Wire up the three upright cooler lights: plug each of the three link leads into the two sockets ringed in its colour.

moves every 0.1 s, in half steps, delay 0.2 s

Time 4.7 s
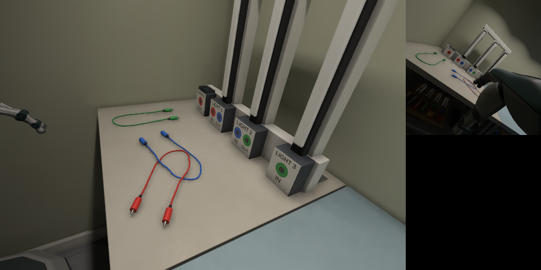C532 R406570337543588519584453526096t515488623i521606624m504606625e419474338

hold
B505500500
B516500500
B532500500
B545500500
B554500499
B556500499
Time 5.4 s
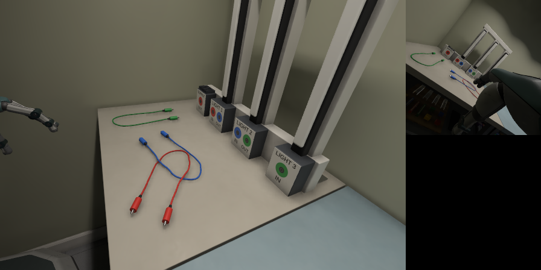C532 R418570341544588519584453526096t515488623i521606624m504606625e431474341

B553500499
B545500500
B533500500
B517500500
hold
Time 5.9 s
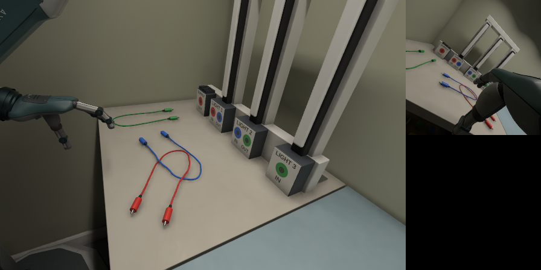C532 R443571349543588519585453526096t515488623i521606624m504606625e456474349

hold
hold
hold
hold
hold
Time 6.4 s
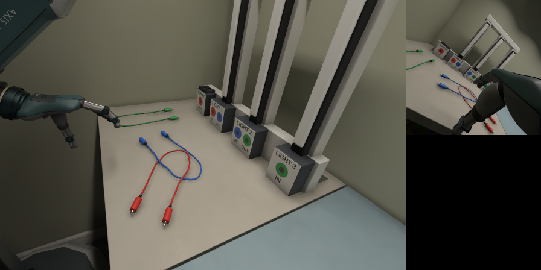C532 R444570349543588519584453526096t515488623i521606624m504606625e457474349

hold
Rm500498500
Ri498500500m500481499
Ri496500500m500456485
Ri495500500m501444462
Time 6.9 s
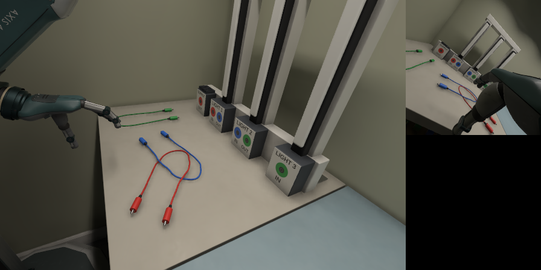C532 R444570349543588519584453526096t515488623i521606624m504602625e457474349

Ri496500500m502457456
Rm502480467
hold
Rm501498493
Rt500501501i500498501m500500495
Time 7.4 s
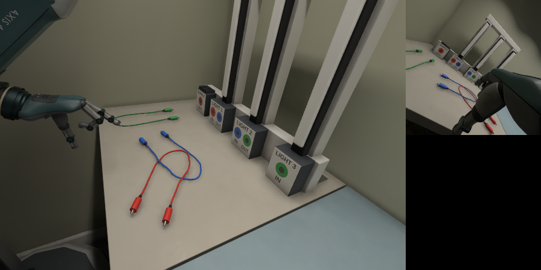C532 R444570349543588519584453525071t515488623i516605624m506544579e457474349

R507494506499498503500t500511502i500484500
R517486514496496506500t500512502
R532474528491492508500t500514501
R547464543488488512500i500489486
R561452556485484515500i500488483
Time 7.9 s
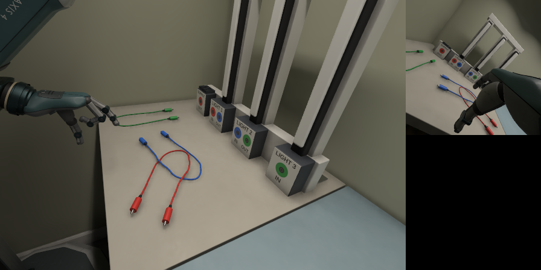C532 R447568352539590518585457530052t515499626i516589624m506544574e458465352

R572442565484484518500t500501497i501490485
R575438568482484519500t500505493i500498494
R576438570483484521500t500511485i500497499
R573440569482486519500t500511484
R571442568484486518500t500509488
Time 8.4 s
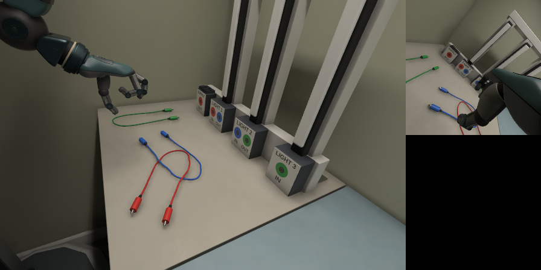C532 R464555367524597509585474546038t516507621i516577608m506544574e452430356

R562450558486488517500t500500502i501495499
R552458549485490515500t500509501i502488496m500500497
R538468538488492512500t500502498i500499499m500499500
R526480526491494510500t501510494i501494498m500500498
R515488515494496507500t500496496i499507502m500500502
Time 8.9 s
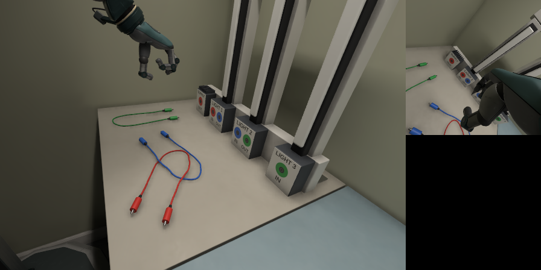C532 R481541383508600496581496558019t516521610i518567605m506543573e437404355

Rt500498499
Rt500496500
hold
hold
R500504500
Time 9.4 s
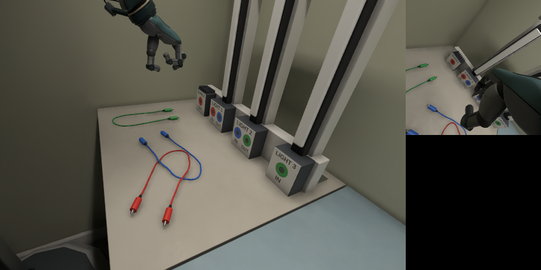C532 R483539385505600493580500560024t516520607i517574607m506543574e436402355

R500512500e500512500
R500524500e499524498
R499536498e497536499
R499544498e500542500
R500552500e505550502
R500550500e505548502
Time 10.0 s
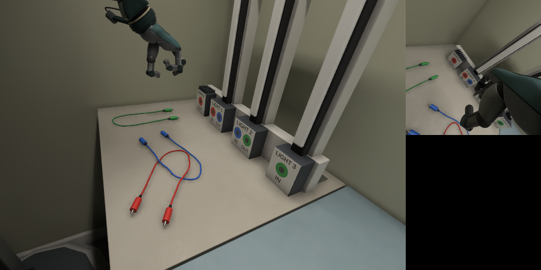C532 R483544385505600493580500560024t516519607i517574607m506543574e436408355

R500544500e503544501
R500540500e500540500
R500540500e500540500
R500538500e499540498
R500540500e499540498
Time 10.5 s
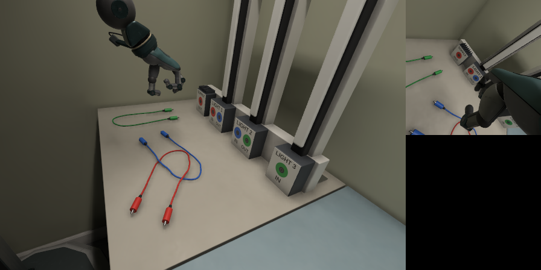C532 R483557385505600493580500560024t516519607i517574607m506543574e437420355

R500542500e500542500
R500540500e500540500
R500540500e500540500
R500542500e500540500
R500542500e500542500
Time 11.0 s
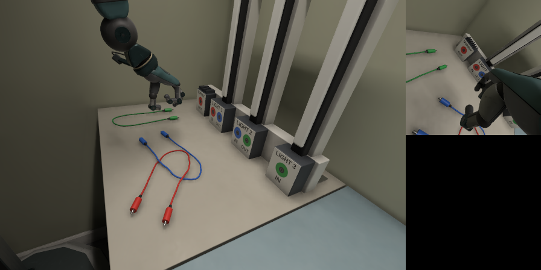C532 R483568385505600493580500560024t516519607i517574607m506543574e437431355

R500540500e499540498
R499540498e499540498
R499538498e497538499
R502530499e494532496
R500518500e494520496
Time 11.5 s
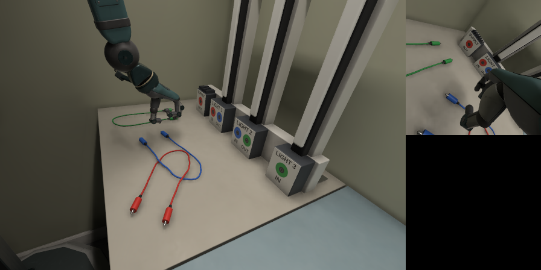C532 R483581385505600493580500560024t516519607i517574607m506543574e437445355

hold
hold
hold
hold
hold
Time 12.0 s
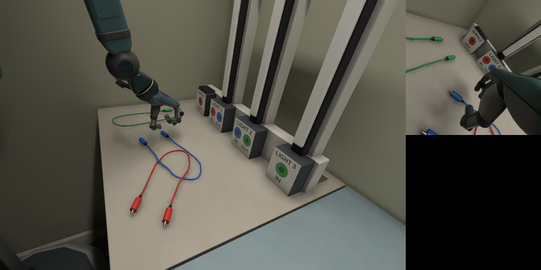C532 R483584385505600493580500560024t516519607i517574607m506543574e436447355

R502512499
R504524498
R504530498
R504530498
R502530499500500500500
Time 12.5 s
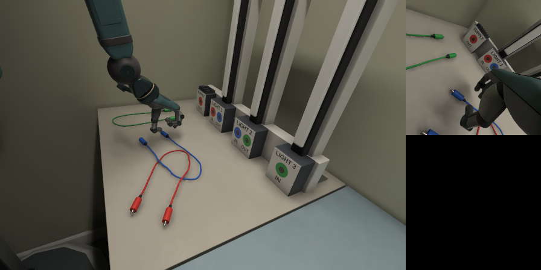C532 R483588385505600493580500560024t516519607i517574607m506543574e438451356

R502530499
R501526497
R501520497
R502512499500500500500
hold
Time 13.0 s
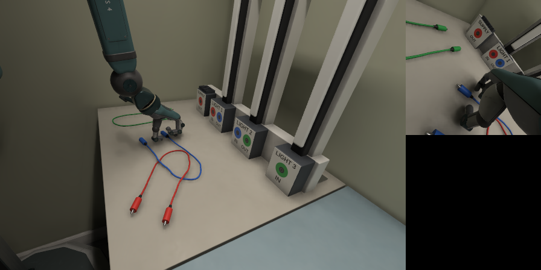C532 R484595384505600493580500559024t516519607i517574607m506543574e442456357

hold
Rt500504500i500496501
R502502499
Ri500496501
Rt501504500i501495501
hold
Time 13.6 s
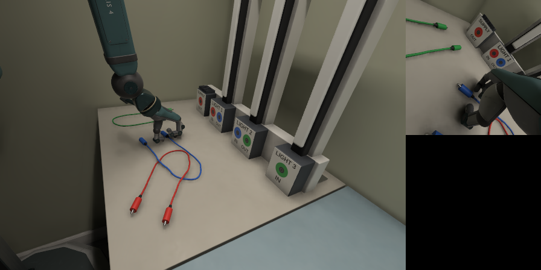C532 R484596384505600493580500559019t516523607i517570607m506543574e442457358

R499504498i501495500
Rt500502500i500495500
Rt500502500i500495500
Rt500503500i500496501
Rt500504500i500496501
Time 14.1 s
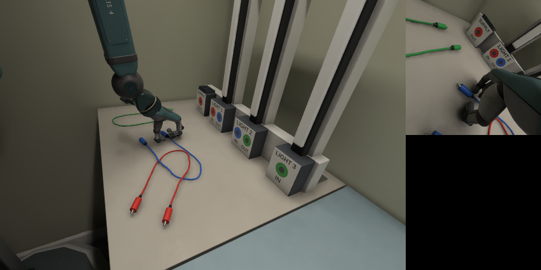C532 R484596384505600493581500559012t517526607i518564607m506543574e442458358

Rt500504500i500496501
Rt501504500i501495501
Rt501504500i501495501
Ri500495500
Rt500503500i500495500
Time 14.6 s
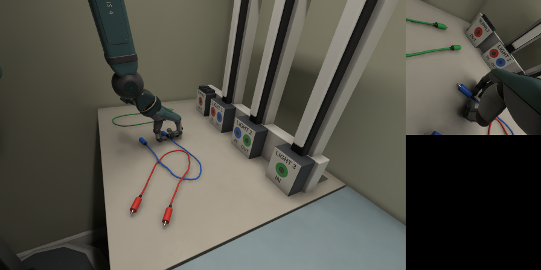C532 R484596384506600493581500559004t517532607i519558608m506543574e442457358

Rt499503500i500495500
Rt500504499
Rt500501499i500499500
Rt501503498i501496498m500500498
Rt500506497i501494497m500500497
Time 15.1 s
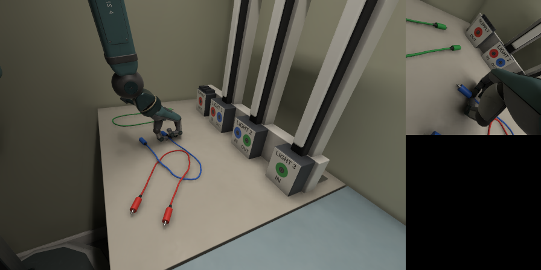C532 R484596384506600493581500559000t518535607i519553608m506543574e442457358

R499504498501502502500t500505497m500500497
R499502498504508505500t500504498i501496499m500500497
R499502498509518507500t500503499i500497499m500500497
R498502496517528510500i500498499m500500497
R498502496523536512500t500503499m500500497
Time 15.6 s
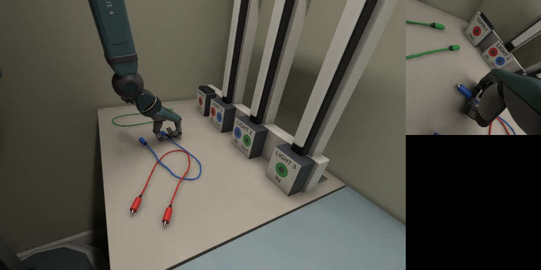C532 R484596384503600495583500556000t518535606i519552607m506544571e442457357

R499502498530546513500t500502499i500498499
R501502497538554512500m500501500
R499502498543554510500m500500501
R499502498546552506500i500498500m500500502
R499502498546546502500
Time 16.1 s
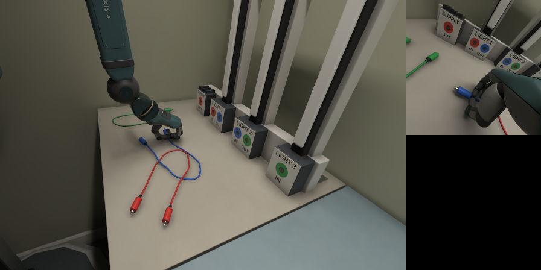C532 R484596385496597524598500518000t517535606i519553608m506544568e444459356

R499502498543538499500m500500502
R497504499538530497500
R500502500533522495500
R500502500524516494500m500500501
R500502500517510495500
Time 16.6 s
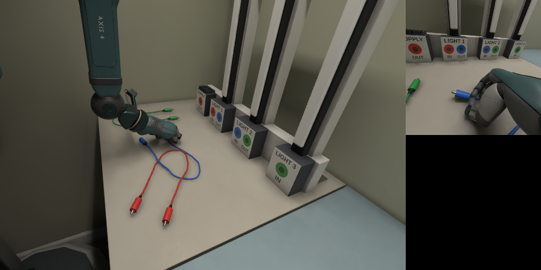C532 R484595386512579560598500480000t517535606i519553609m507544570e448468358

R500502500510506498500
hold
hold
hold
R504484498501502502500i501497498
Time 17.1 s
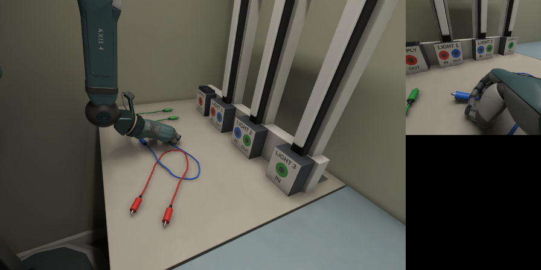C532 R484595386517574566597500475000t517535606i519553609m507543571e449471358

R507466495502506506500t501505498i501495497m500500499
R518450490505512515500m500500497
R530442483506520528500
R544446476507530536500m500500497
R555456472507536543500t501505498m500500497
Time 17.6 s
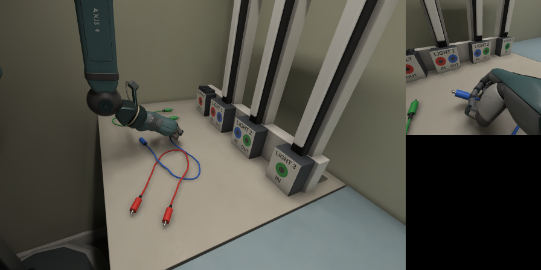C532 R487587385515573566594509468000t517535606i519552608m507543569e447463356

R561468469506540545500t501506498i501495497m500500497
R562480467506542545500t501506497i501494496m500500497
R566494467506542543500t501506497m500501498
R569504468503542542500m500501498
R571512474502542540500
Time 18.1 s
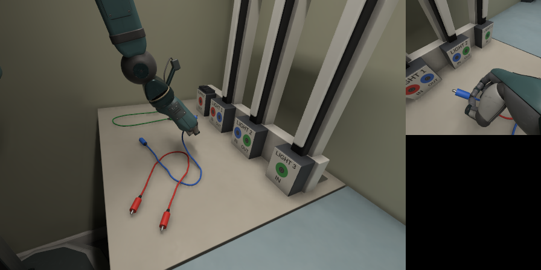C532 R503578377510573568562548439000t518536606i519552608m507544564e442448345

R569516479501540537500
R562518488498532531500
R555518496497524523500
R543516503498516516500
R531512506500510509500
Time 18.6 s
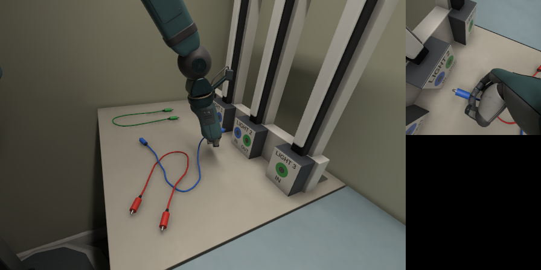C532 R521582373508576565522562424000t518536606i519552608m507544563e450460343

R518506505
R505502502500502500500
R500500500500500500500
hold
hold
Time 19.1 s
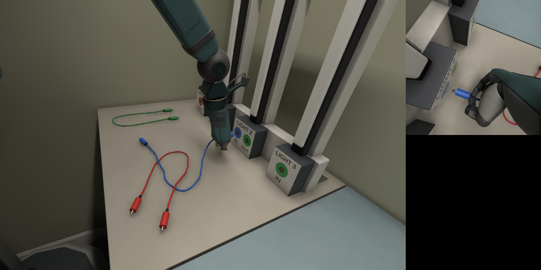C532 R525584374508577564515562423000t518536606i519552608m507544563e452465344

R507498506498496501500
R513498510498494501500
R513500510
R509500507500498500500
R508500503
R505500502
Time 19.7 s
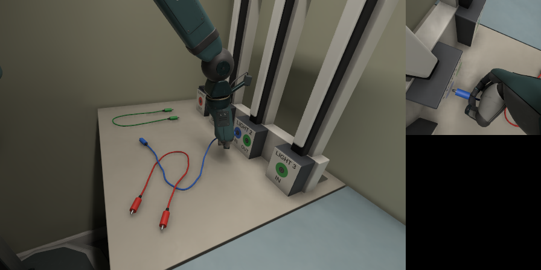C532 R528584376506577564517562423000t518536606i519552608m507544563e453467345

R506500504502504495500
R509500505503506492500
R509498505504506494500
R511498506502506495500
R514498507
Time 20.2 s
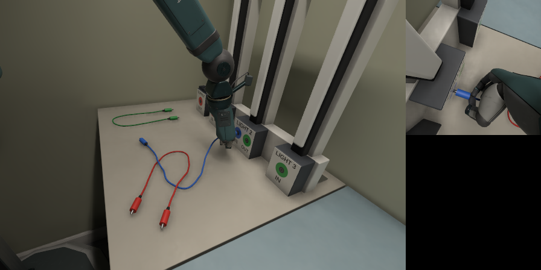C532 R529584377510576565517563424000t517536606i519553608m507544563e453467345

R515496509501500497500
R517496510
R520498511
R519500509
R520496511
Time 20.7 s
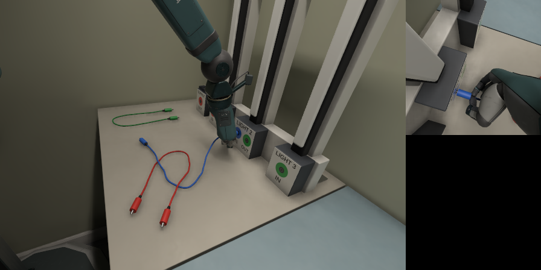C532 R531584378513575565517563424000t516537605i519553608m507544563e453468345

R519498509
R517498508
R508498503
R497500499
R494500496
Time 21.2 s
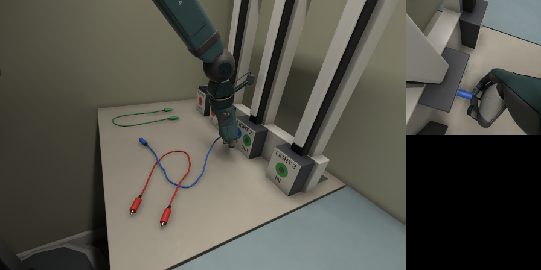C532 R531584378513575565517563424000t514538604i519554608m507544563e454469346

R491500493
hold
hold
hold
R496500495t501503499i501496497m500500501
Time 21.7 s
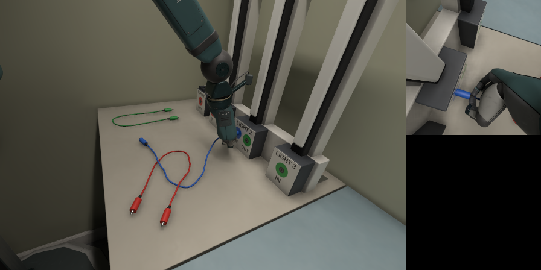C532 R530584378513575565518563424000t517537605i519553608m507544563e453467345

R495498493t500496501i499506499m500500502
R492486486499498498500t499488502i498517500m500499506
R487474480498490496500t499484501i498520500m499499510
R478468484496474491500t499487500i498516500
R471470493492458486500t499493500m500500506
R466472506488446483500t500497500
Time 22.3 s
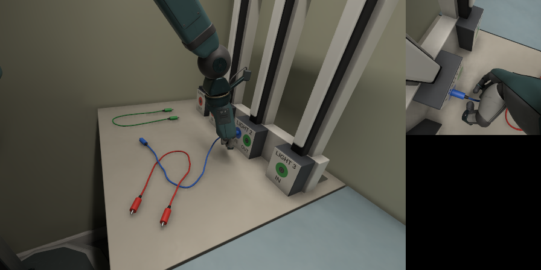C532 R527579374509575565527561426020t517522607i517572608m506543572e451461343

R464478518488440481500t500499500
R464482527485438480500
R462486534485438480500
R464490537484438479500
R463494540482438479500
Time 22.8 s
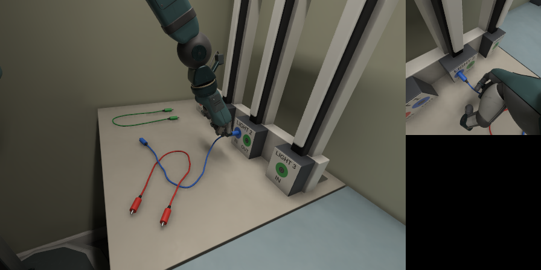C532 R517574379489583555573544448024t517520607i516574607m507543574e445452344

R462494543482438479500
R462496543482440479500
R462496543482440477500
R461498545481440476500
R460500548481440476500
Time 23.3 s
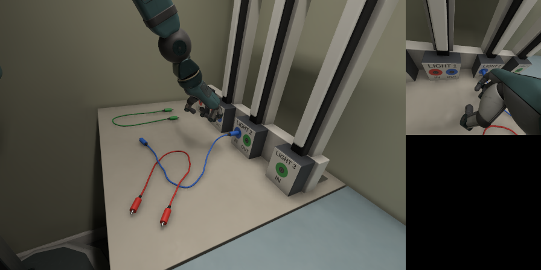C532 R507573388482594531598521493024t517520607i516574607m507543574e440448349

R461502545481442476500
R461502545482442473500
R459504546481442471500
R459506546479444472500
R459508546479444472500
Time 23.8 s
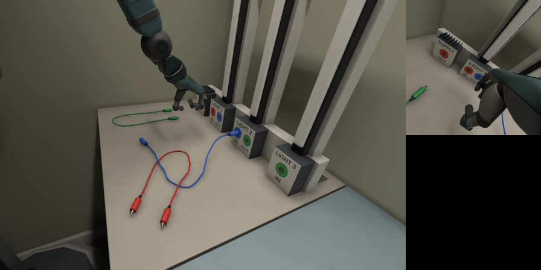C532 R497573399497600506589500545024t517520607i516574607m507543574e435446356

R458512544480446469500
R459514542479446467500
R461516541479446467500
R460518539479448466500
R461524536480450465500
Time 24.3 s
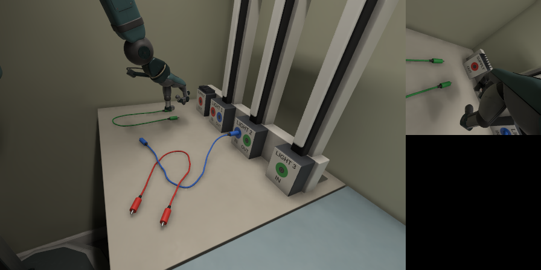C532 R488576410527596492554492584024t517520607i516574607m507543574e431448363

R467526534480452465500
R472530525482460469500
R477532518486468473500
R485530511489476479500
R492524506494484485500
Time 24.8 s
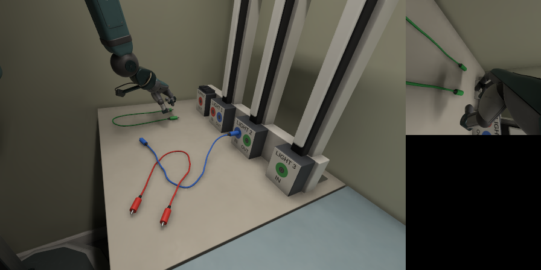C532 R481583417558581494514498599024t517520607i516574607m507543574e430455372

R495514504497492493500
R498506501
hold
hold
R500510500t500505500i500495500
R501520502
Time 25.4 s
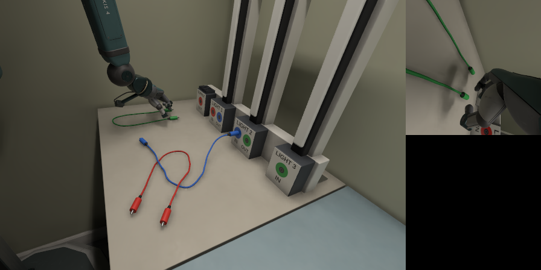C532 R480587418564577495507501600024t517520607i516574607m507543574e431459374

R501526502t500505500
R503528501502500499500i501495500
R500526500i500495500
R500520500t501501500i501495500
R500510500t501502499i501495500
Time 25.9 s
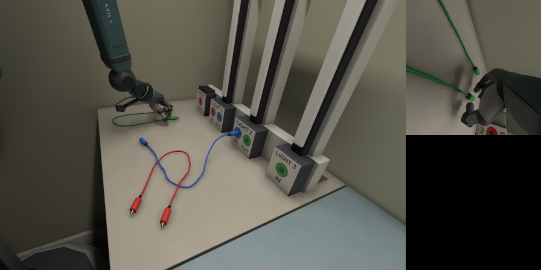C532 R480593418564577496507500600015t517525607i517568608m507543574e433465377

Rt501503499i501495500
Rt500504500i500495500
Rt500504500i500495500
Rt500504500i500495500
Rt500503500i500495500
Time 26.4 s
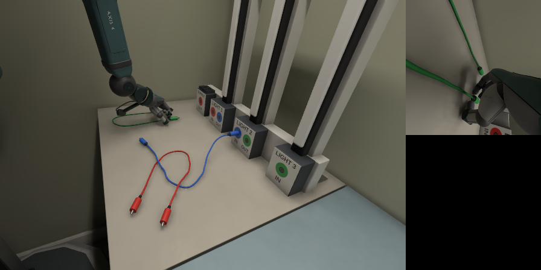C532 R480595419564577496507500600008t518529606i518561608m507543574e433466377

Rt500503500i500495500
Rt500503500i501495500
Rt500504500i500495500
Rt500504500i500499500
Rt500501499i500499499
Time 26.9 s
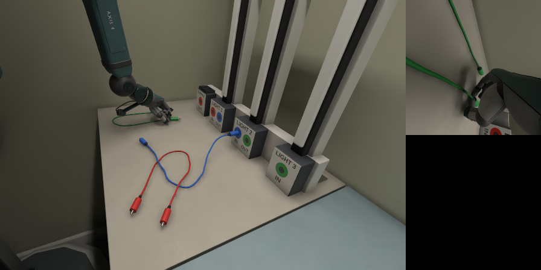C532 R480594419564577496507500600000t517534606i519554608m507543574e433466377

Rt501503498i501496498m500500498
R502498499t501505497i501494497m500500497
R502484495497500499500t501504498m500500497
R507464486495498498500m500500497
R520450465486496493500t500503499i500497499m500500497
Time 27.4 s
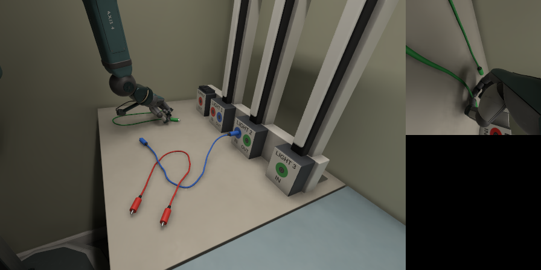C532 R480594419564577496507500600000t518535606i519553608m507543573e433466377

R534446442478494490500m500500497
R547450421474494490500m500500497
R555458406471494489500i501496498m500500497
R560468398469494489500m500501498
R563478394468496492500t501504498m500501498
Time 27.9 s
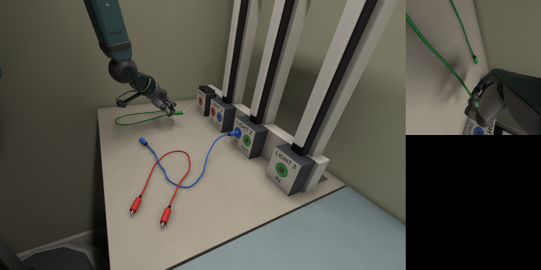C532 R487582407569571487503514599000t518535606i519553608m507544568e432454368

R564486392469496494500t501505498i501495497
R566488391469494494500m500500498
R566494391468494496500t501506497i501494496m500500498
R569498392469494498500t501507497m500500498
R571502391470494500500
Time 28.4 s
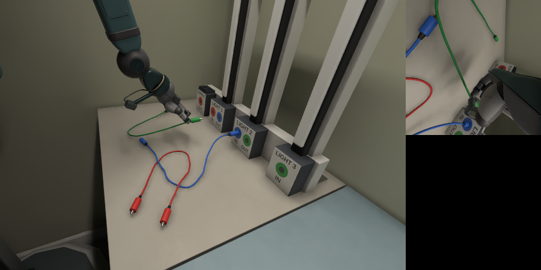C532 R503576379576559472500542591000t518535606i519552608m507545565e438448353

R571506391470492502500m500501499
R572508395470490502500
R576512398473488503500
R576516404474486505500
R576518413475484507500
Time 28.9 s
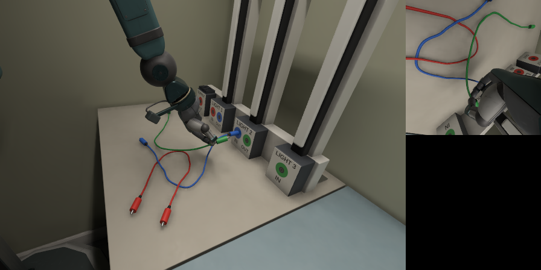C532 R524577348578550463492568573000t518536606i519552608m507545563e447453337

R571518432479484507500
R563518453483484505500
R551516476486486504500
R536512493492488501500t500504498i501495497
R519506498i500496498
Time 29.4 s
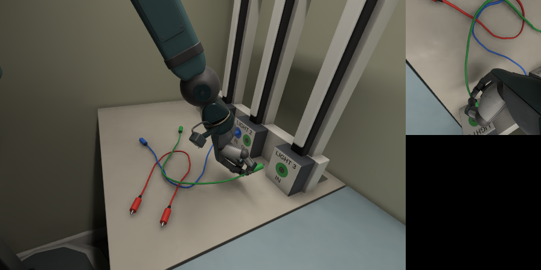C532 R543581330581547465478580556000t518536606i519552608m507545563e455464329

R506500499498498501500t500503499i500497498m500499501
Rm500499502
R498500501m500499503
hold
hold
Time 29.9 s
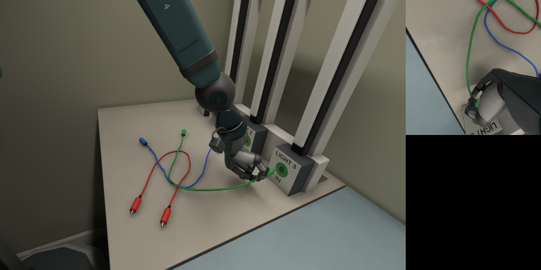C532 R546583330582547467475581552000t518535606i519552608m507545564e456466329

hold
R503500501502504504500
R508498503503506507500
R513498505503506512500
R514500507503506512500
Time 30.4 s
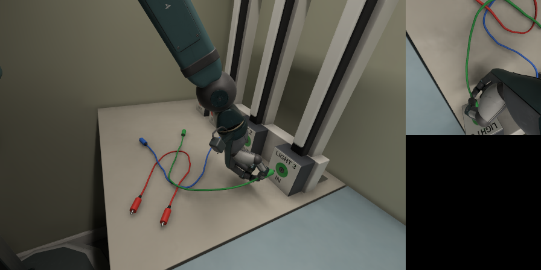C532 R547583330580549466474580554000t518535606i519553608m507544566e456466329

R514500507502506510500
R515498509502504506500
R515500509
R514500507
R511500504
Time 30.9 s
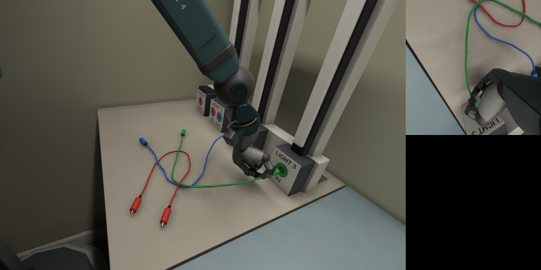C532 R550583332575555463471577557000t518535606i519553608m507544566e458470330

R511498504500500500500
R513498505i501496498
R516498506t500504499i501495498
R518498507500500500500t500505498m500500499
R518496507i501494497m500501498
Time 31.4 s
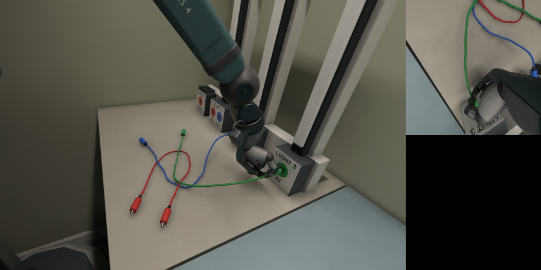C532 R553583333574556463470577557000t519536606i519553608m507544566e458472331

R520494507t499506498
R523494508i501493497m500501498
R526496510t499506498
R524498509i501493496
hold
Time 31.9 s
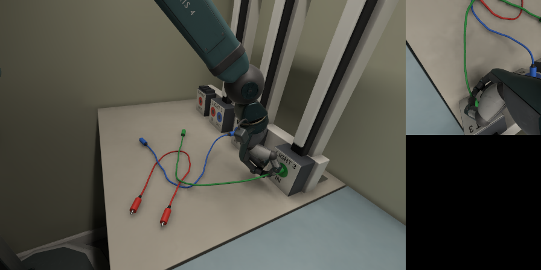C532 R554583334574557463469576557000t519536606i519553608m507545564e459474331

hold
R512494503
R502494499
R497496499
R494498496
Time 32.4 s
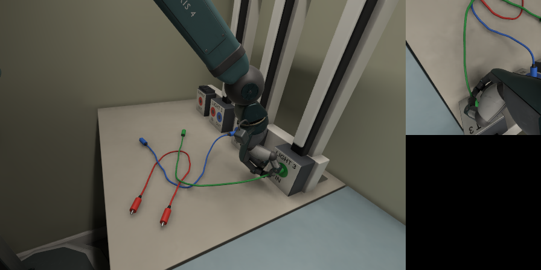C532 R554583334574556464470577557000t519536606i519553608m507545563e459474331

hold
Rm500500499
R498498496t500506497i501494496
Rt500504498i501496497
Ri501495497m500499501
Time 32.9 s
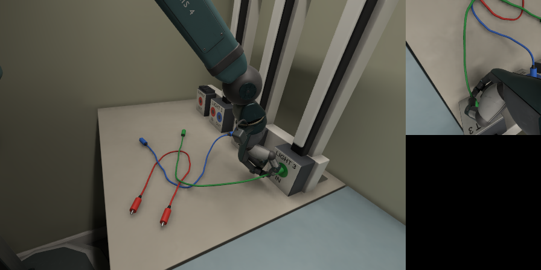C532 R554583334574556464470577557000t517536606i519553608m507545563e459473331

hold
Rt500499501i500501499m500500502
R494498502t500491501i499513500m499500504
R482490510502502499500t500486501i498520499m499499506
R471480519506508499500t500487499i498519500
R458476529513520499500t499491499m500500506
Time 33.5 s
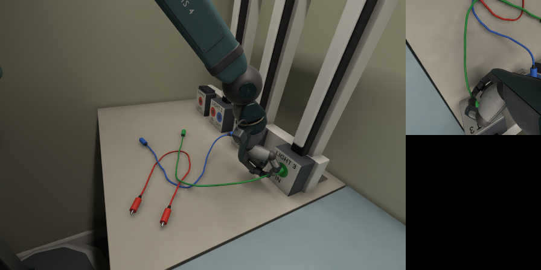C532 R553582333574556463470577557005t517531607i518559608m506545566e458471331

R449474537521532498500m500500506
R445476543527542497500
R444480546532550497500t500499500
R444484548534552498500
R448488546535554500500
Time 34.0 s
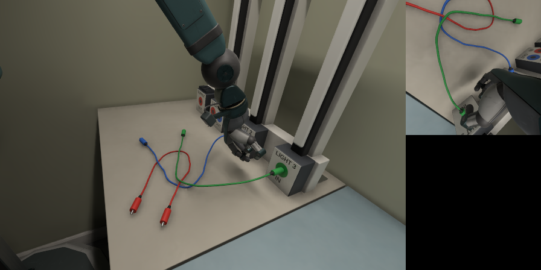C532 R542577341566560456487568572024t516520606i517574608m506544574e453461334

R451492543536552502500
R454494540538552501500
R457496541538552501500
R456498539538552503500
R458498538538552503500
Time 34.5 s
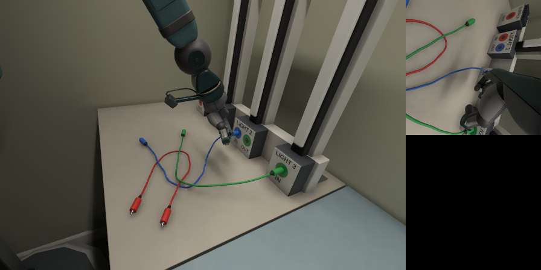C532 R526574354540578452532537587024t516520606i517574608m506544575e445451339

R459500537541552504500
R460502535541550504500
R460504535541550504500
R462504534542550506500
R461506532542548506500
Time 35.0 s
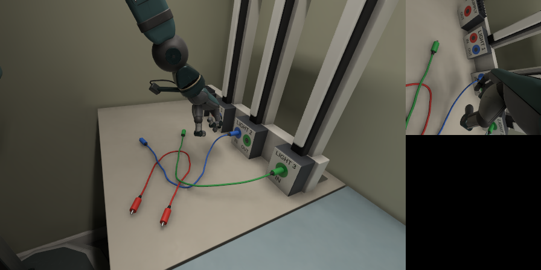C532 R513575364518594470571509570024t516520606i517574608m506544575e441447342

R461510532544548507500
R463514531544548507500
R463516531545546509500
R465520530545544509500
R467524530545542509500
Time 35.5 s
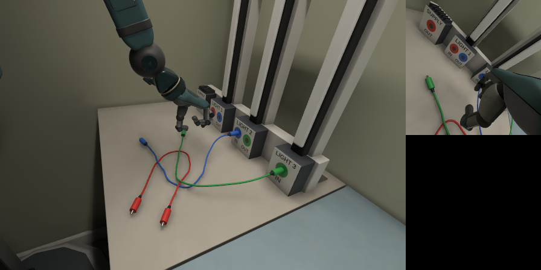C532 R503578374506600506594492532024t516520606i517574608m506544575e440447345

R471528528543540510500
R478528525537534510500
R484530518532528508500
R491528515524520505500
R496524511515514504500
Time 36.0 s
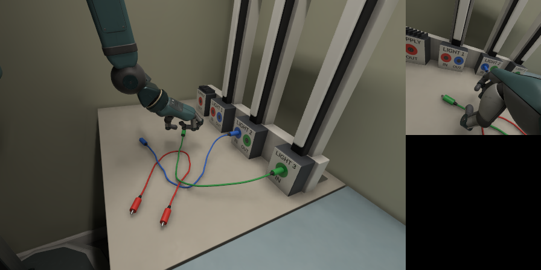C532 R495584382506591541600496494024t516520606i517574608m506544575e444454351

R498514505508508503500
hold
R500500500
hold
R501502502t500504500i500495500
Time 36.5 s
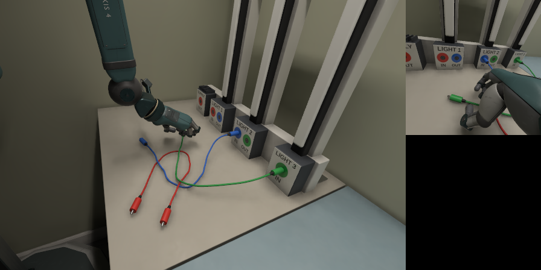C532 R494588384508586550599500484024t516520606i517574608m506544575e446458352

R501510506500498500500
R502520510i500495500
R504526514500498500500t501503500i501495500
R502526514500496500500i501495500
R501524513t501502500i501495500
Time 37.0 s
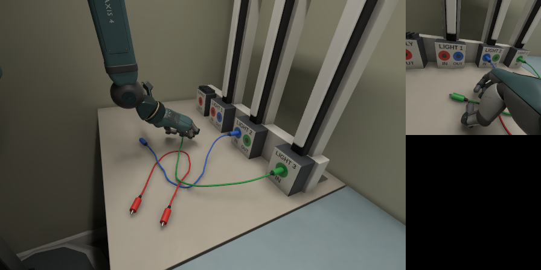C532 R495591386507586550599500485018t517523606i517569608m506544575e446460353

R502520510500498500500t500503500i500495500
Rt500503500i500495500
Rt500503500i500495500
R498502501t500504500i501495500
Rt500504500i501495500
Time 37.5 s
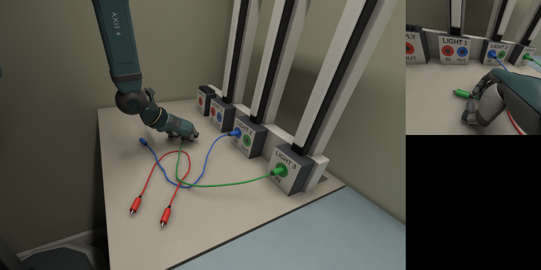C532 R495596388507586550599500487010t518527606i518562608m506544575e448465356

Rt500504500i501495500
Rt500504500i501495500
Ri500495500
Rt499504500i500495499
Rt499499500i500495499
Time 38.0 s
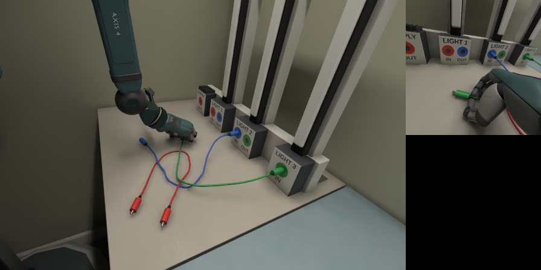C532 R495596389506586550599500487001t518533606i519555608m506544575e448465356

Rt500501499i500498499m500500499
Rt500503498i501496498m500500498
Rt500507498i501495497m500500497
R499498498t500504499i501496498m500500497
R501484497501502502500t500503499i500497499m500500497
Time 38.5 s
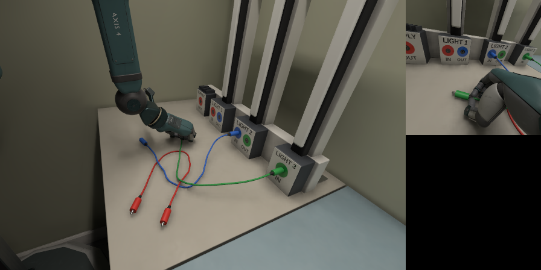C532 R495596389506587550599500487000t518534606i519552608m506544573e448465356

R506466493502506506500m500500497
R514450483507516512500m500500497
R524442470511528521500m500500497
R536446456514538527500
R543456449515544530500i501496498
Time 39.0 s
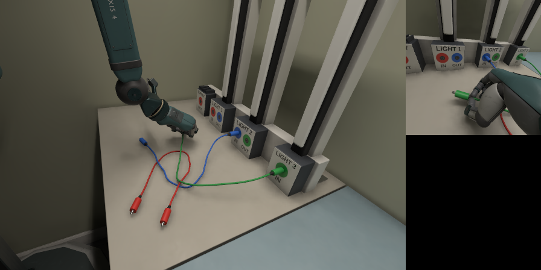C532 R498586385505584553596510476000t518535606i519552608m506544568e445456351

R548468444516548532500
R552480443516552532500t500504499
R553494442515552530500t500505498i501496497m500501499
R554502444513550529500i501495497m500501498
R557510449512550528500t500506497m500500497
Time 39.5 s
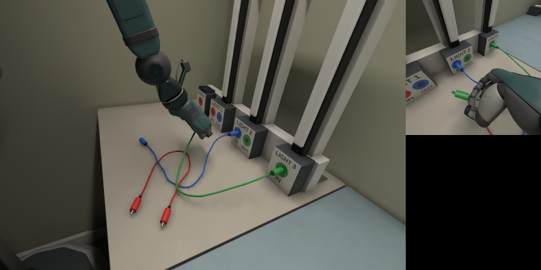C532 R509578373507578563573539444000t518535607i519552608m506544567e443450343

R560516457511548526500i501494497m500500497
R557518471510540522500t501507497i501494496
R551518482505532517500m500501499
R543516494503520512500i500494496
R534512503503512507500
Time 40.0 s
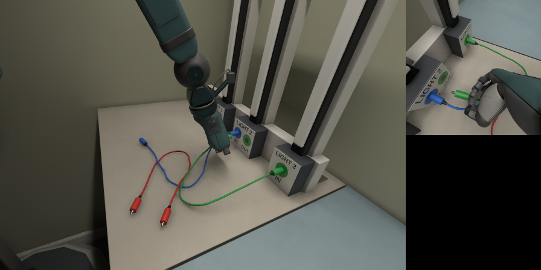C532 R525582363517574565533558426000t518535607i521551608m506544563e450456338

R519506503
R504502500500502500500t501506497i500495497
Rt500505498m500500499
Rt500503499i500497499m500500501
R503500501m500499502
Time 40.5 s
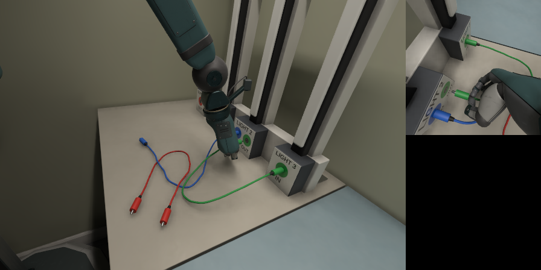C532 R530584363518574565523561424000t518535607i520551608m506545563e453463338

R511500504500500504500m500499503
R517500510499500507500i500496498
R517500510
R511500506499500503500
R509498505
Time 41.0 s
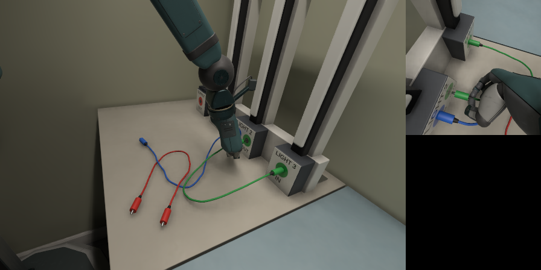C532 R533584365516575565522561424000t517535607i519552609m506544566e454466339

R511498504
R514500507t501505498i501496497m500500501
R515500509i501495497m500501500
R518498512t502505498i501494497m500500499
R522496515t502506498m500501498
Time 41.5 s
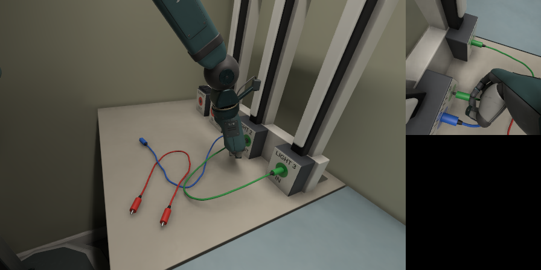C532 R534584365515575565521562424000t516536606i519552608m506544566e455467339

R527496517t503506497i502492496m500500498
R529496518m500500498
R535494520i501491496
R539490525500498496500
R528498525
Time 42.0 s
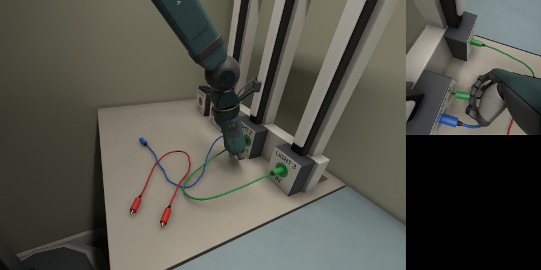C532 R536584365516575565520562424000t514538605i522552606m506545563e455469339

R509506511
R495500493m500501500
R484498487
R484500489t506505499i501495497
R487502490
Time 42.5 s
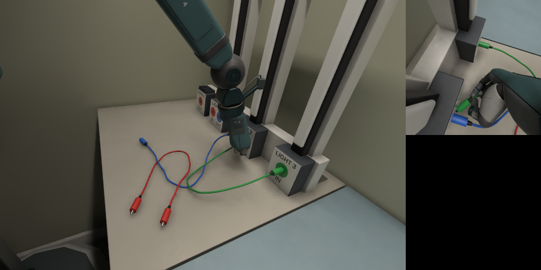C532 R538584367516574565521562424000t513538604i520549607m506545562e456470340

Rt505504500
Rt504502500i500497498
Rt504502500m500499502
Rm500499503
R497500499m500499503
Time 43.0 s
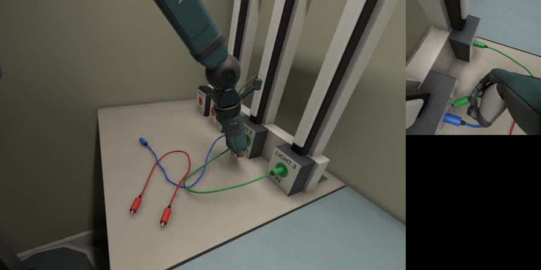C532 R536584366516575565521561424000t514537605i519549607m506545563e455467339

R485494496499498498500m500500503
R469486494500494496500
R452472501497484488500
R441462510497472482500
R439462524493460475500t501503499
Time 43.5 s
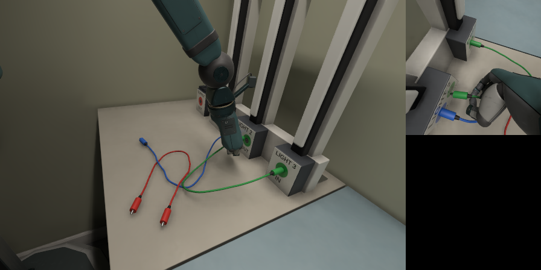C532 R531582365516574565526560425000t516538606i520548607m507544566e453464339

R441470539491454469500t501504499i501497498m500500499
R443484549490452467500i501496498m500500498
R447498553488450468500t501505498m500500497
R451516554488452466500t501505498i501495497
R454532555487454464500m500501498
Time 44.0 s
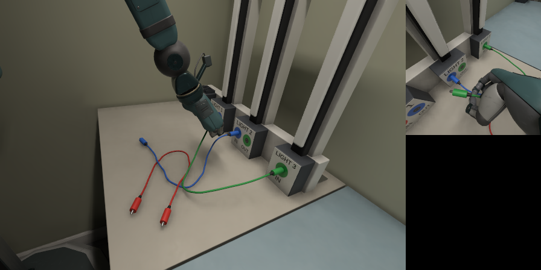C532 R514575375509577564571540442000t517539606i520549607m507544565e443449342

R457548551488456466500t501506497
R463558546488462468500
R472560536491470474500t501505498
R481556526493478479500t501506497
R489546516495486485500t501504498i501496497
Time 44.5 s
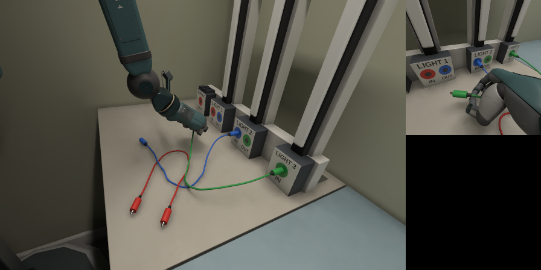C532 R504586386509581558595511470000t517539606i520549607m507545563e446457350

R493536509498492490500t501502499i500497498m500499501
R497520503498496494500m500499502
Rm500499503
hold
Rt501503499i501497498
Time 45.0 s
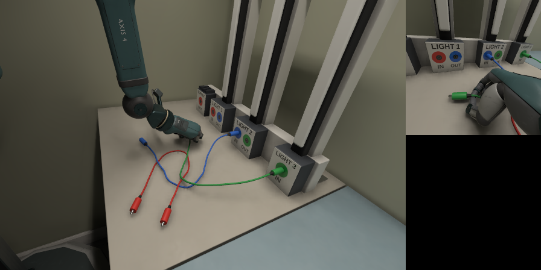C532 R502595389512582556598500479000t517538606i520549607m507544564e450468355

Rt501504499i501496498
Rt501505498i501496497m500501499
Ri500495497m500501498
Rt501504498i500496497
Rt501498500i500503500m500499501
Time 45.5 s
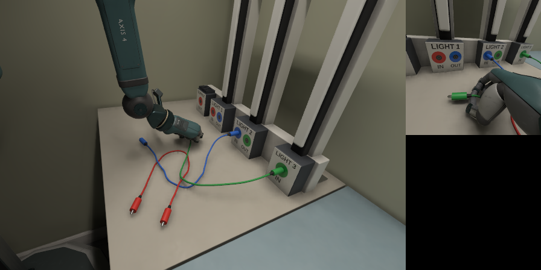C532 R502595389512582556598500479000t517539606i520548607m507545565e450468355

Rt500490501i498516501m500498504
Rt500483501i497524501m500499509
Ri497523500m500500506
Rt499489501i498513499m499500507
Rt499493500
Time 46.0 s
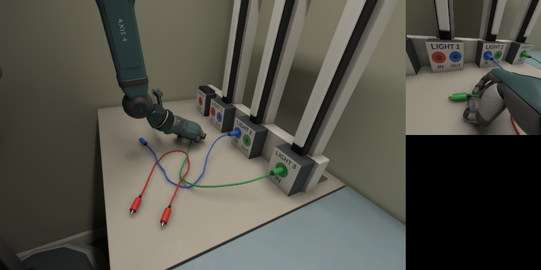C532 R502595389512582556598500479017t517525607i517570608m507543571e450468355

Rt499496499m500500502
Rt499497499
Rt500499499
Rt500501500
Rt501501500
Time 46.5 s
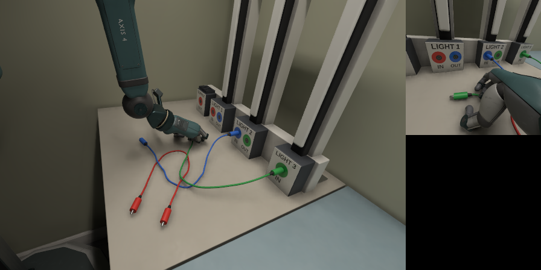C532 R502595389512582556598500479025t516519606i516575607m506543574e450468355

hold
R500498500t500501500
R502482499496496500500
R503468497489492500500
R504464494479486502500
R507468491473480503500
R506480493476480504500
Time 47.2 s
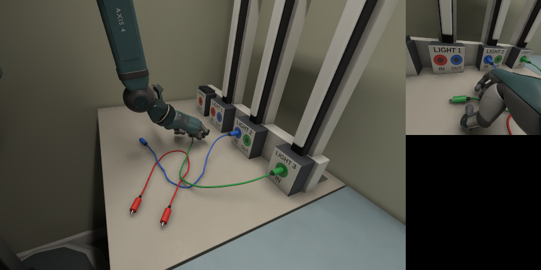C532 R502591388510585551599499483024t516520606i516575607m506543574e449464354

R504492498482484503500
R503498501490492502500
hold
hold
hold
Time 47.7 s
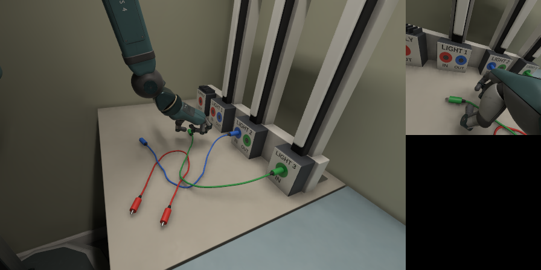C532 R503588387501593537600500497024t516520606i516575607m506543574e446458352

R499504503496494500500t501504500i501495500
R500510504491488500500
R499512507489486500500
R499514507489486500500i500496500
R499518507488486498500t500502500i500496500
R500522509489486500500t500502500i500496500
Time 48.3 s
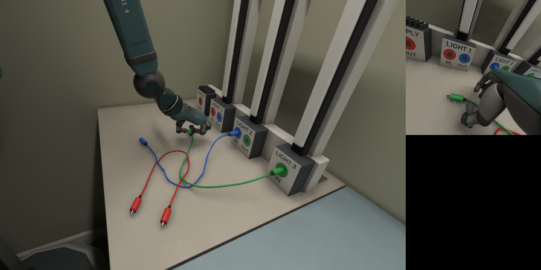C532 R503590388499595531600500505018t517523606i517570607m506543574e446459353

R500522509493490499500t500503500i500496500
R499522507496494500500t500503500i500496500
R499514503t500503500i500496500
Rt500503500i500496500
Rt500503500i500496500
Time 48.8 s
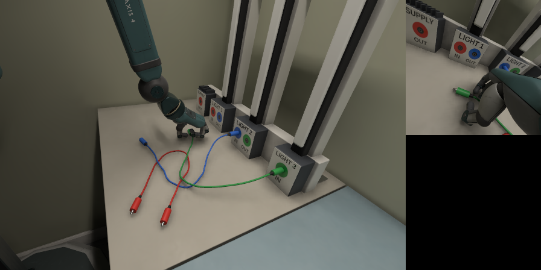C532 R503595389497597524599500514012t517527606i518565607m506543574e447463355

Rt500503500i500496500
Rt501504500i501495500
Rt500498500i500495500
Ri500495500
Ri501495500
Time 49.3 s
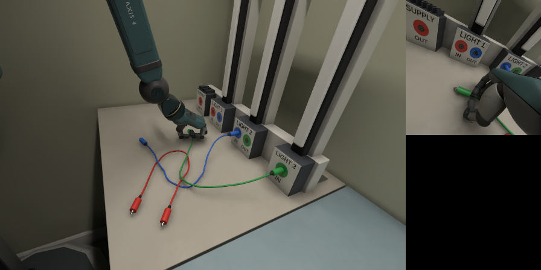C532 R503596389496597524599500514004t517532606i518558608m507543574e448464355

Ri500495500
Rt500502499i500499499
Rt501506498i501498498m500500498
Rt501505500i501496499m500500501
Rt500504501i500497501m500500501
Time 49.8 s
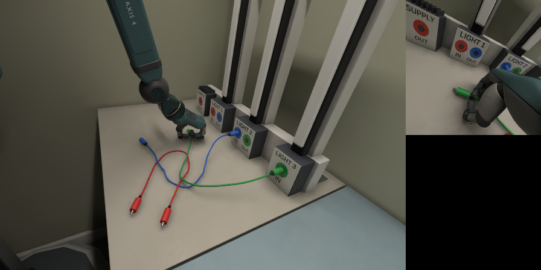C532 R503596389496597524599500514004t517529606i519552608m507543574e448464355

Rt500504501i500497500
Rt500503499i500499499
Rt501505498i501496498m500500497
Ri501496498
R501500502i501496498m500500497
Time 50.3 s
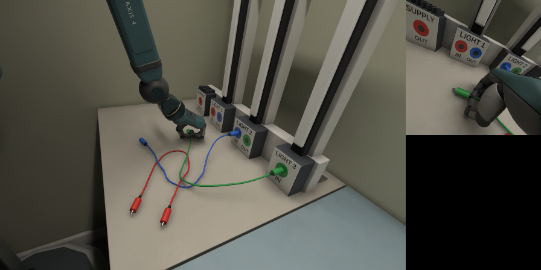C532 R503596389496597524599500514000t518535607i519550608m507543574e448464355

Rt500505498i500496497m500500497
Rm500500497
Rm500500497
R501490497501502502500i501496498m500500497
R502472495502504504500t501505498m500500497
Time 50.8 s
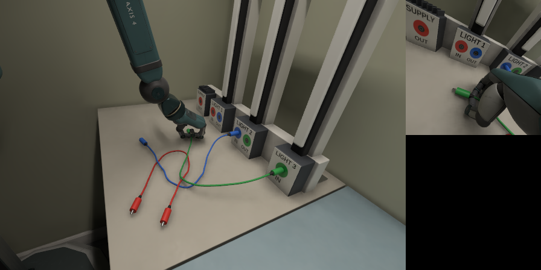C532 R503596389496597524599500514000t518535606i519550607m507544570e448464355

R506454489506514508500m500500497
R511440480510524513500i501495498m500500497
R519436468513536520500m500500497
R524440459516544526500m500501498
R528450453516550528500t500503500i499498499m500501500
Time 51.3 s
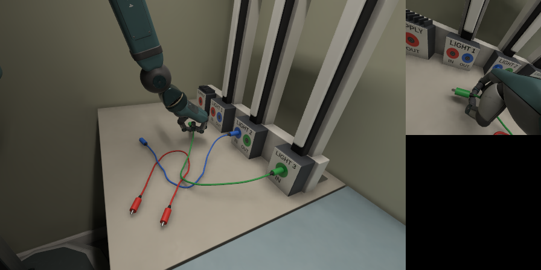C532 R504585386493595530600508501000t518538605i521548606m507544565e444454350

R529462451516552528500m500501502
R531476450516554526500
R532488449514556527500m500500502
R535504450514556527500i501497498
R536514452513556525500
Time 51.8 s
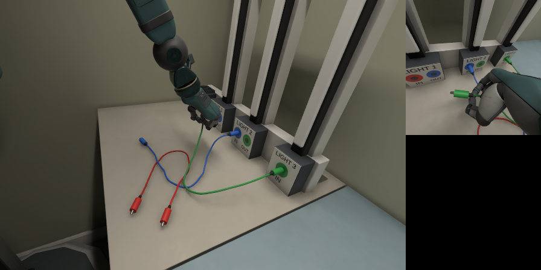C532 R512574375489586549584534458000t517538606i520548607m507545565e443449342

R538524457511554521500t501504498
R538532462510552522500i500496497
R537534471506546519500t501505498i500495497m500500498
R538534482505538515500
R535528491505528511500t501506497i501494496m500500498
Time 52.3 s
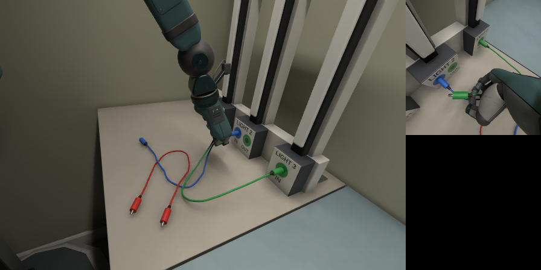C532 R522579364499579561544555429000t517538606i520548607m507545566e450458338

R530520500503520507500m500500498
R519510503502510504500
R507504501t501505498
Ri500496497
Rt501503499i500497498m500500501
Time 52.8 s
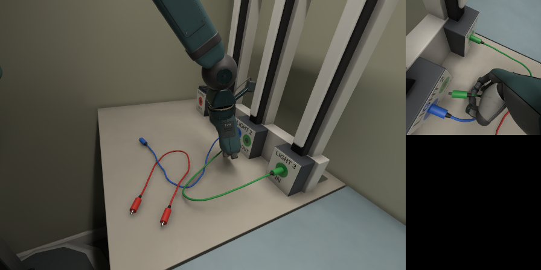C532 R529585363505578563524560424000t517538606i521548607m507545563e454466338

Ri499497498m500500502
R490494498499498498500m500500503
R473486494498492496500
R461474500498480490500
R451464512495464485500t501504498i501495497
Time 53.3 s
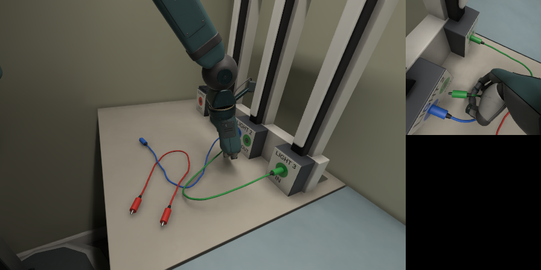C532 R528584363505578563526560424000t517538606i520549607m507544565e453463338

R451462528493450479500t501505498m500500499
R454466540490442476500t501505497i501494496m500500498
R458478549489440474500t501506497
R462490553486438473500
R464506557485438471500t501504498i500496497
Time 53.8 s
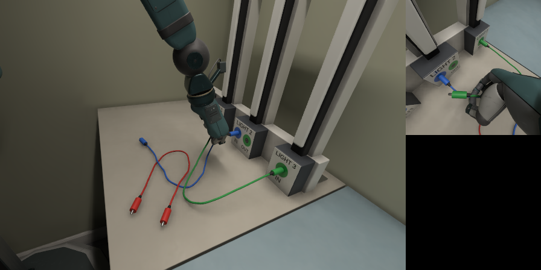C532 R516576368496581559560549437000t517538606i520548607m507545565e446451339

R466520558485440471500t501503499i500497498
R470536557484442472500i499497498m500500501
R473548553483446470500m500500502
R476556545485452471500
R478558536488462477500
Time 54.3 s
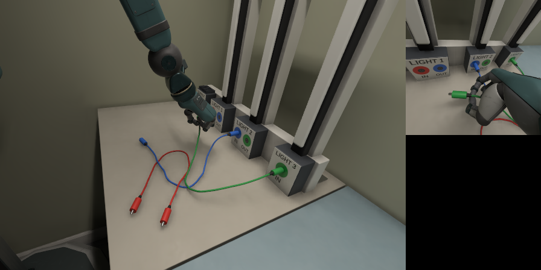C532 R507580381489591541595522477000t517538606i521548607m507545564e443451347

R486552523490472482500t501504498i501495497
R493544514493482488500t501505498m499500499
R496528506497490493500t501505497i501494496
Rt501506497m500500498
hold
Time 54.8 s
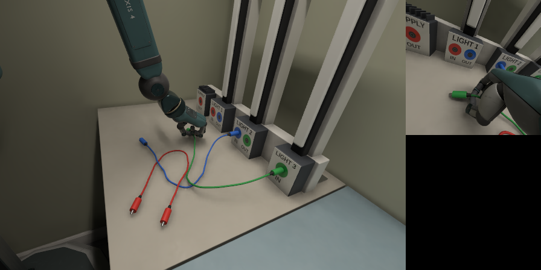C532 R503595389496596527600501509000t517538606i520548607m507544565e448463354

Ri500494496m500501499
R500500500m500501499
hold
hold
hold
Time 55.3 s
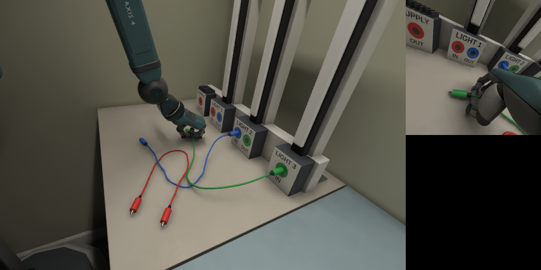C532 R503595389497596527600500510000t517538606i520548607m506545563e448463354

Rt501505497i500495496
Rt501499499i500502498m500499504
Rt500491500i498514500m500499506
Rt500487500i497520501m500498509
Rt500488501i498519501m500500506
Ri497510501m500500506
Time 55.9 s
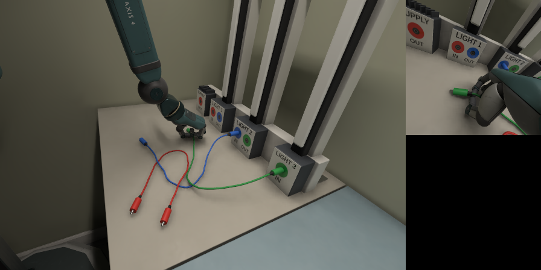C532 R503595389497596527600500510005t517532606i520559607m507544569e448463354

hold
hold
hold
hold
R506500504496496500500t499494500i499506499
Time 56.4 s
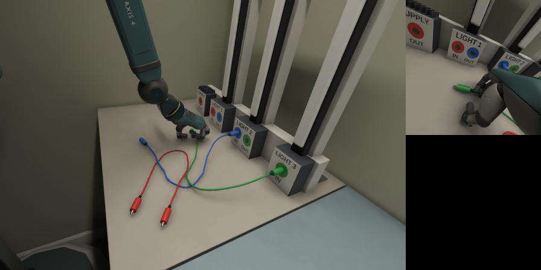C532 R503595389497596527600500510017t517525606i517569608m507544574e448463354

R511500506493490499500
R512500508490488498500
R510500509491488500500i500502500
R506500504
hold
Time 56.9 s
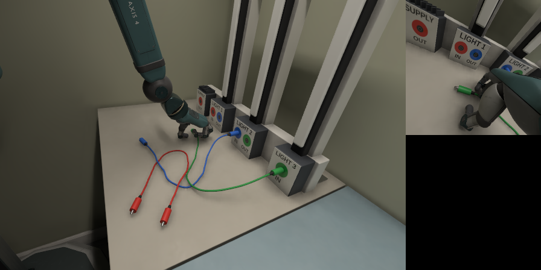C532 R505595390496598521598500518025t516519606i516575607m507544574e448464355

hold
hold
R505500502t500505500i500495500
R508502503
R505502502
Ri501495500
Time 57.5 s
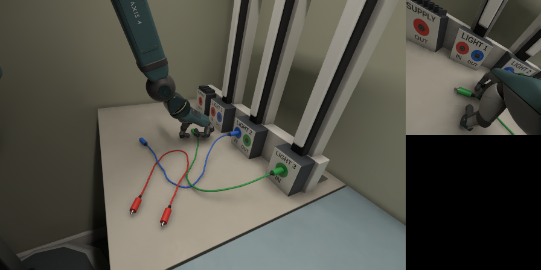C532 R506596391496598520598501518021t516522606i517572607m507544574e448465355

Ri501495500
Rt501502500
Rt501503500i500495500
Rt501503500i500495500
Rt500503500
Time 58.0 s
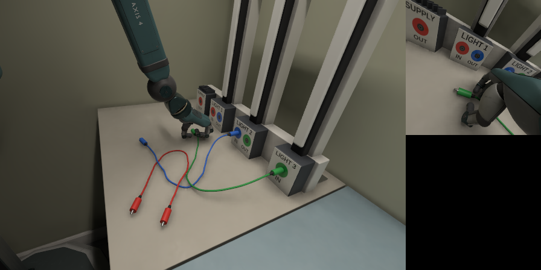C532 R507596391496598520598501518014t517525607i518566607m507544574e448465355

Rt500503500i500495500
Rt500503500i500495500
Rt500504500
Rt500504500i500495500
Rt500504500i500495500
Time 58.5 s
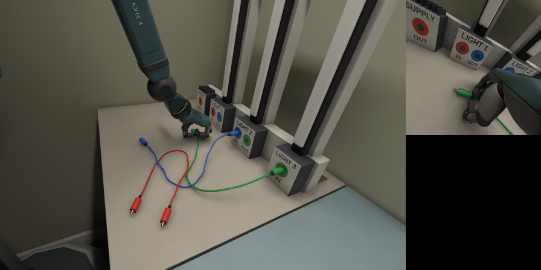C532 R507596391496598520598500518006t517530607i518559608m507544574e448465355

Rt500504500
Rt501504500i501495500
hold
Rt500500499i500499499
R502496499t500503498i500496498m500500499
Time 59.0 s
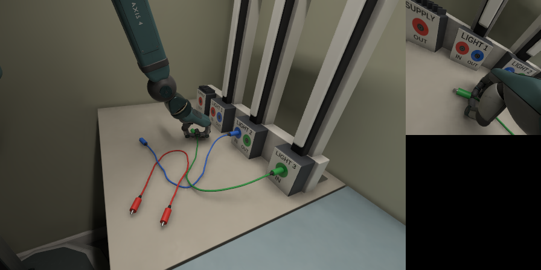C532 R507596391496598520598500518000t518535607i519553609m507544574e448465355

R503482497501504502500t501505497i501494497m500500497
R503466492504508505500t501506497i501494497
R506448484507518512500m500500497
R512438473511530519500t500506497i501495497m500500497
R518436462515542524500i501494497m500500497
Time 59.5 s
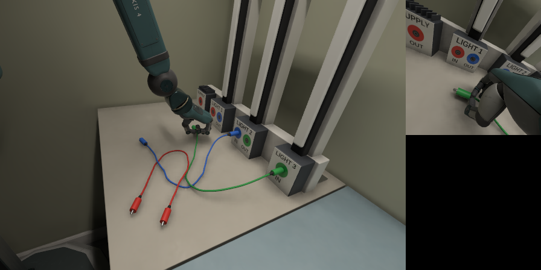C532 R507589389493597524599504511000t518535606i519552608m507544571e446459353

R522444456516550528500m500500497
R524456450515552529500t501506497m500500497
R524468450515554529500m500500497
R526482449514556527500
R528496449513556525500m500500497
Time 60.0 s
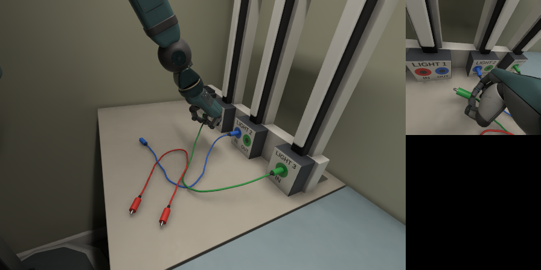C532 R512576380485590540593527473000t518535606i519552608m507544567e443451346

R529508451511558526500
R530516452511558526500
R532524458508556523500m500501498
R534532463507552521500
R535534474505544517500
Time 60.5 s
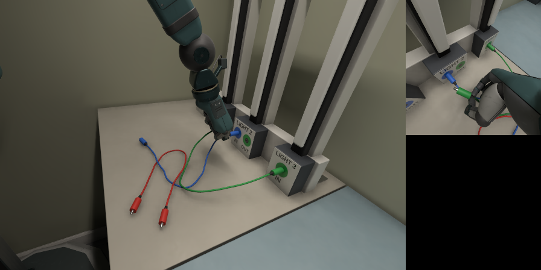C532 R521577367493581558553553434000t518535606i519552608m507544564e448455339

R533532486504536514500
R531524495502526510500
R525518502501516508500
R514508503
R504502500500502500500
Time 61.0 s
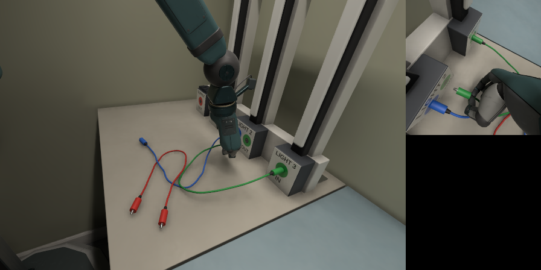C532 R529584364501579562524560424000t518535606i519552608m507545563e455467338

hold
hold
R511498504501504502500
R519496509501508502500
R517496508
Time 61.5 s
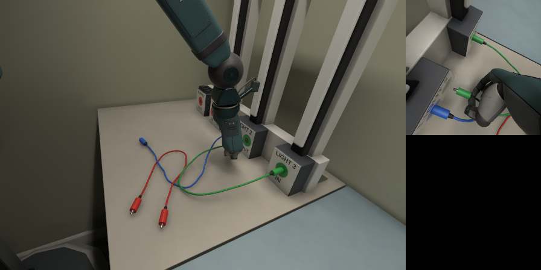C532 R531585364502578562522560423000t518535606i519552608m507545563e455468339

R509498507
R506500504
R506500504
R508498503501502497500
R509498505502504495500
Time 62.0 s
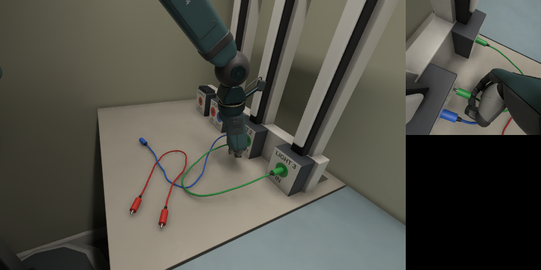C532 R534584366503578562520561423000t518536606i519552608m507545563e456470339

R511498504502504495500
R513496505
R515496509501502497500
R516496511
R517496510
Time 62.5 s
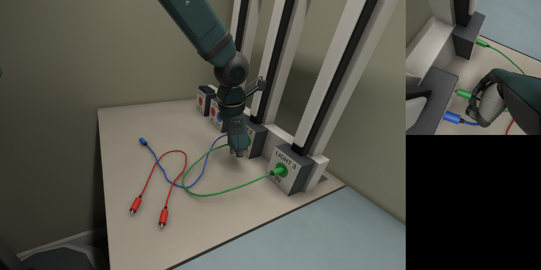C532 R535584366506577563519561423000t516536605i519552608m507545563e456470339

R520498511
R523498512
R520498511
R519494509
R518494507
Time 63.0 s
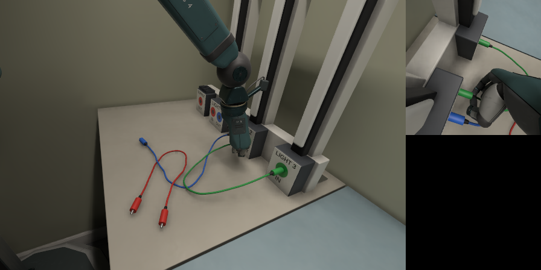C532 R537584367507577563518561423000t515537605i519553608m507545563e457472340

R510494502
R499496498
R496496495
R492498492
hold
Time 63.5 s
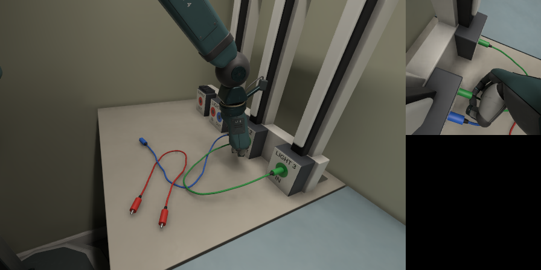C532 R536584367508577563519561423000t516537605i519553609m507545563e456471340

hold
hold
R497498497t500504499i501496497m500500501
R497494493t499496501i499507499m500498503
R492484482t499488502i498518499m500498506
R486474467498496496500t499484501i498521499m499499510
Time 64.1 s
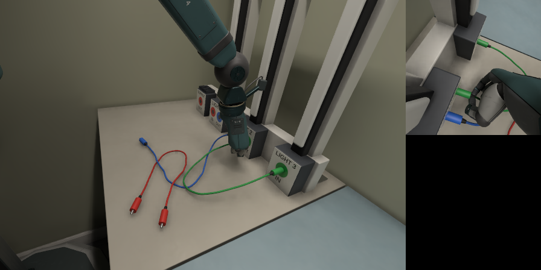C532 R535584366507577563519561423000t518536606i519553608m507545563e456470339

R477466447497482493500i498516500m499500509
R467462429493468488500t500492501
R455466421488456483500t500497499
R448474420484448483500
R446484421481446482500
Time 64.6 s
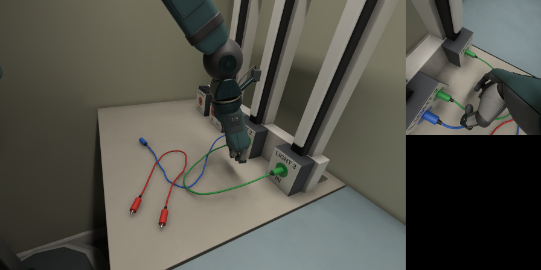C532 R529576353503579561537556425024t517520607i516574608m506543574e452459333

R448490425479444481500
R446494430474444481500
R445500434472444481500
R447504438469446483500
R448508440467446484500
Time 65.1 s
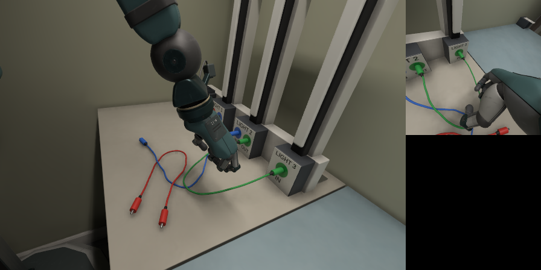C532 R513573331491592538582529450024t517519606i516574608m506543574e443444322

R448512444463446485500
R447518449461446486500
R452524455462448488500
R457530462462452488500
R467534473466458491500
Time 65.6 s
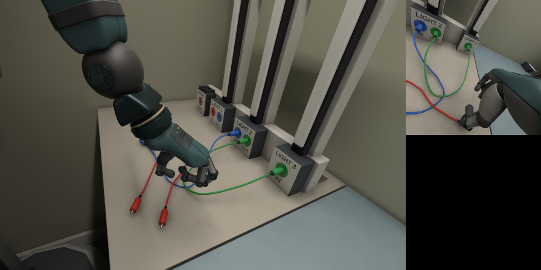C532 R499577315494600501599506491024t517519606i516574608m506543574e440442316

R473538483471466493500
R484536494480474493500
R491530500485482496500
R496516502493490499500
hold
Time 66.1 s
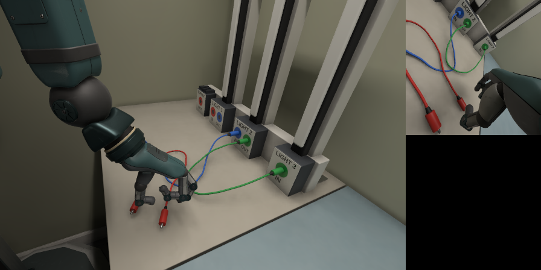C532 R493586310505597477598500520024t517519606i516574608m506543574e445448315

R500500500
hold
R501502502t500504500i501495500
R499510507500498500500
R499518513i500495500
R500526515500498500500i500495500
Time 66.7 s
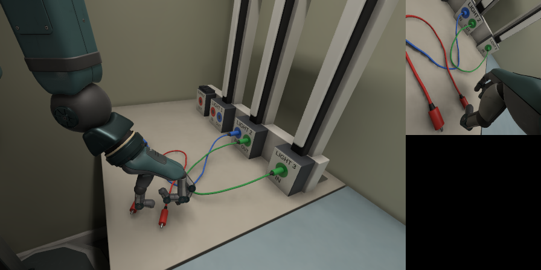C532 R493588311505597476598500522020t517522606i517571608m506543574e446449315

R499532513500498500500t500503500i500495500
R500528509500498500500i501495500
R500522504t501503500i501495500
R498512501t501503500i501495500
Rt500503500i500495500
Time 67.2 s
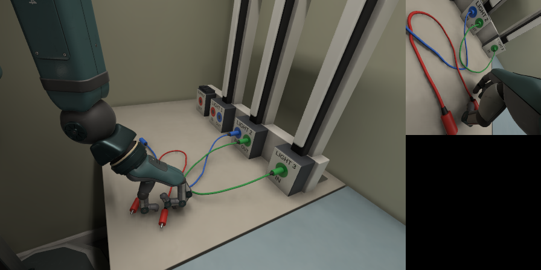C532 R493595314506597477597500524013t517526606i518564608m506543574e451456316

Rt500504500i500495500
Rt500504500i500495500
Rt500504500i500495500
Rt500504500i500495500
Rt500504500i500495500
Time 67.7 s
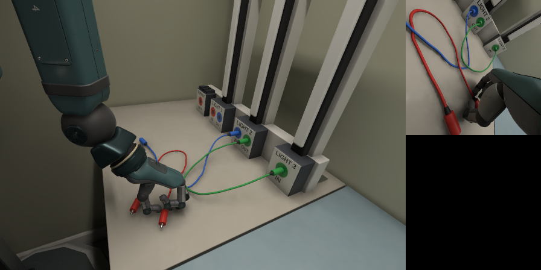C532 R493595314506597477597500524004t517531606i518557608m506543574e451456316

Rt500504500i500495500
Rt500504500
Rt500500499i500499499
R500502500t501503498i501497498m500500499
Rt501505497i501494497m500500497
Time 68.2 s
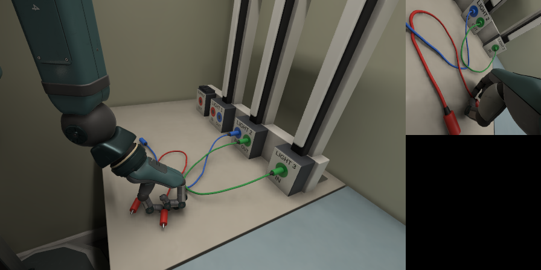C532 R493595314506597477597500524000t517535607i519553608m506543574e451456316

R500498500t501506497i501494497
R500482504498498501500m500500497
R500464511497492503500i501494497m500500497
R499450529492482508500i501495498m500500497
R501444548488470512500t500503499i500497499m500500497
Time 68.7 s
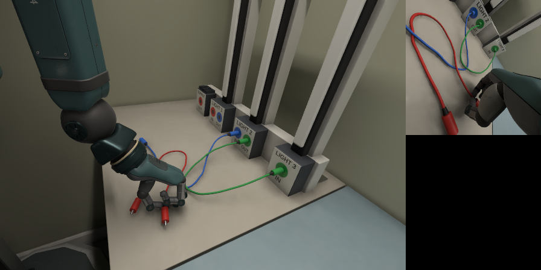C532 R493593314506597476597501525000t518535606i519552607m506543571e450455316

R498448571485460515500m500500497
R496458587483452516500
R494470596483450516500i501497498m500501499
R492478603485450515500t501504498i501496498m500501499
R492484608486450513500t501505498m500501499
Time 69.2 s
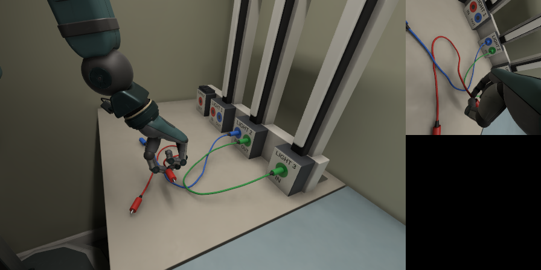C532 R492579333505593464579519559000t517535606i519552608m506544566e439441329

R493490610485450511500i501495497m500501498
R491494611485450511500t501506497m500500498
R490498613487452510500t501507497i501494497m500500498
R488500614487452510500
R488502614486452508500
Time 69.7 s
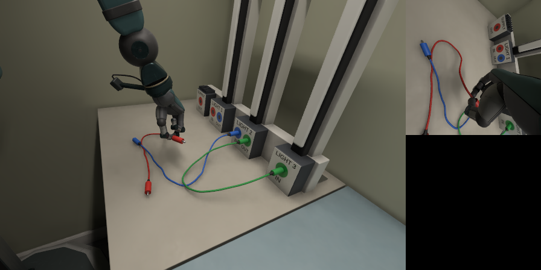C532 R491576358513589455545535582000t518535606i520552608m506545564e436440341

R489504616488454507500m500500499
R491506615488456507500
R491508615488456507500
R494510616490458507500
R496512617489460505500
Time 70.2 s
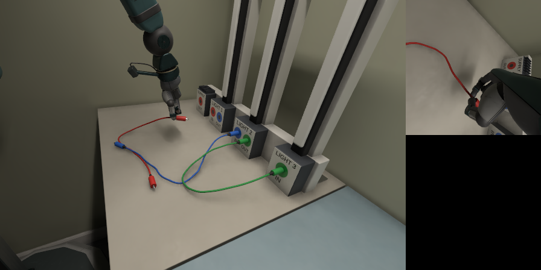C532 R489577388526584453504548588000t518535606i520552608m506545563e434446357

R498514616489460505500
R502514610489462505500
R506514604489466505500
R510514589491472504500
R516514572493478503500
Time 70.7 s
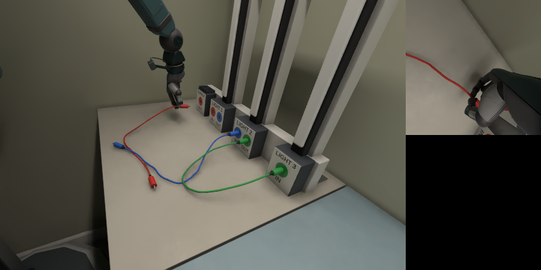C532 R490581421539581457466556575000t518535606i520552608m506545563e434465376

R521512550496484502500
R522510532498490501500
R513504516
R504500505500498500500
Rt500506498
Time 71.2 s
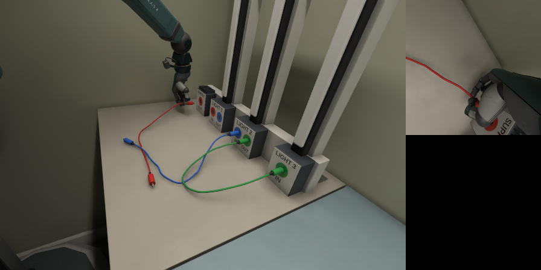C532 R494584434543580459455558568000t518535606i520552608m506545563e435480382

Rt500504498i500496498
R502500499502502499500i500497498m500500502
R504500500507506495500t501504498m500500503
R507498501509508492500
R511496504513510490500m500500502
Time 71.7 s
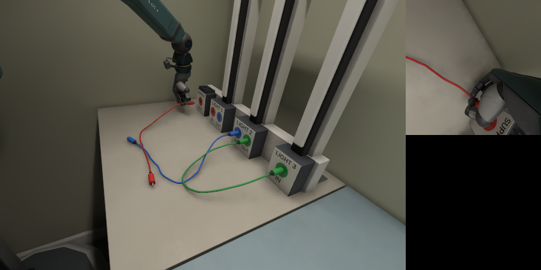C532 R495584434543580459456558569000t517535607i520552608m506545564e435481382

R511498506513510490500
R517498508511510491500
R519500509508508494500
R517500508505504496500
R511500506
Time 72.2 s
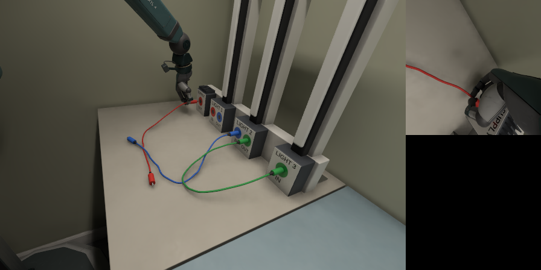C532 R499583436546581464468553579000t517535606i520552608m506545566e435477380

R511500504501498497500
R511500504
R513498505501498497500i500496498
R514498507t500505498i500495498
R516498506501500497500t500506498m500500499
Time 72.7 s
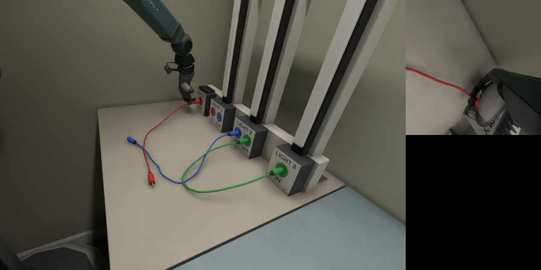C532 R501584437548581466468553579000t518535606i519552608m506545566e436479380

R518498505i501494497m500500498
R520498507t499507497m500500497
R518500507
R521496508
R524496511t500507497
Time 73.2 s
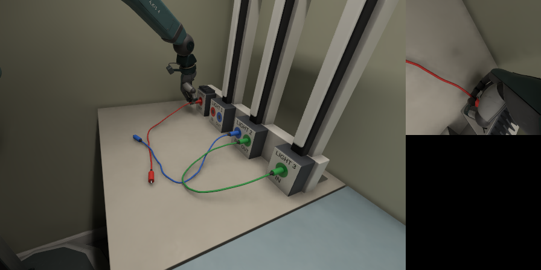C532 R503584438549580466468553579000t519535606i519551607m506545563e437481380

hold
R523494508
R515494504
R506496499
R499496498
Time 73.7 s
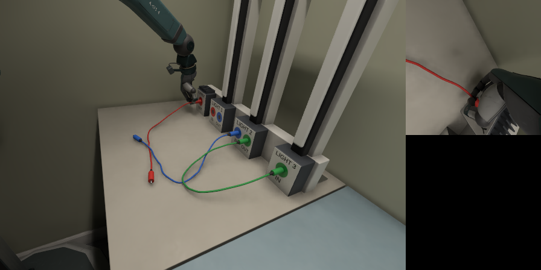C532 R503584438549580466468553579000t519535606i519551607m506544563e436481380

R495498498
hold
hold
R498498501m500501500
R494496502500500500500t500503498i500499498m500500502
R483484501t500496500i499509500m500500504
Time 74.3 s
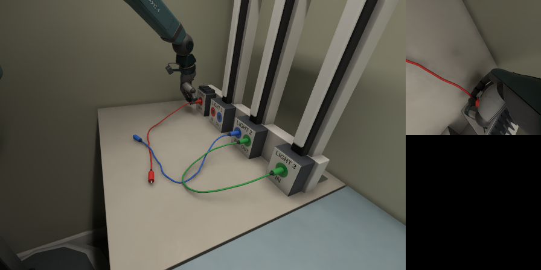C532 R503584438549580466469552579000t518535606i519552608m506545563e436479380

R469472498503504501500t500491501i498516500m500499509
R451458482509514500500t500490501i498516500m500499508
R438456462513526501500i499510500
R432462438519538503500i500503500m500500504
R432474423521546504500m500500502
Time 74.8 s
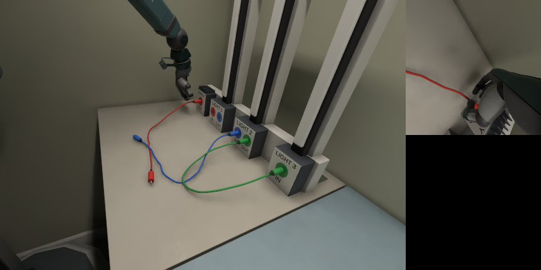C532 R494577436547582467475549584013t517527607i517567608m506544572e431463377

R436484412522550506500
R440494406522550506500
R444500405522550506500
R448506405525550507500
R451512406525552507500
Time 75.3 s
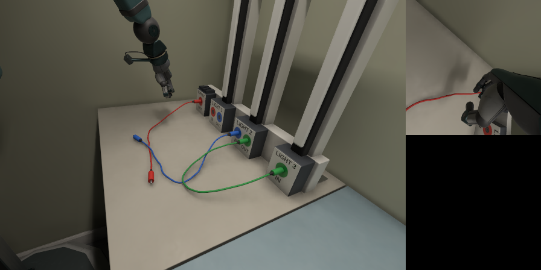C532 R478572416531589467509531595016t517525607i517569608m506544574e424445367

R455516406525552507500
R459524411525550507500
R464530416525548507500
R472536431524542505500
R480540448519534503500
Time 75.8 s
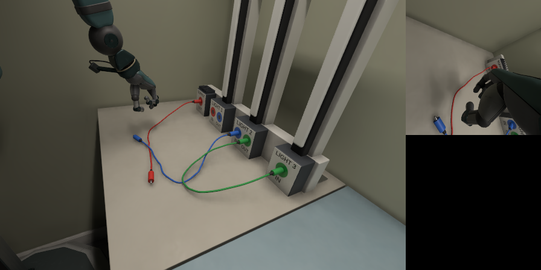C532 R463576392513597480552511585016t517525607i517569608m506544574e423438358

R490540467514524503500
R497534482510516502500
R500520489
R500508496
R500502500500500500500
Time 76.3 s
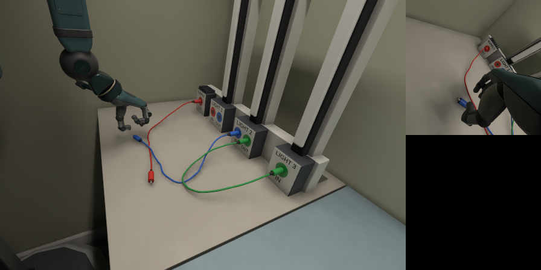C532 R458586380506600494575500566016t517525607i517569608m506544574e432446359

R500500500
hold
R502510499
R502522499
R502530499
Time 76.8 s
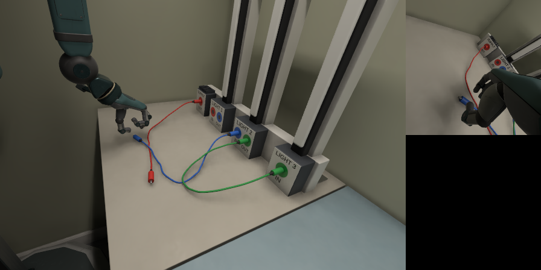C532 R458587380506600494575500566016t517525607i517569608m506544574e432446359

R502532499
R501528497
R501520497
R502510499
R500504500500500500500
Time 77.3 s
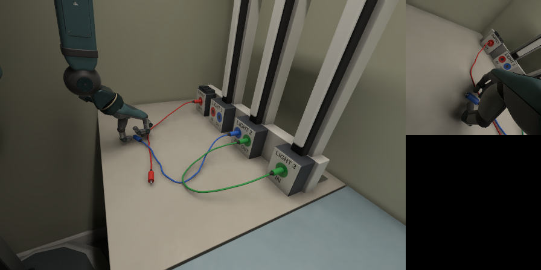C532 R458595380506600493575500566016t517525607i517569608m506544574e437454362

hold
hold
Rt500505499i500495500
hold
Ri500495500
Ri501495500
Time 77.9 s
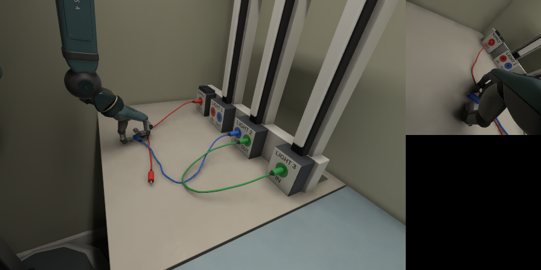C532 R459595380506600493575500566015t517526607i517568608m506544574e437454362

Rt500501500i501495500
Rt500501500i501495500
Rt500503500i500495500
Rt500504500i500495500
Rt500499500i500499499
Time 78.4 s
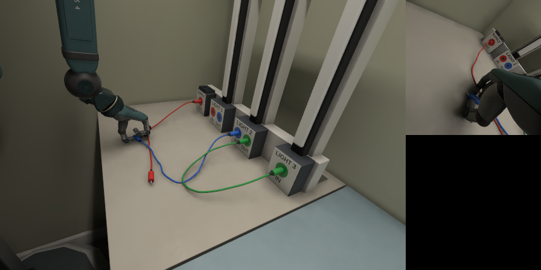C532 R459595380506600493575500566005t517531606i519559608m506544574e437454362

Rt501501499i501498498m500500499
Rt501504498i501496497m500500497
Rt501506497i501495497
Rt500506498i501494498m500500497
Rm500500497
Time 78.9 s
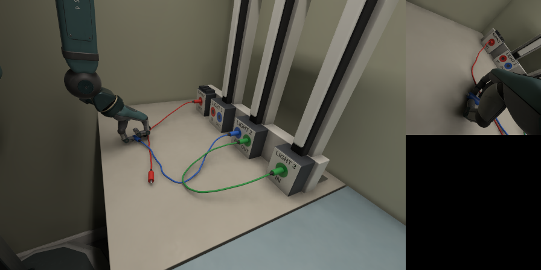C532 R458595380506600493575500566004t518532606i519558608m506544573e437454362

Rm500500497
Ri501494497m500500497
hold
R500500500500502500500t500504498m500500497
R502500499506510504500t500502499i500496498m500500497
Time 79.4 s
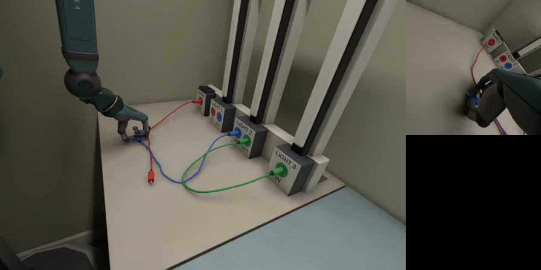C532 R458595380506600493575500566002t518533606i519558608m506544568e437454362

R502500499510520509500
R499500498516530513500t500501499i500497498m500501499
R499500498523538514500m500500501
R501500497528544514500t500500499i501497499m500500502
R502500499532548514500m500500503
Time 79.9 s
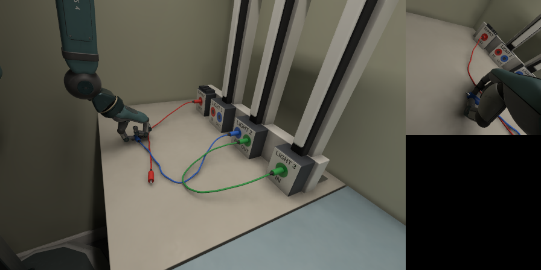C532 R458595380497600506587500548003t518533606i518558608m506544565e438455361

R507498501537548510500m500500503
R512496503541548509500i500498499m500500503
R515490504544546505500
R519482505545542502500m500500502
R533476510541536500500
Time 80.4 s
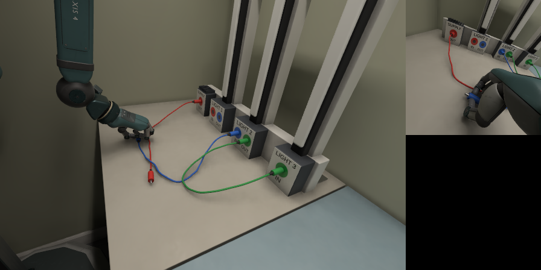C532 R460594382497592538600500510003t518532606i519558608m506544569e441459361

R549474518534528498500
R569486524519516498500t499500500m500500501
R587502530506508498500
R584516527502504499500
R566524522500504500500
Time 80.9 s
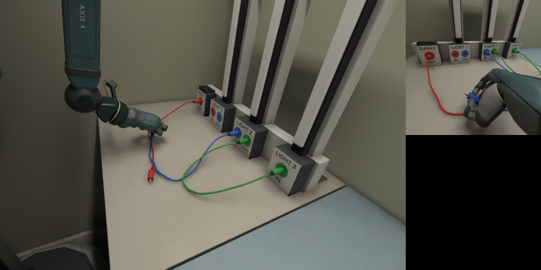C532 R474589388510578562599500484004t518532606i518558608m507544571e444462360

R546524515
R530522509
R516514502
hold
R502502499
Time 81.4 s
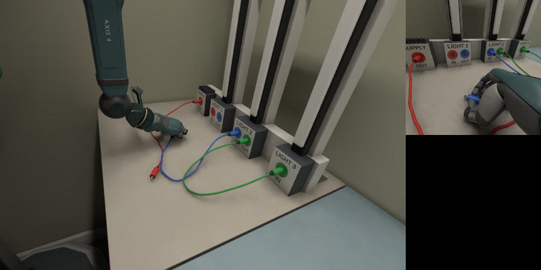C532 R488595393511578562598500482003t518532607i519557608m507544570e447468360

hold
hold
hold
hold
R500498500t500501500i500499500
R500486496497498499500t500499500i500501500
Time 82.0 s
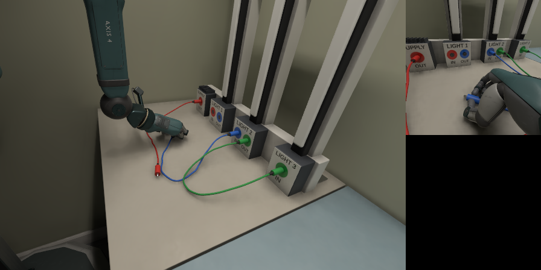C532 R488595393512578562598500482003t518532607i519557608m507544570e447468360

R500476491492496501500t500496500i500503500
R499468478481492502500t500494500i500505499
R501464467475488502500t498489499i498516499m500500501
R501472462471486504500t499491500m500500502
R500484465473484503500m500500503
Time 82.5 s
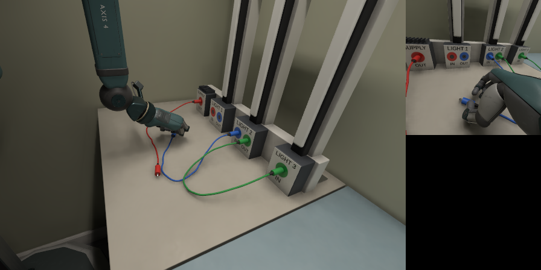C532 R488589388508585552599499487013t517526607i518564607m507544571e444459355

R500496476479486502500
R502504488486490502500
R502504495492494501500
hold
hold
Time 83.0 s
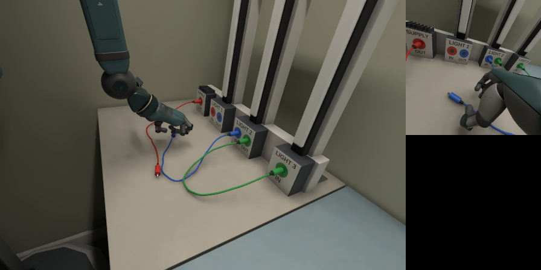C532 R488588382501593537600500498024t517520607i517574607m506544574e443454352

hold
R498504501506506499500
R496506502513510499500
R497508503514512498500
R497510503516512497500
R495510504516512497500
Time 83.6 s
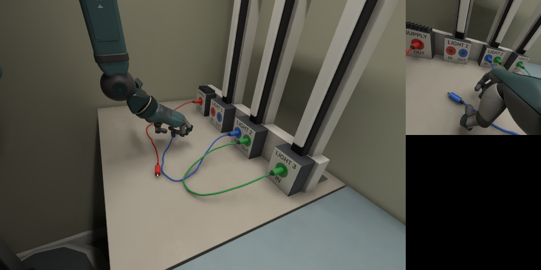C532 R488588382503591541600499495024t517520607i516574607m506544574e444455352

R494512502514512498500
R495512504514510498500
R496514506516510497500
R497514508516510497500
R498518510516510497500
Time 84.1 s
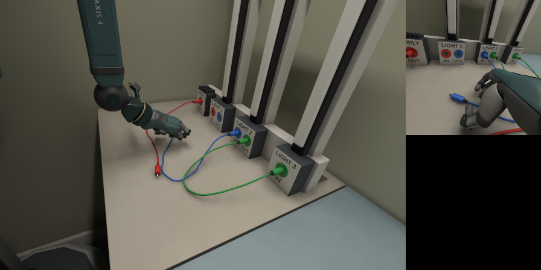C532 R487591384510583554599499483024t517520607i516574607m506544574e447462355

R500518511513506499500
R500516511509504500500
R501510508
hold
hold
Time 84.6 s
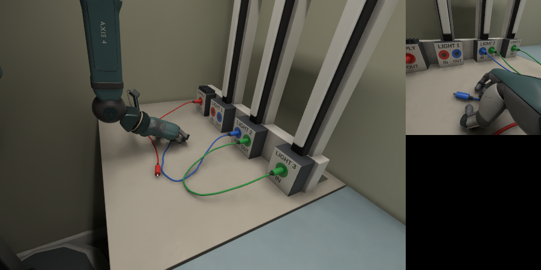C532 R487595387515577563597500477024t517520607i516574607m506544574e449468357

hold
hold
Rt500505500i500496501
R499502498
Rt500505500i500495501
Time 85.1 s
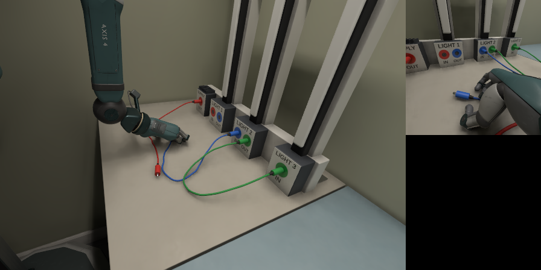C532 R487595387515576563597501477024t517520607i517574607m506544574e449469357

Ri500495500
Ri500495500
Rt500497500i501495500
Ri501495500
Ri501495500
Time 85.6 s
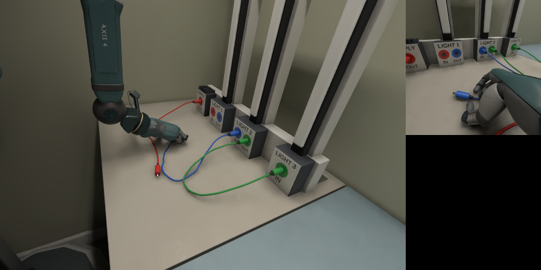C532 R487595387515576563597500477015t517525606i517566608m507544574e449469357

Ri500495500
Ri500495500
Ri500495500
Ri500495500
Ri500495500
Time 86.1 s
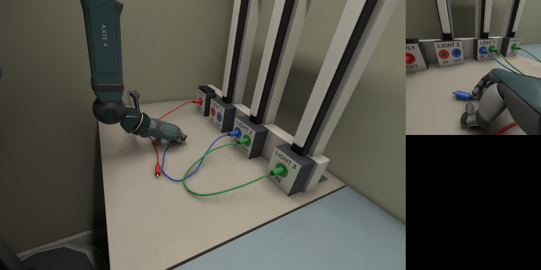C532 R487595387515576563597501477014t517522606i518560608m507544574e449469357

Ri500495500
Ri500495500
Ri500495499
Ri501495499
Rt499499500i501495499
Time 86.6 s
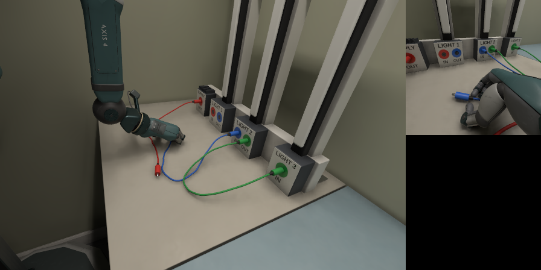C532 R487595387515576563597501477010t517522606i519552608m507544574e449469357

Rt499502500i500499500
Rt500505499i501498498m500500498
Rt500508499i501496497m500500497
Ri501495497m500500497
Rt500506499i500495498m500500497
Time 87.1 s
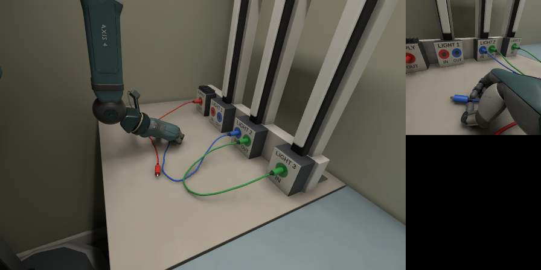C532 R487595387515576563597501477006t517525606i520548606m507544573e449469357

Rm500500497
Rt500505498m500500497
R501502502t501505497i500494496m500500497
Rm500500497
Rt500505497m500500497
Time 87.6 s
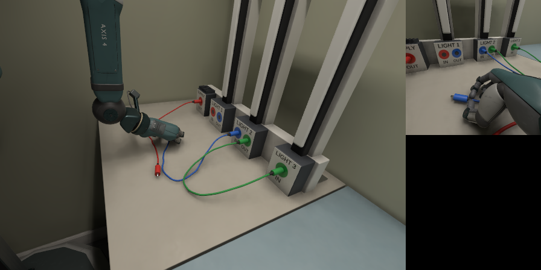C532 R487595387515576563597501477000t518531607i521548608m507544568e449469357

hold
Rm500500497
R503490501501502502500
R504474500504504505500
R512458502510512513500t500504497m500501499
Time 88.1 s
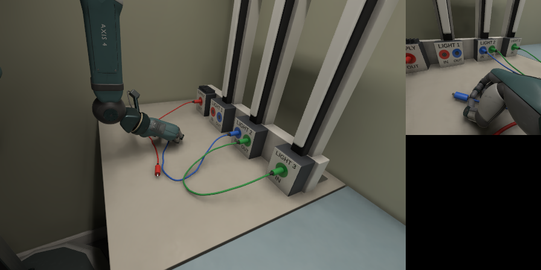C532 R487595387515576563597501477000t518532607i519549608m507544564e449469357

R520446507517522525500
R529448511523532534500
R535458515527540538500
R541472519528544540500
R544486520526546541500
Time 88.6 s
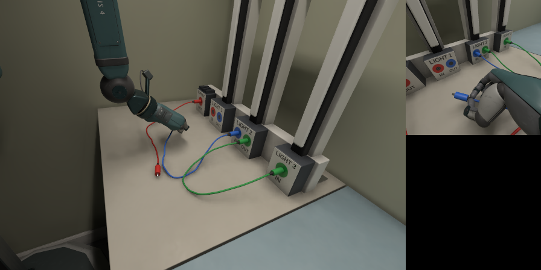C532 R493582390514567573585529457000t518533607i519549608m507545563e442455354

R546498521524548540500
R548508521521548539500
R546514521516544532500
R544516522512536528500
R540516517509528520500
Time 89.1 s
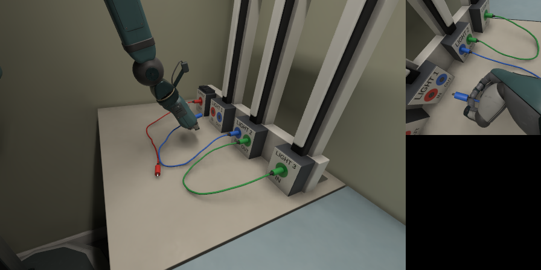C532 R505582397525558578544565438000t518533607i519549608m507545563e442455355

R534514514506520513500
R521508508503510507500
hold
R502500499
hold
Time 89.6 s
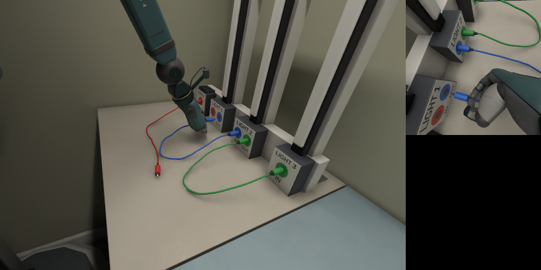C532 R513585400530557576526572435000t518533607i519549608m507545563e445460357

hold
hold
R509496505504502498500
R517492510505506496500
R517494510
R511498506
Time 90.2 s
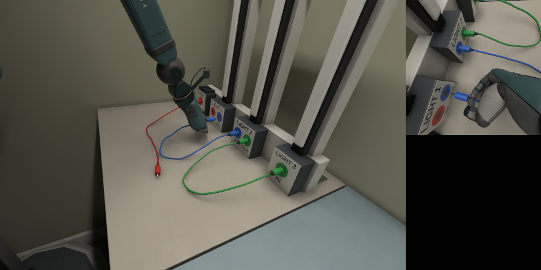C532 R514584400531557576527572436000t518533607i519549608m507545563e445461357

R511500504500500500500
R511500504
R511500506
R514498507
R516496511
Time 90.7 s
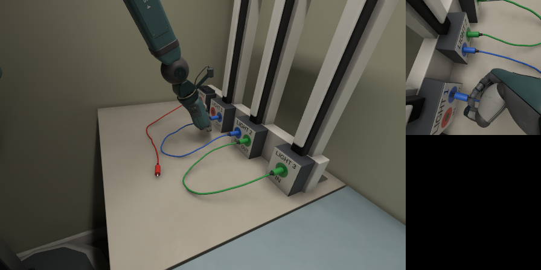C532 R517584402533555577526573436000t518533607i519550608m507545563e445462357

R516496511
R518498512
R517498510
R523498512
R525498513
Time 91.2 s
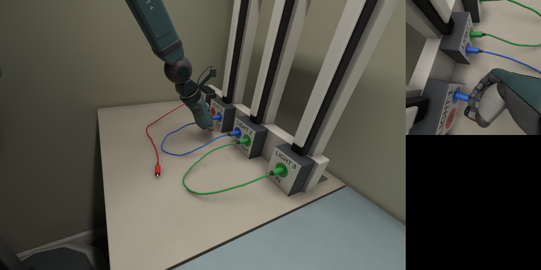C532 R519583403533555576526573436000t518533607i519550608m507545563e446463358

R525498513
R523498514
R515498509
R506498504
R500500500
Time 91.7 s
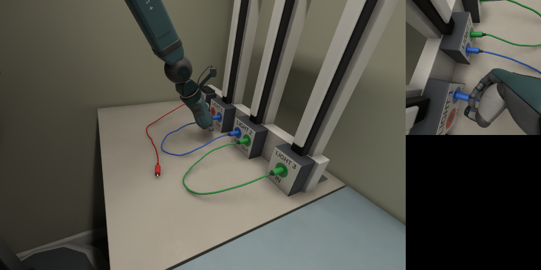C532 R519583403533555576526573436000t517534606i519551608m507545563e446464358

R497500499
R497500497
hold
hold
hold
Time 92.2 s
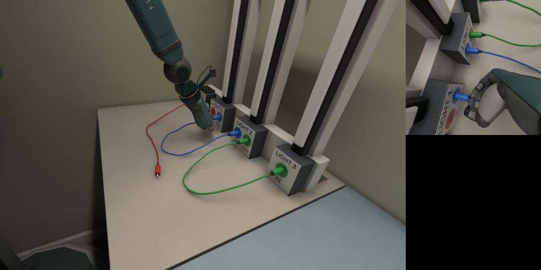C532 R518583403533555577526573437000t518533607i519550609m507545562e446463357

hold
Rt500503498i502492495
R498498496t499500499i500500497m500500502
R495488483499498498500t498492499i498514499m500499507
R488476468497496497500t498488499i497522499
R481460451491486493500i497522501m499499509
R475450437484476489500t499492500
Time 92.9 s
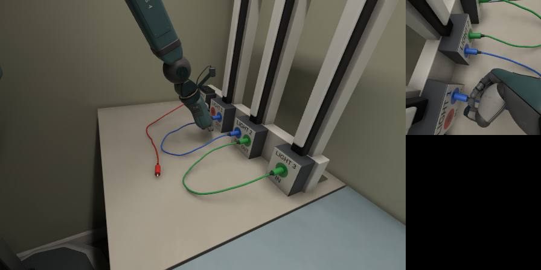C532 R517582400533555576527572436005t517530606i519556607m507544567e445459356

R466448427478466485500
R461450425473458483500t500498500m500500502
R457458427471454482500
R457464431468452481500
R459472435466450482500
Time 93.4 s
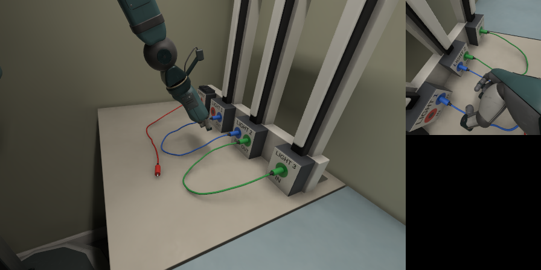C532 R510570384521565573550557435024t516519606i516574608m506543574e439446346

R461480441465450485500
R463488444463448485500
R464496446462448484500
R465504450462448484500
R469510454461448486500
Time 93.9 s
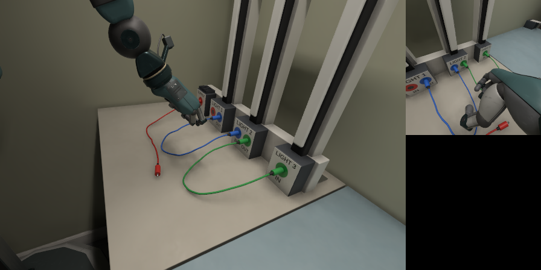C532 R498564366503584555584528454024t516519606i516574608m506543574e432436337

R471516458461448486500
R473524462461448486500
R474532465461448486500
R478538468461450486500
R480546474462450488500
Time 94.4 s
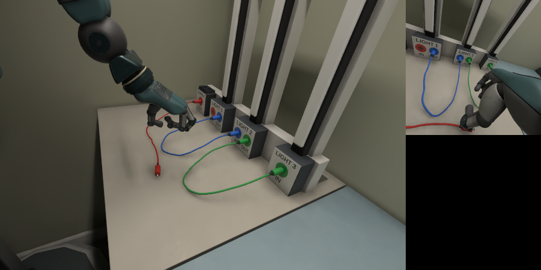C532 R488569352497599517600503499024t516519606i516574608m506543574e432435333

R481550482464452487500
R486550488469458489500
R489548494475466491500
R493540499482474495500
R495530504489482496500
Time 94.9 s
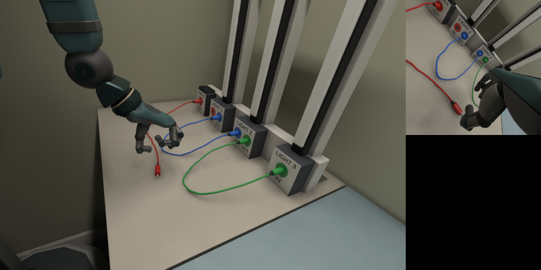C532 R484582345508599486591498541024t516519606i516574608m506543574e441444335

R497516503495492498500
hold
R500500500500500500500
hold
Rt501504500i501495500
R497508508500498500500
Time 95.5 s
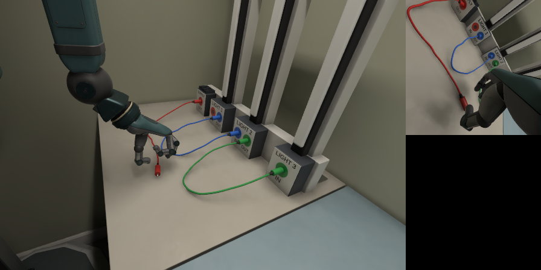C532 R483587345513597479586500551024t516519606i516574608m506543574e444448336

R495518513500496500500t500504500i500495500
R495528513500496500500t500503500i500495500
R497532512500496500500t500503500i500495500
R497528508i500495500
R499520503t501503500i501495500
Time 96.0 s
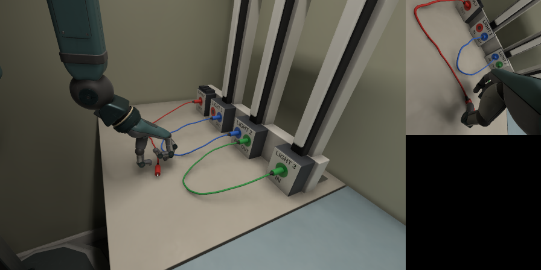C532 R482592348513597479585500553016t517524606i517567608m506543574e446451338

R498512501t501503500i501495500
Rt501503500i501495500
Rt500504500i500495500
Rt500504500i500495500
Ri500495500
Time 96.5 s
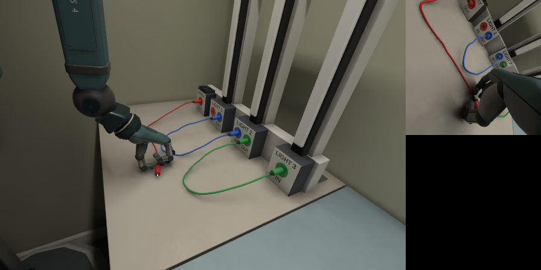C532 R482595348513597480584500554007t518529606i518559608m506543574e449455339

Rt500504500i501495500
Rt500504500i501495500
Rt500504500i501495500
Rt499500500i500498500
Rt500502499i500498499m500500499
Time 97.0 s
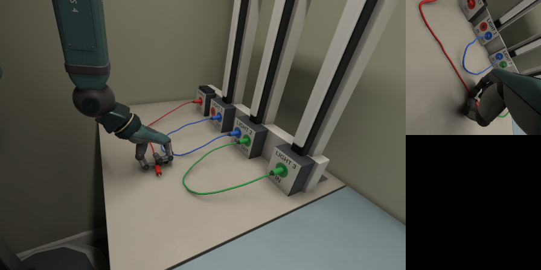C532 R482595348513597480584500554000t518534607i519553608m506543574e448455339

Rt500505497i500495497m500500497
Rt501507496i501494496
Rt501506497m500500497
Rm500500497
R501496502498498501500t500503499i500497499m500500497
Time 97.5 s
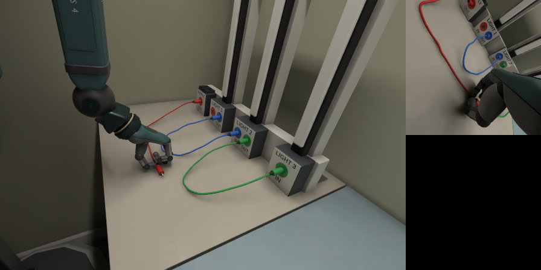C532 R482595348513597480584500554000t518535606i519552607m506543571e449455339

R502480504496496502500t500502499m500500497
R502462510494492502500m500500497
R506452528487478506500m500501498
R510450548480464509500
R514456568474452509500
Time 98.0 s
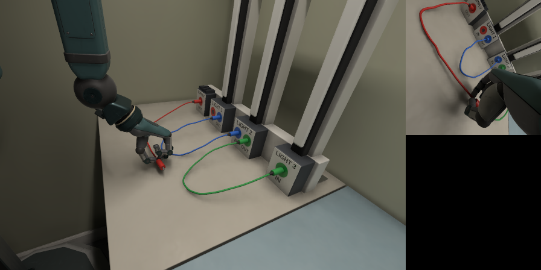C532 R482589351513596476579505561000t517535606i519552608m506544567e443448340

R517468580472446510500
R518480586472444512500
R518488588472444512500t501504498i501496498
R519492590474442509500m500500499
R520496592475442508500t501505498i501495498m500500498
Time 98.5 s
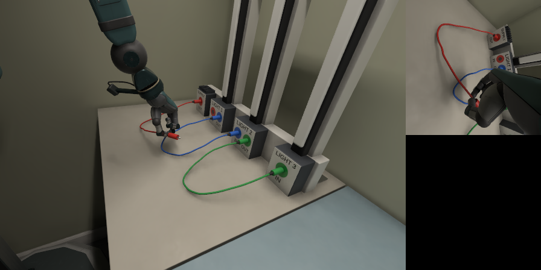C532 R487581368519590461545527585000t517535606i519552608m506544567e436443347

R523502593476444510500t501506497i501495497m500500497
R526506591476444510500i501494497m500501498
R532508589478446510500t501507497m500501498
R535510585481450511500
R538512573484458509500
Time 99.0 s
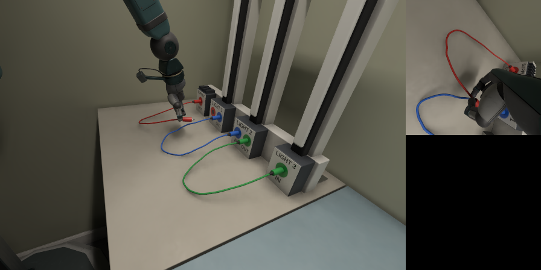C532 R496581395536582455489552585000t518535606i520551608m506545564e437454362

R540512557488466507500
R539510540493478505500
R531508526496486502500
R518504512498494501500
hold
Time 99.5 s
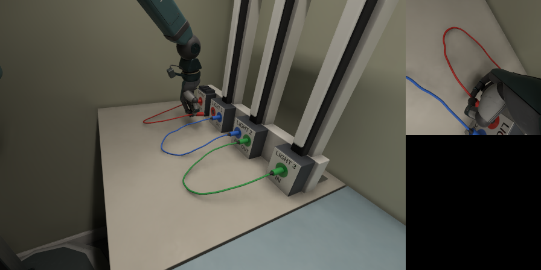C532 R506584409543580457463559572000t518535606i520551608m506545563e442470370

Rt500505498i500496498
Rt500504499i500497499m500499501
R501500502502500499500i500497498m500499502
R506498504506500493500m500499503
R511498506509502490500
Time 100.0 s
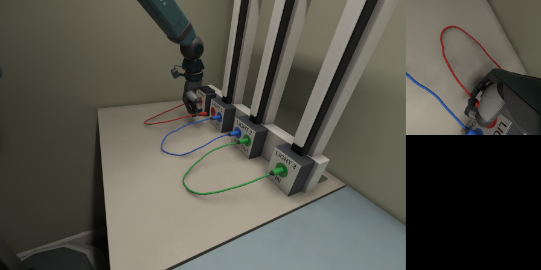C532 R507584409543580457462559572000t517535607i519552608m506545563e442471370

R518498507509502490500
R524498509507502491500
R519500509
R512500508501500497500
R509500507
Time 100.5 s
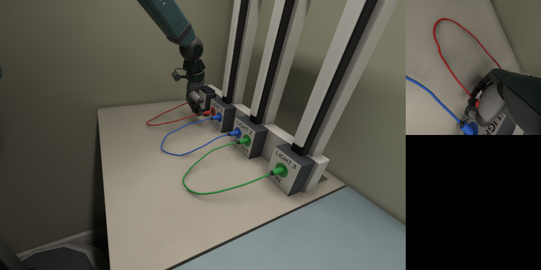C532 R511583411549578462468557576000t517535607i519552608m506544566e442471369

R511500504
R513498505t500505498i501496498m500500501
R516498506i501495498m500501500
R516498506t500506497i501495497m500501499
R518498505i501494497m500501498
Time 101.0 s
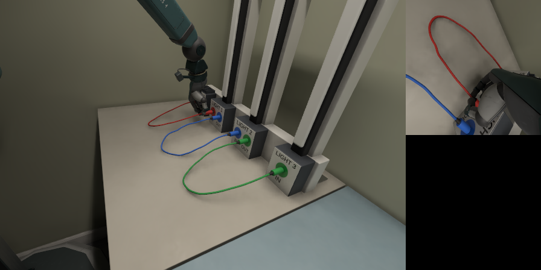C532 R513584413549578462468557576000t518535607i519552608m506544566e443473370

R520496507t499507497m500500498
R521496508i501493497m500500498
R519498509i501493496
R524498509
R524496509
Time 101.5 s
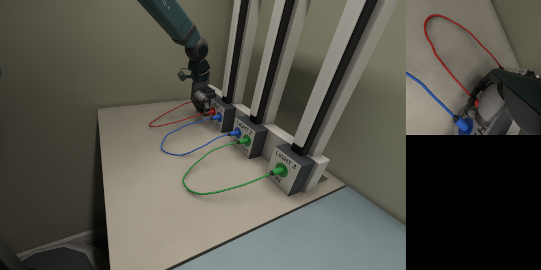C532 R515584413549578461468557575000t519535606i519552608m506545563e444476370

R521496508
R513496505
R504496500
R497498499502502499500
R495500498
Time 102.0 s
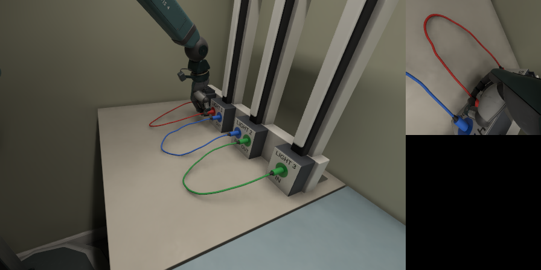C532 R515584413549578462468557576000t519535606i519552608m506545563e444475370

R495500498
hold
Rt501505498i501495498
Rt501506497i501494497
Rt501506498
Rt501499505i499502505m500500502
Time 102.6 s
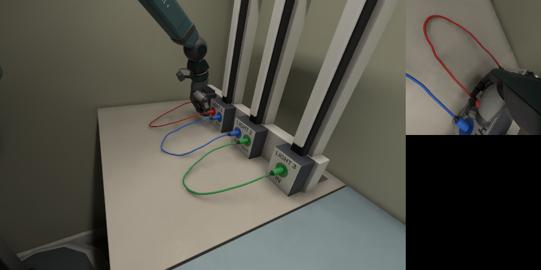C532 R514583413549578462469557576000t517535607i519552609m506545563e443473370

R496496500t501484514i497521515m500497504
R484484503t496472516i495536516m500499509
R472468506502498499500t498472512i497533510m500499508
R451446504507502495500t499482505i499520503m500500506
R435426495511508491500t500491501m500500504
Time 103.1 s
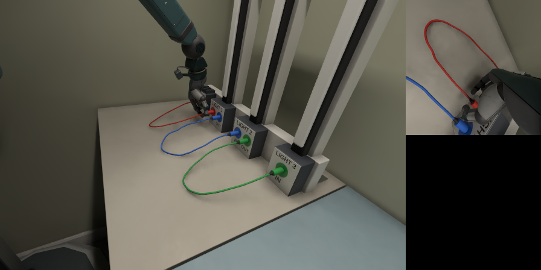C532 R511580414550578463468556576036t515512623i514583625m506543571e441469370

R423412483519514488500
R418410472523518488500m500501501
R420412461527524486500
R424418456529526487500
R437432460528524490500
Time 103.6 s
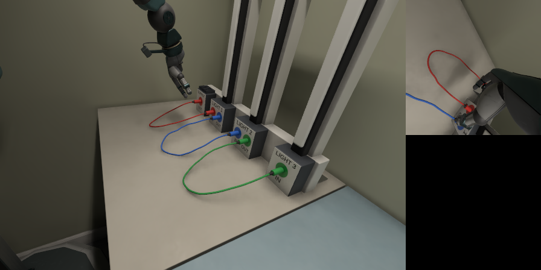C532 R491557409554579470486543589049t515503624i515590626m506544574e423439360

R450448465525520492500
R467466475519516494500
R482480484515512495500
R494490492
R498498496502502499500
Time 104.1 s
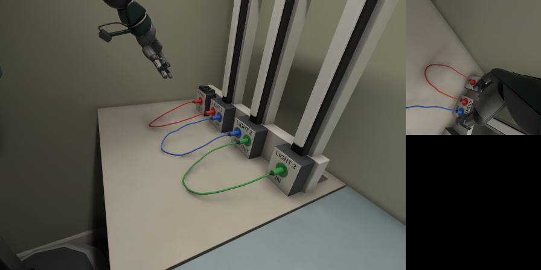C532 R479544401556580479505523597049t515503624i515590626m506544574e409426348

hold
hold
hold
hold
hold
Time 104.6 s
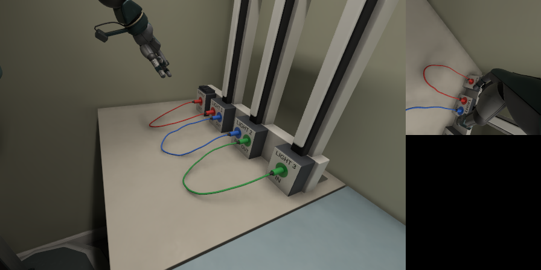C532 R479544401556580479506522597049t515503624i515590626m506544574e409425348

hold
hold
hold
hold
hold
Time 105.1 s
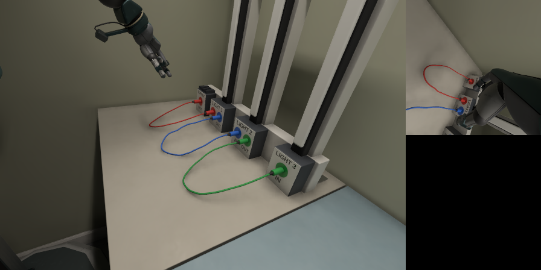C532 R479544401556580479506522597049t515503624i515590626m506544574e409425348

done
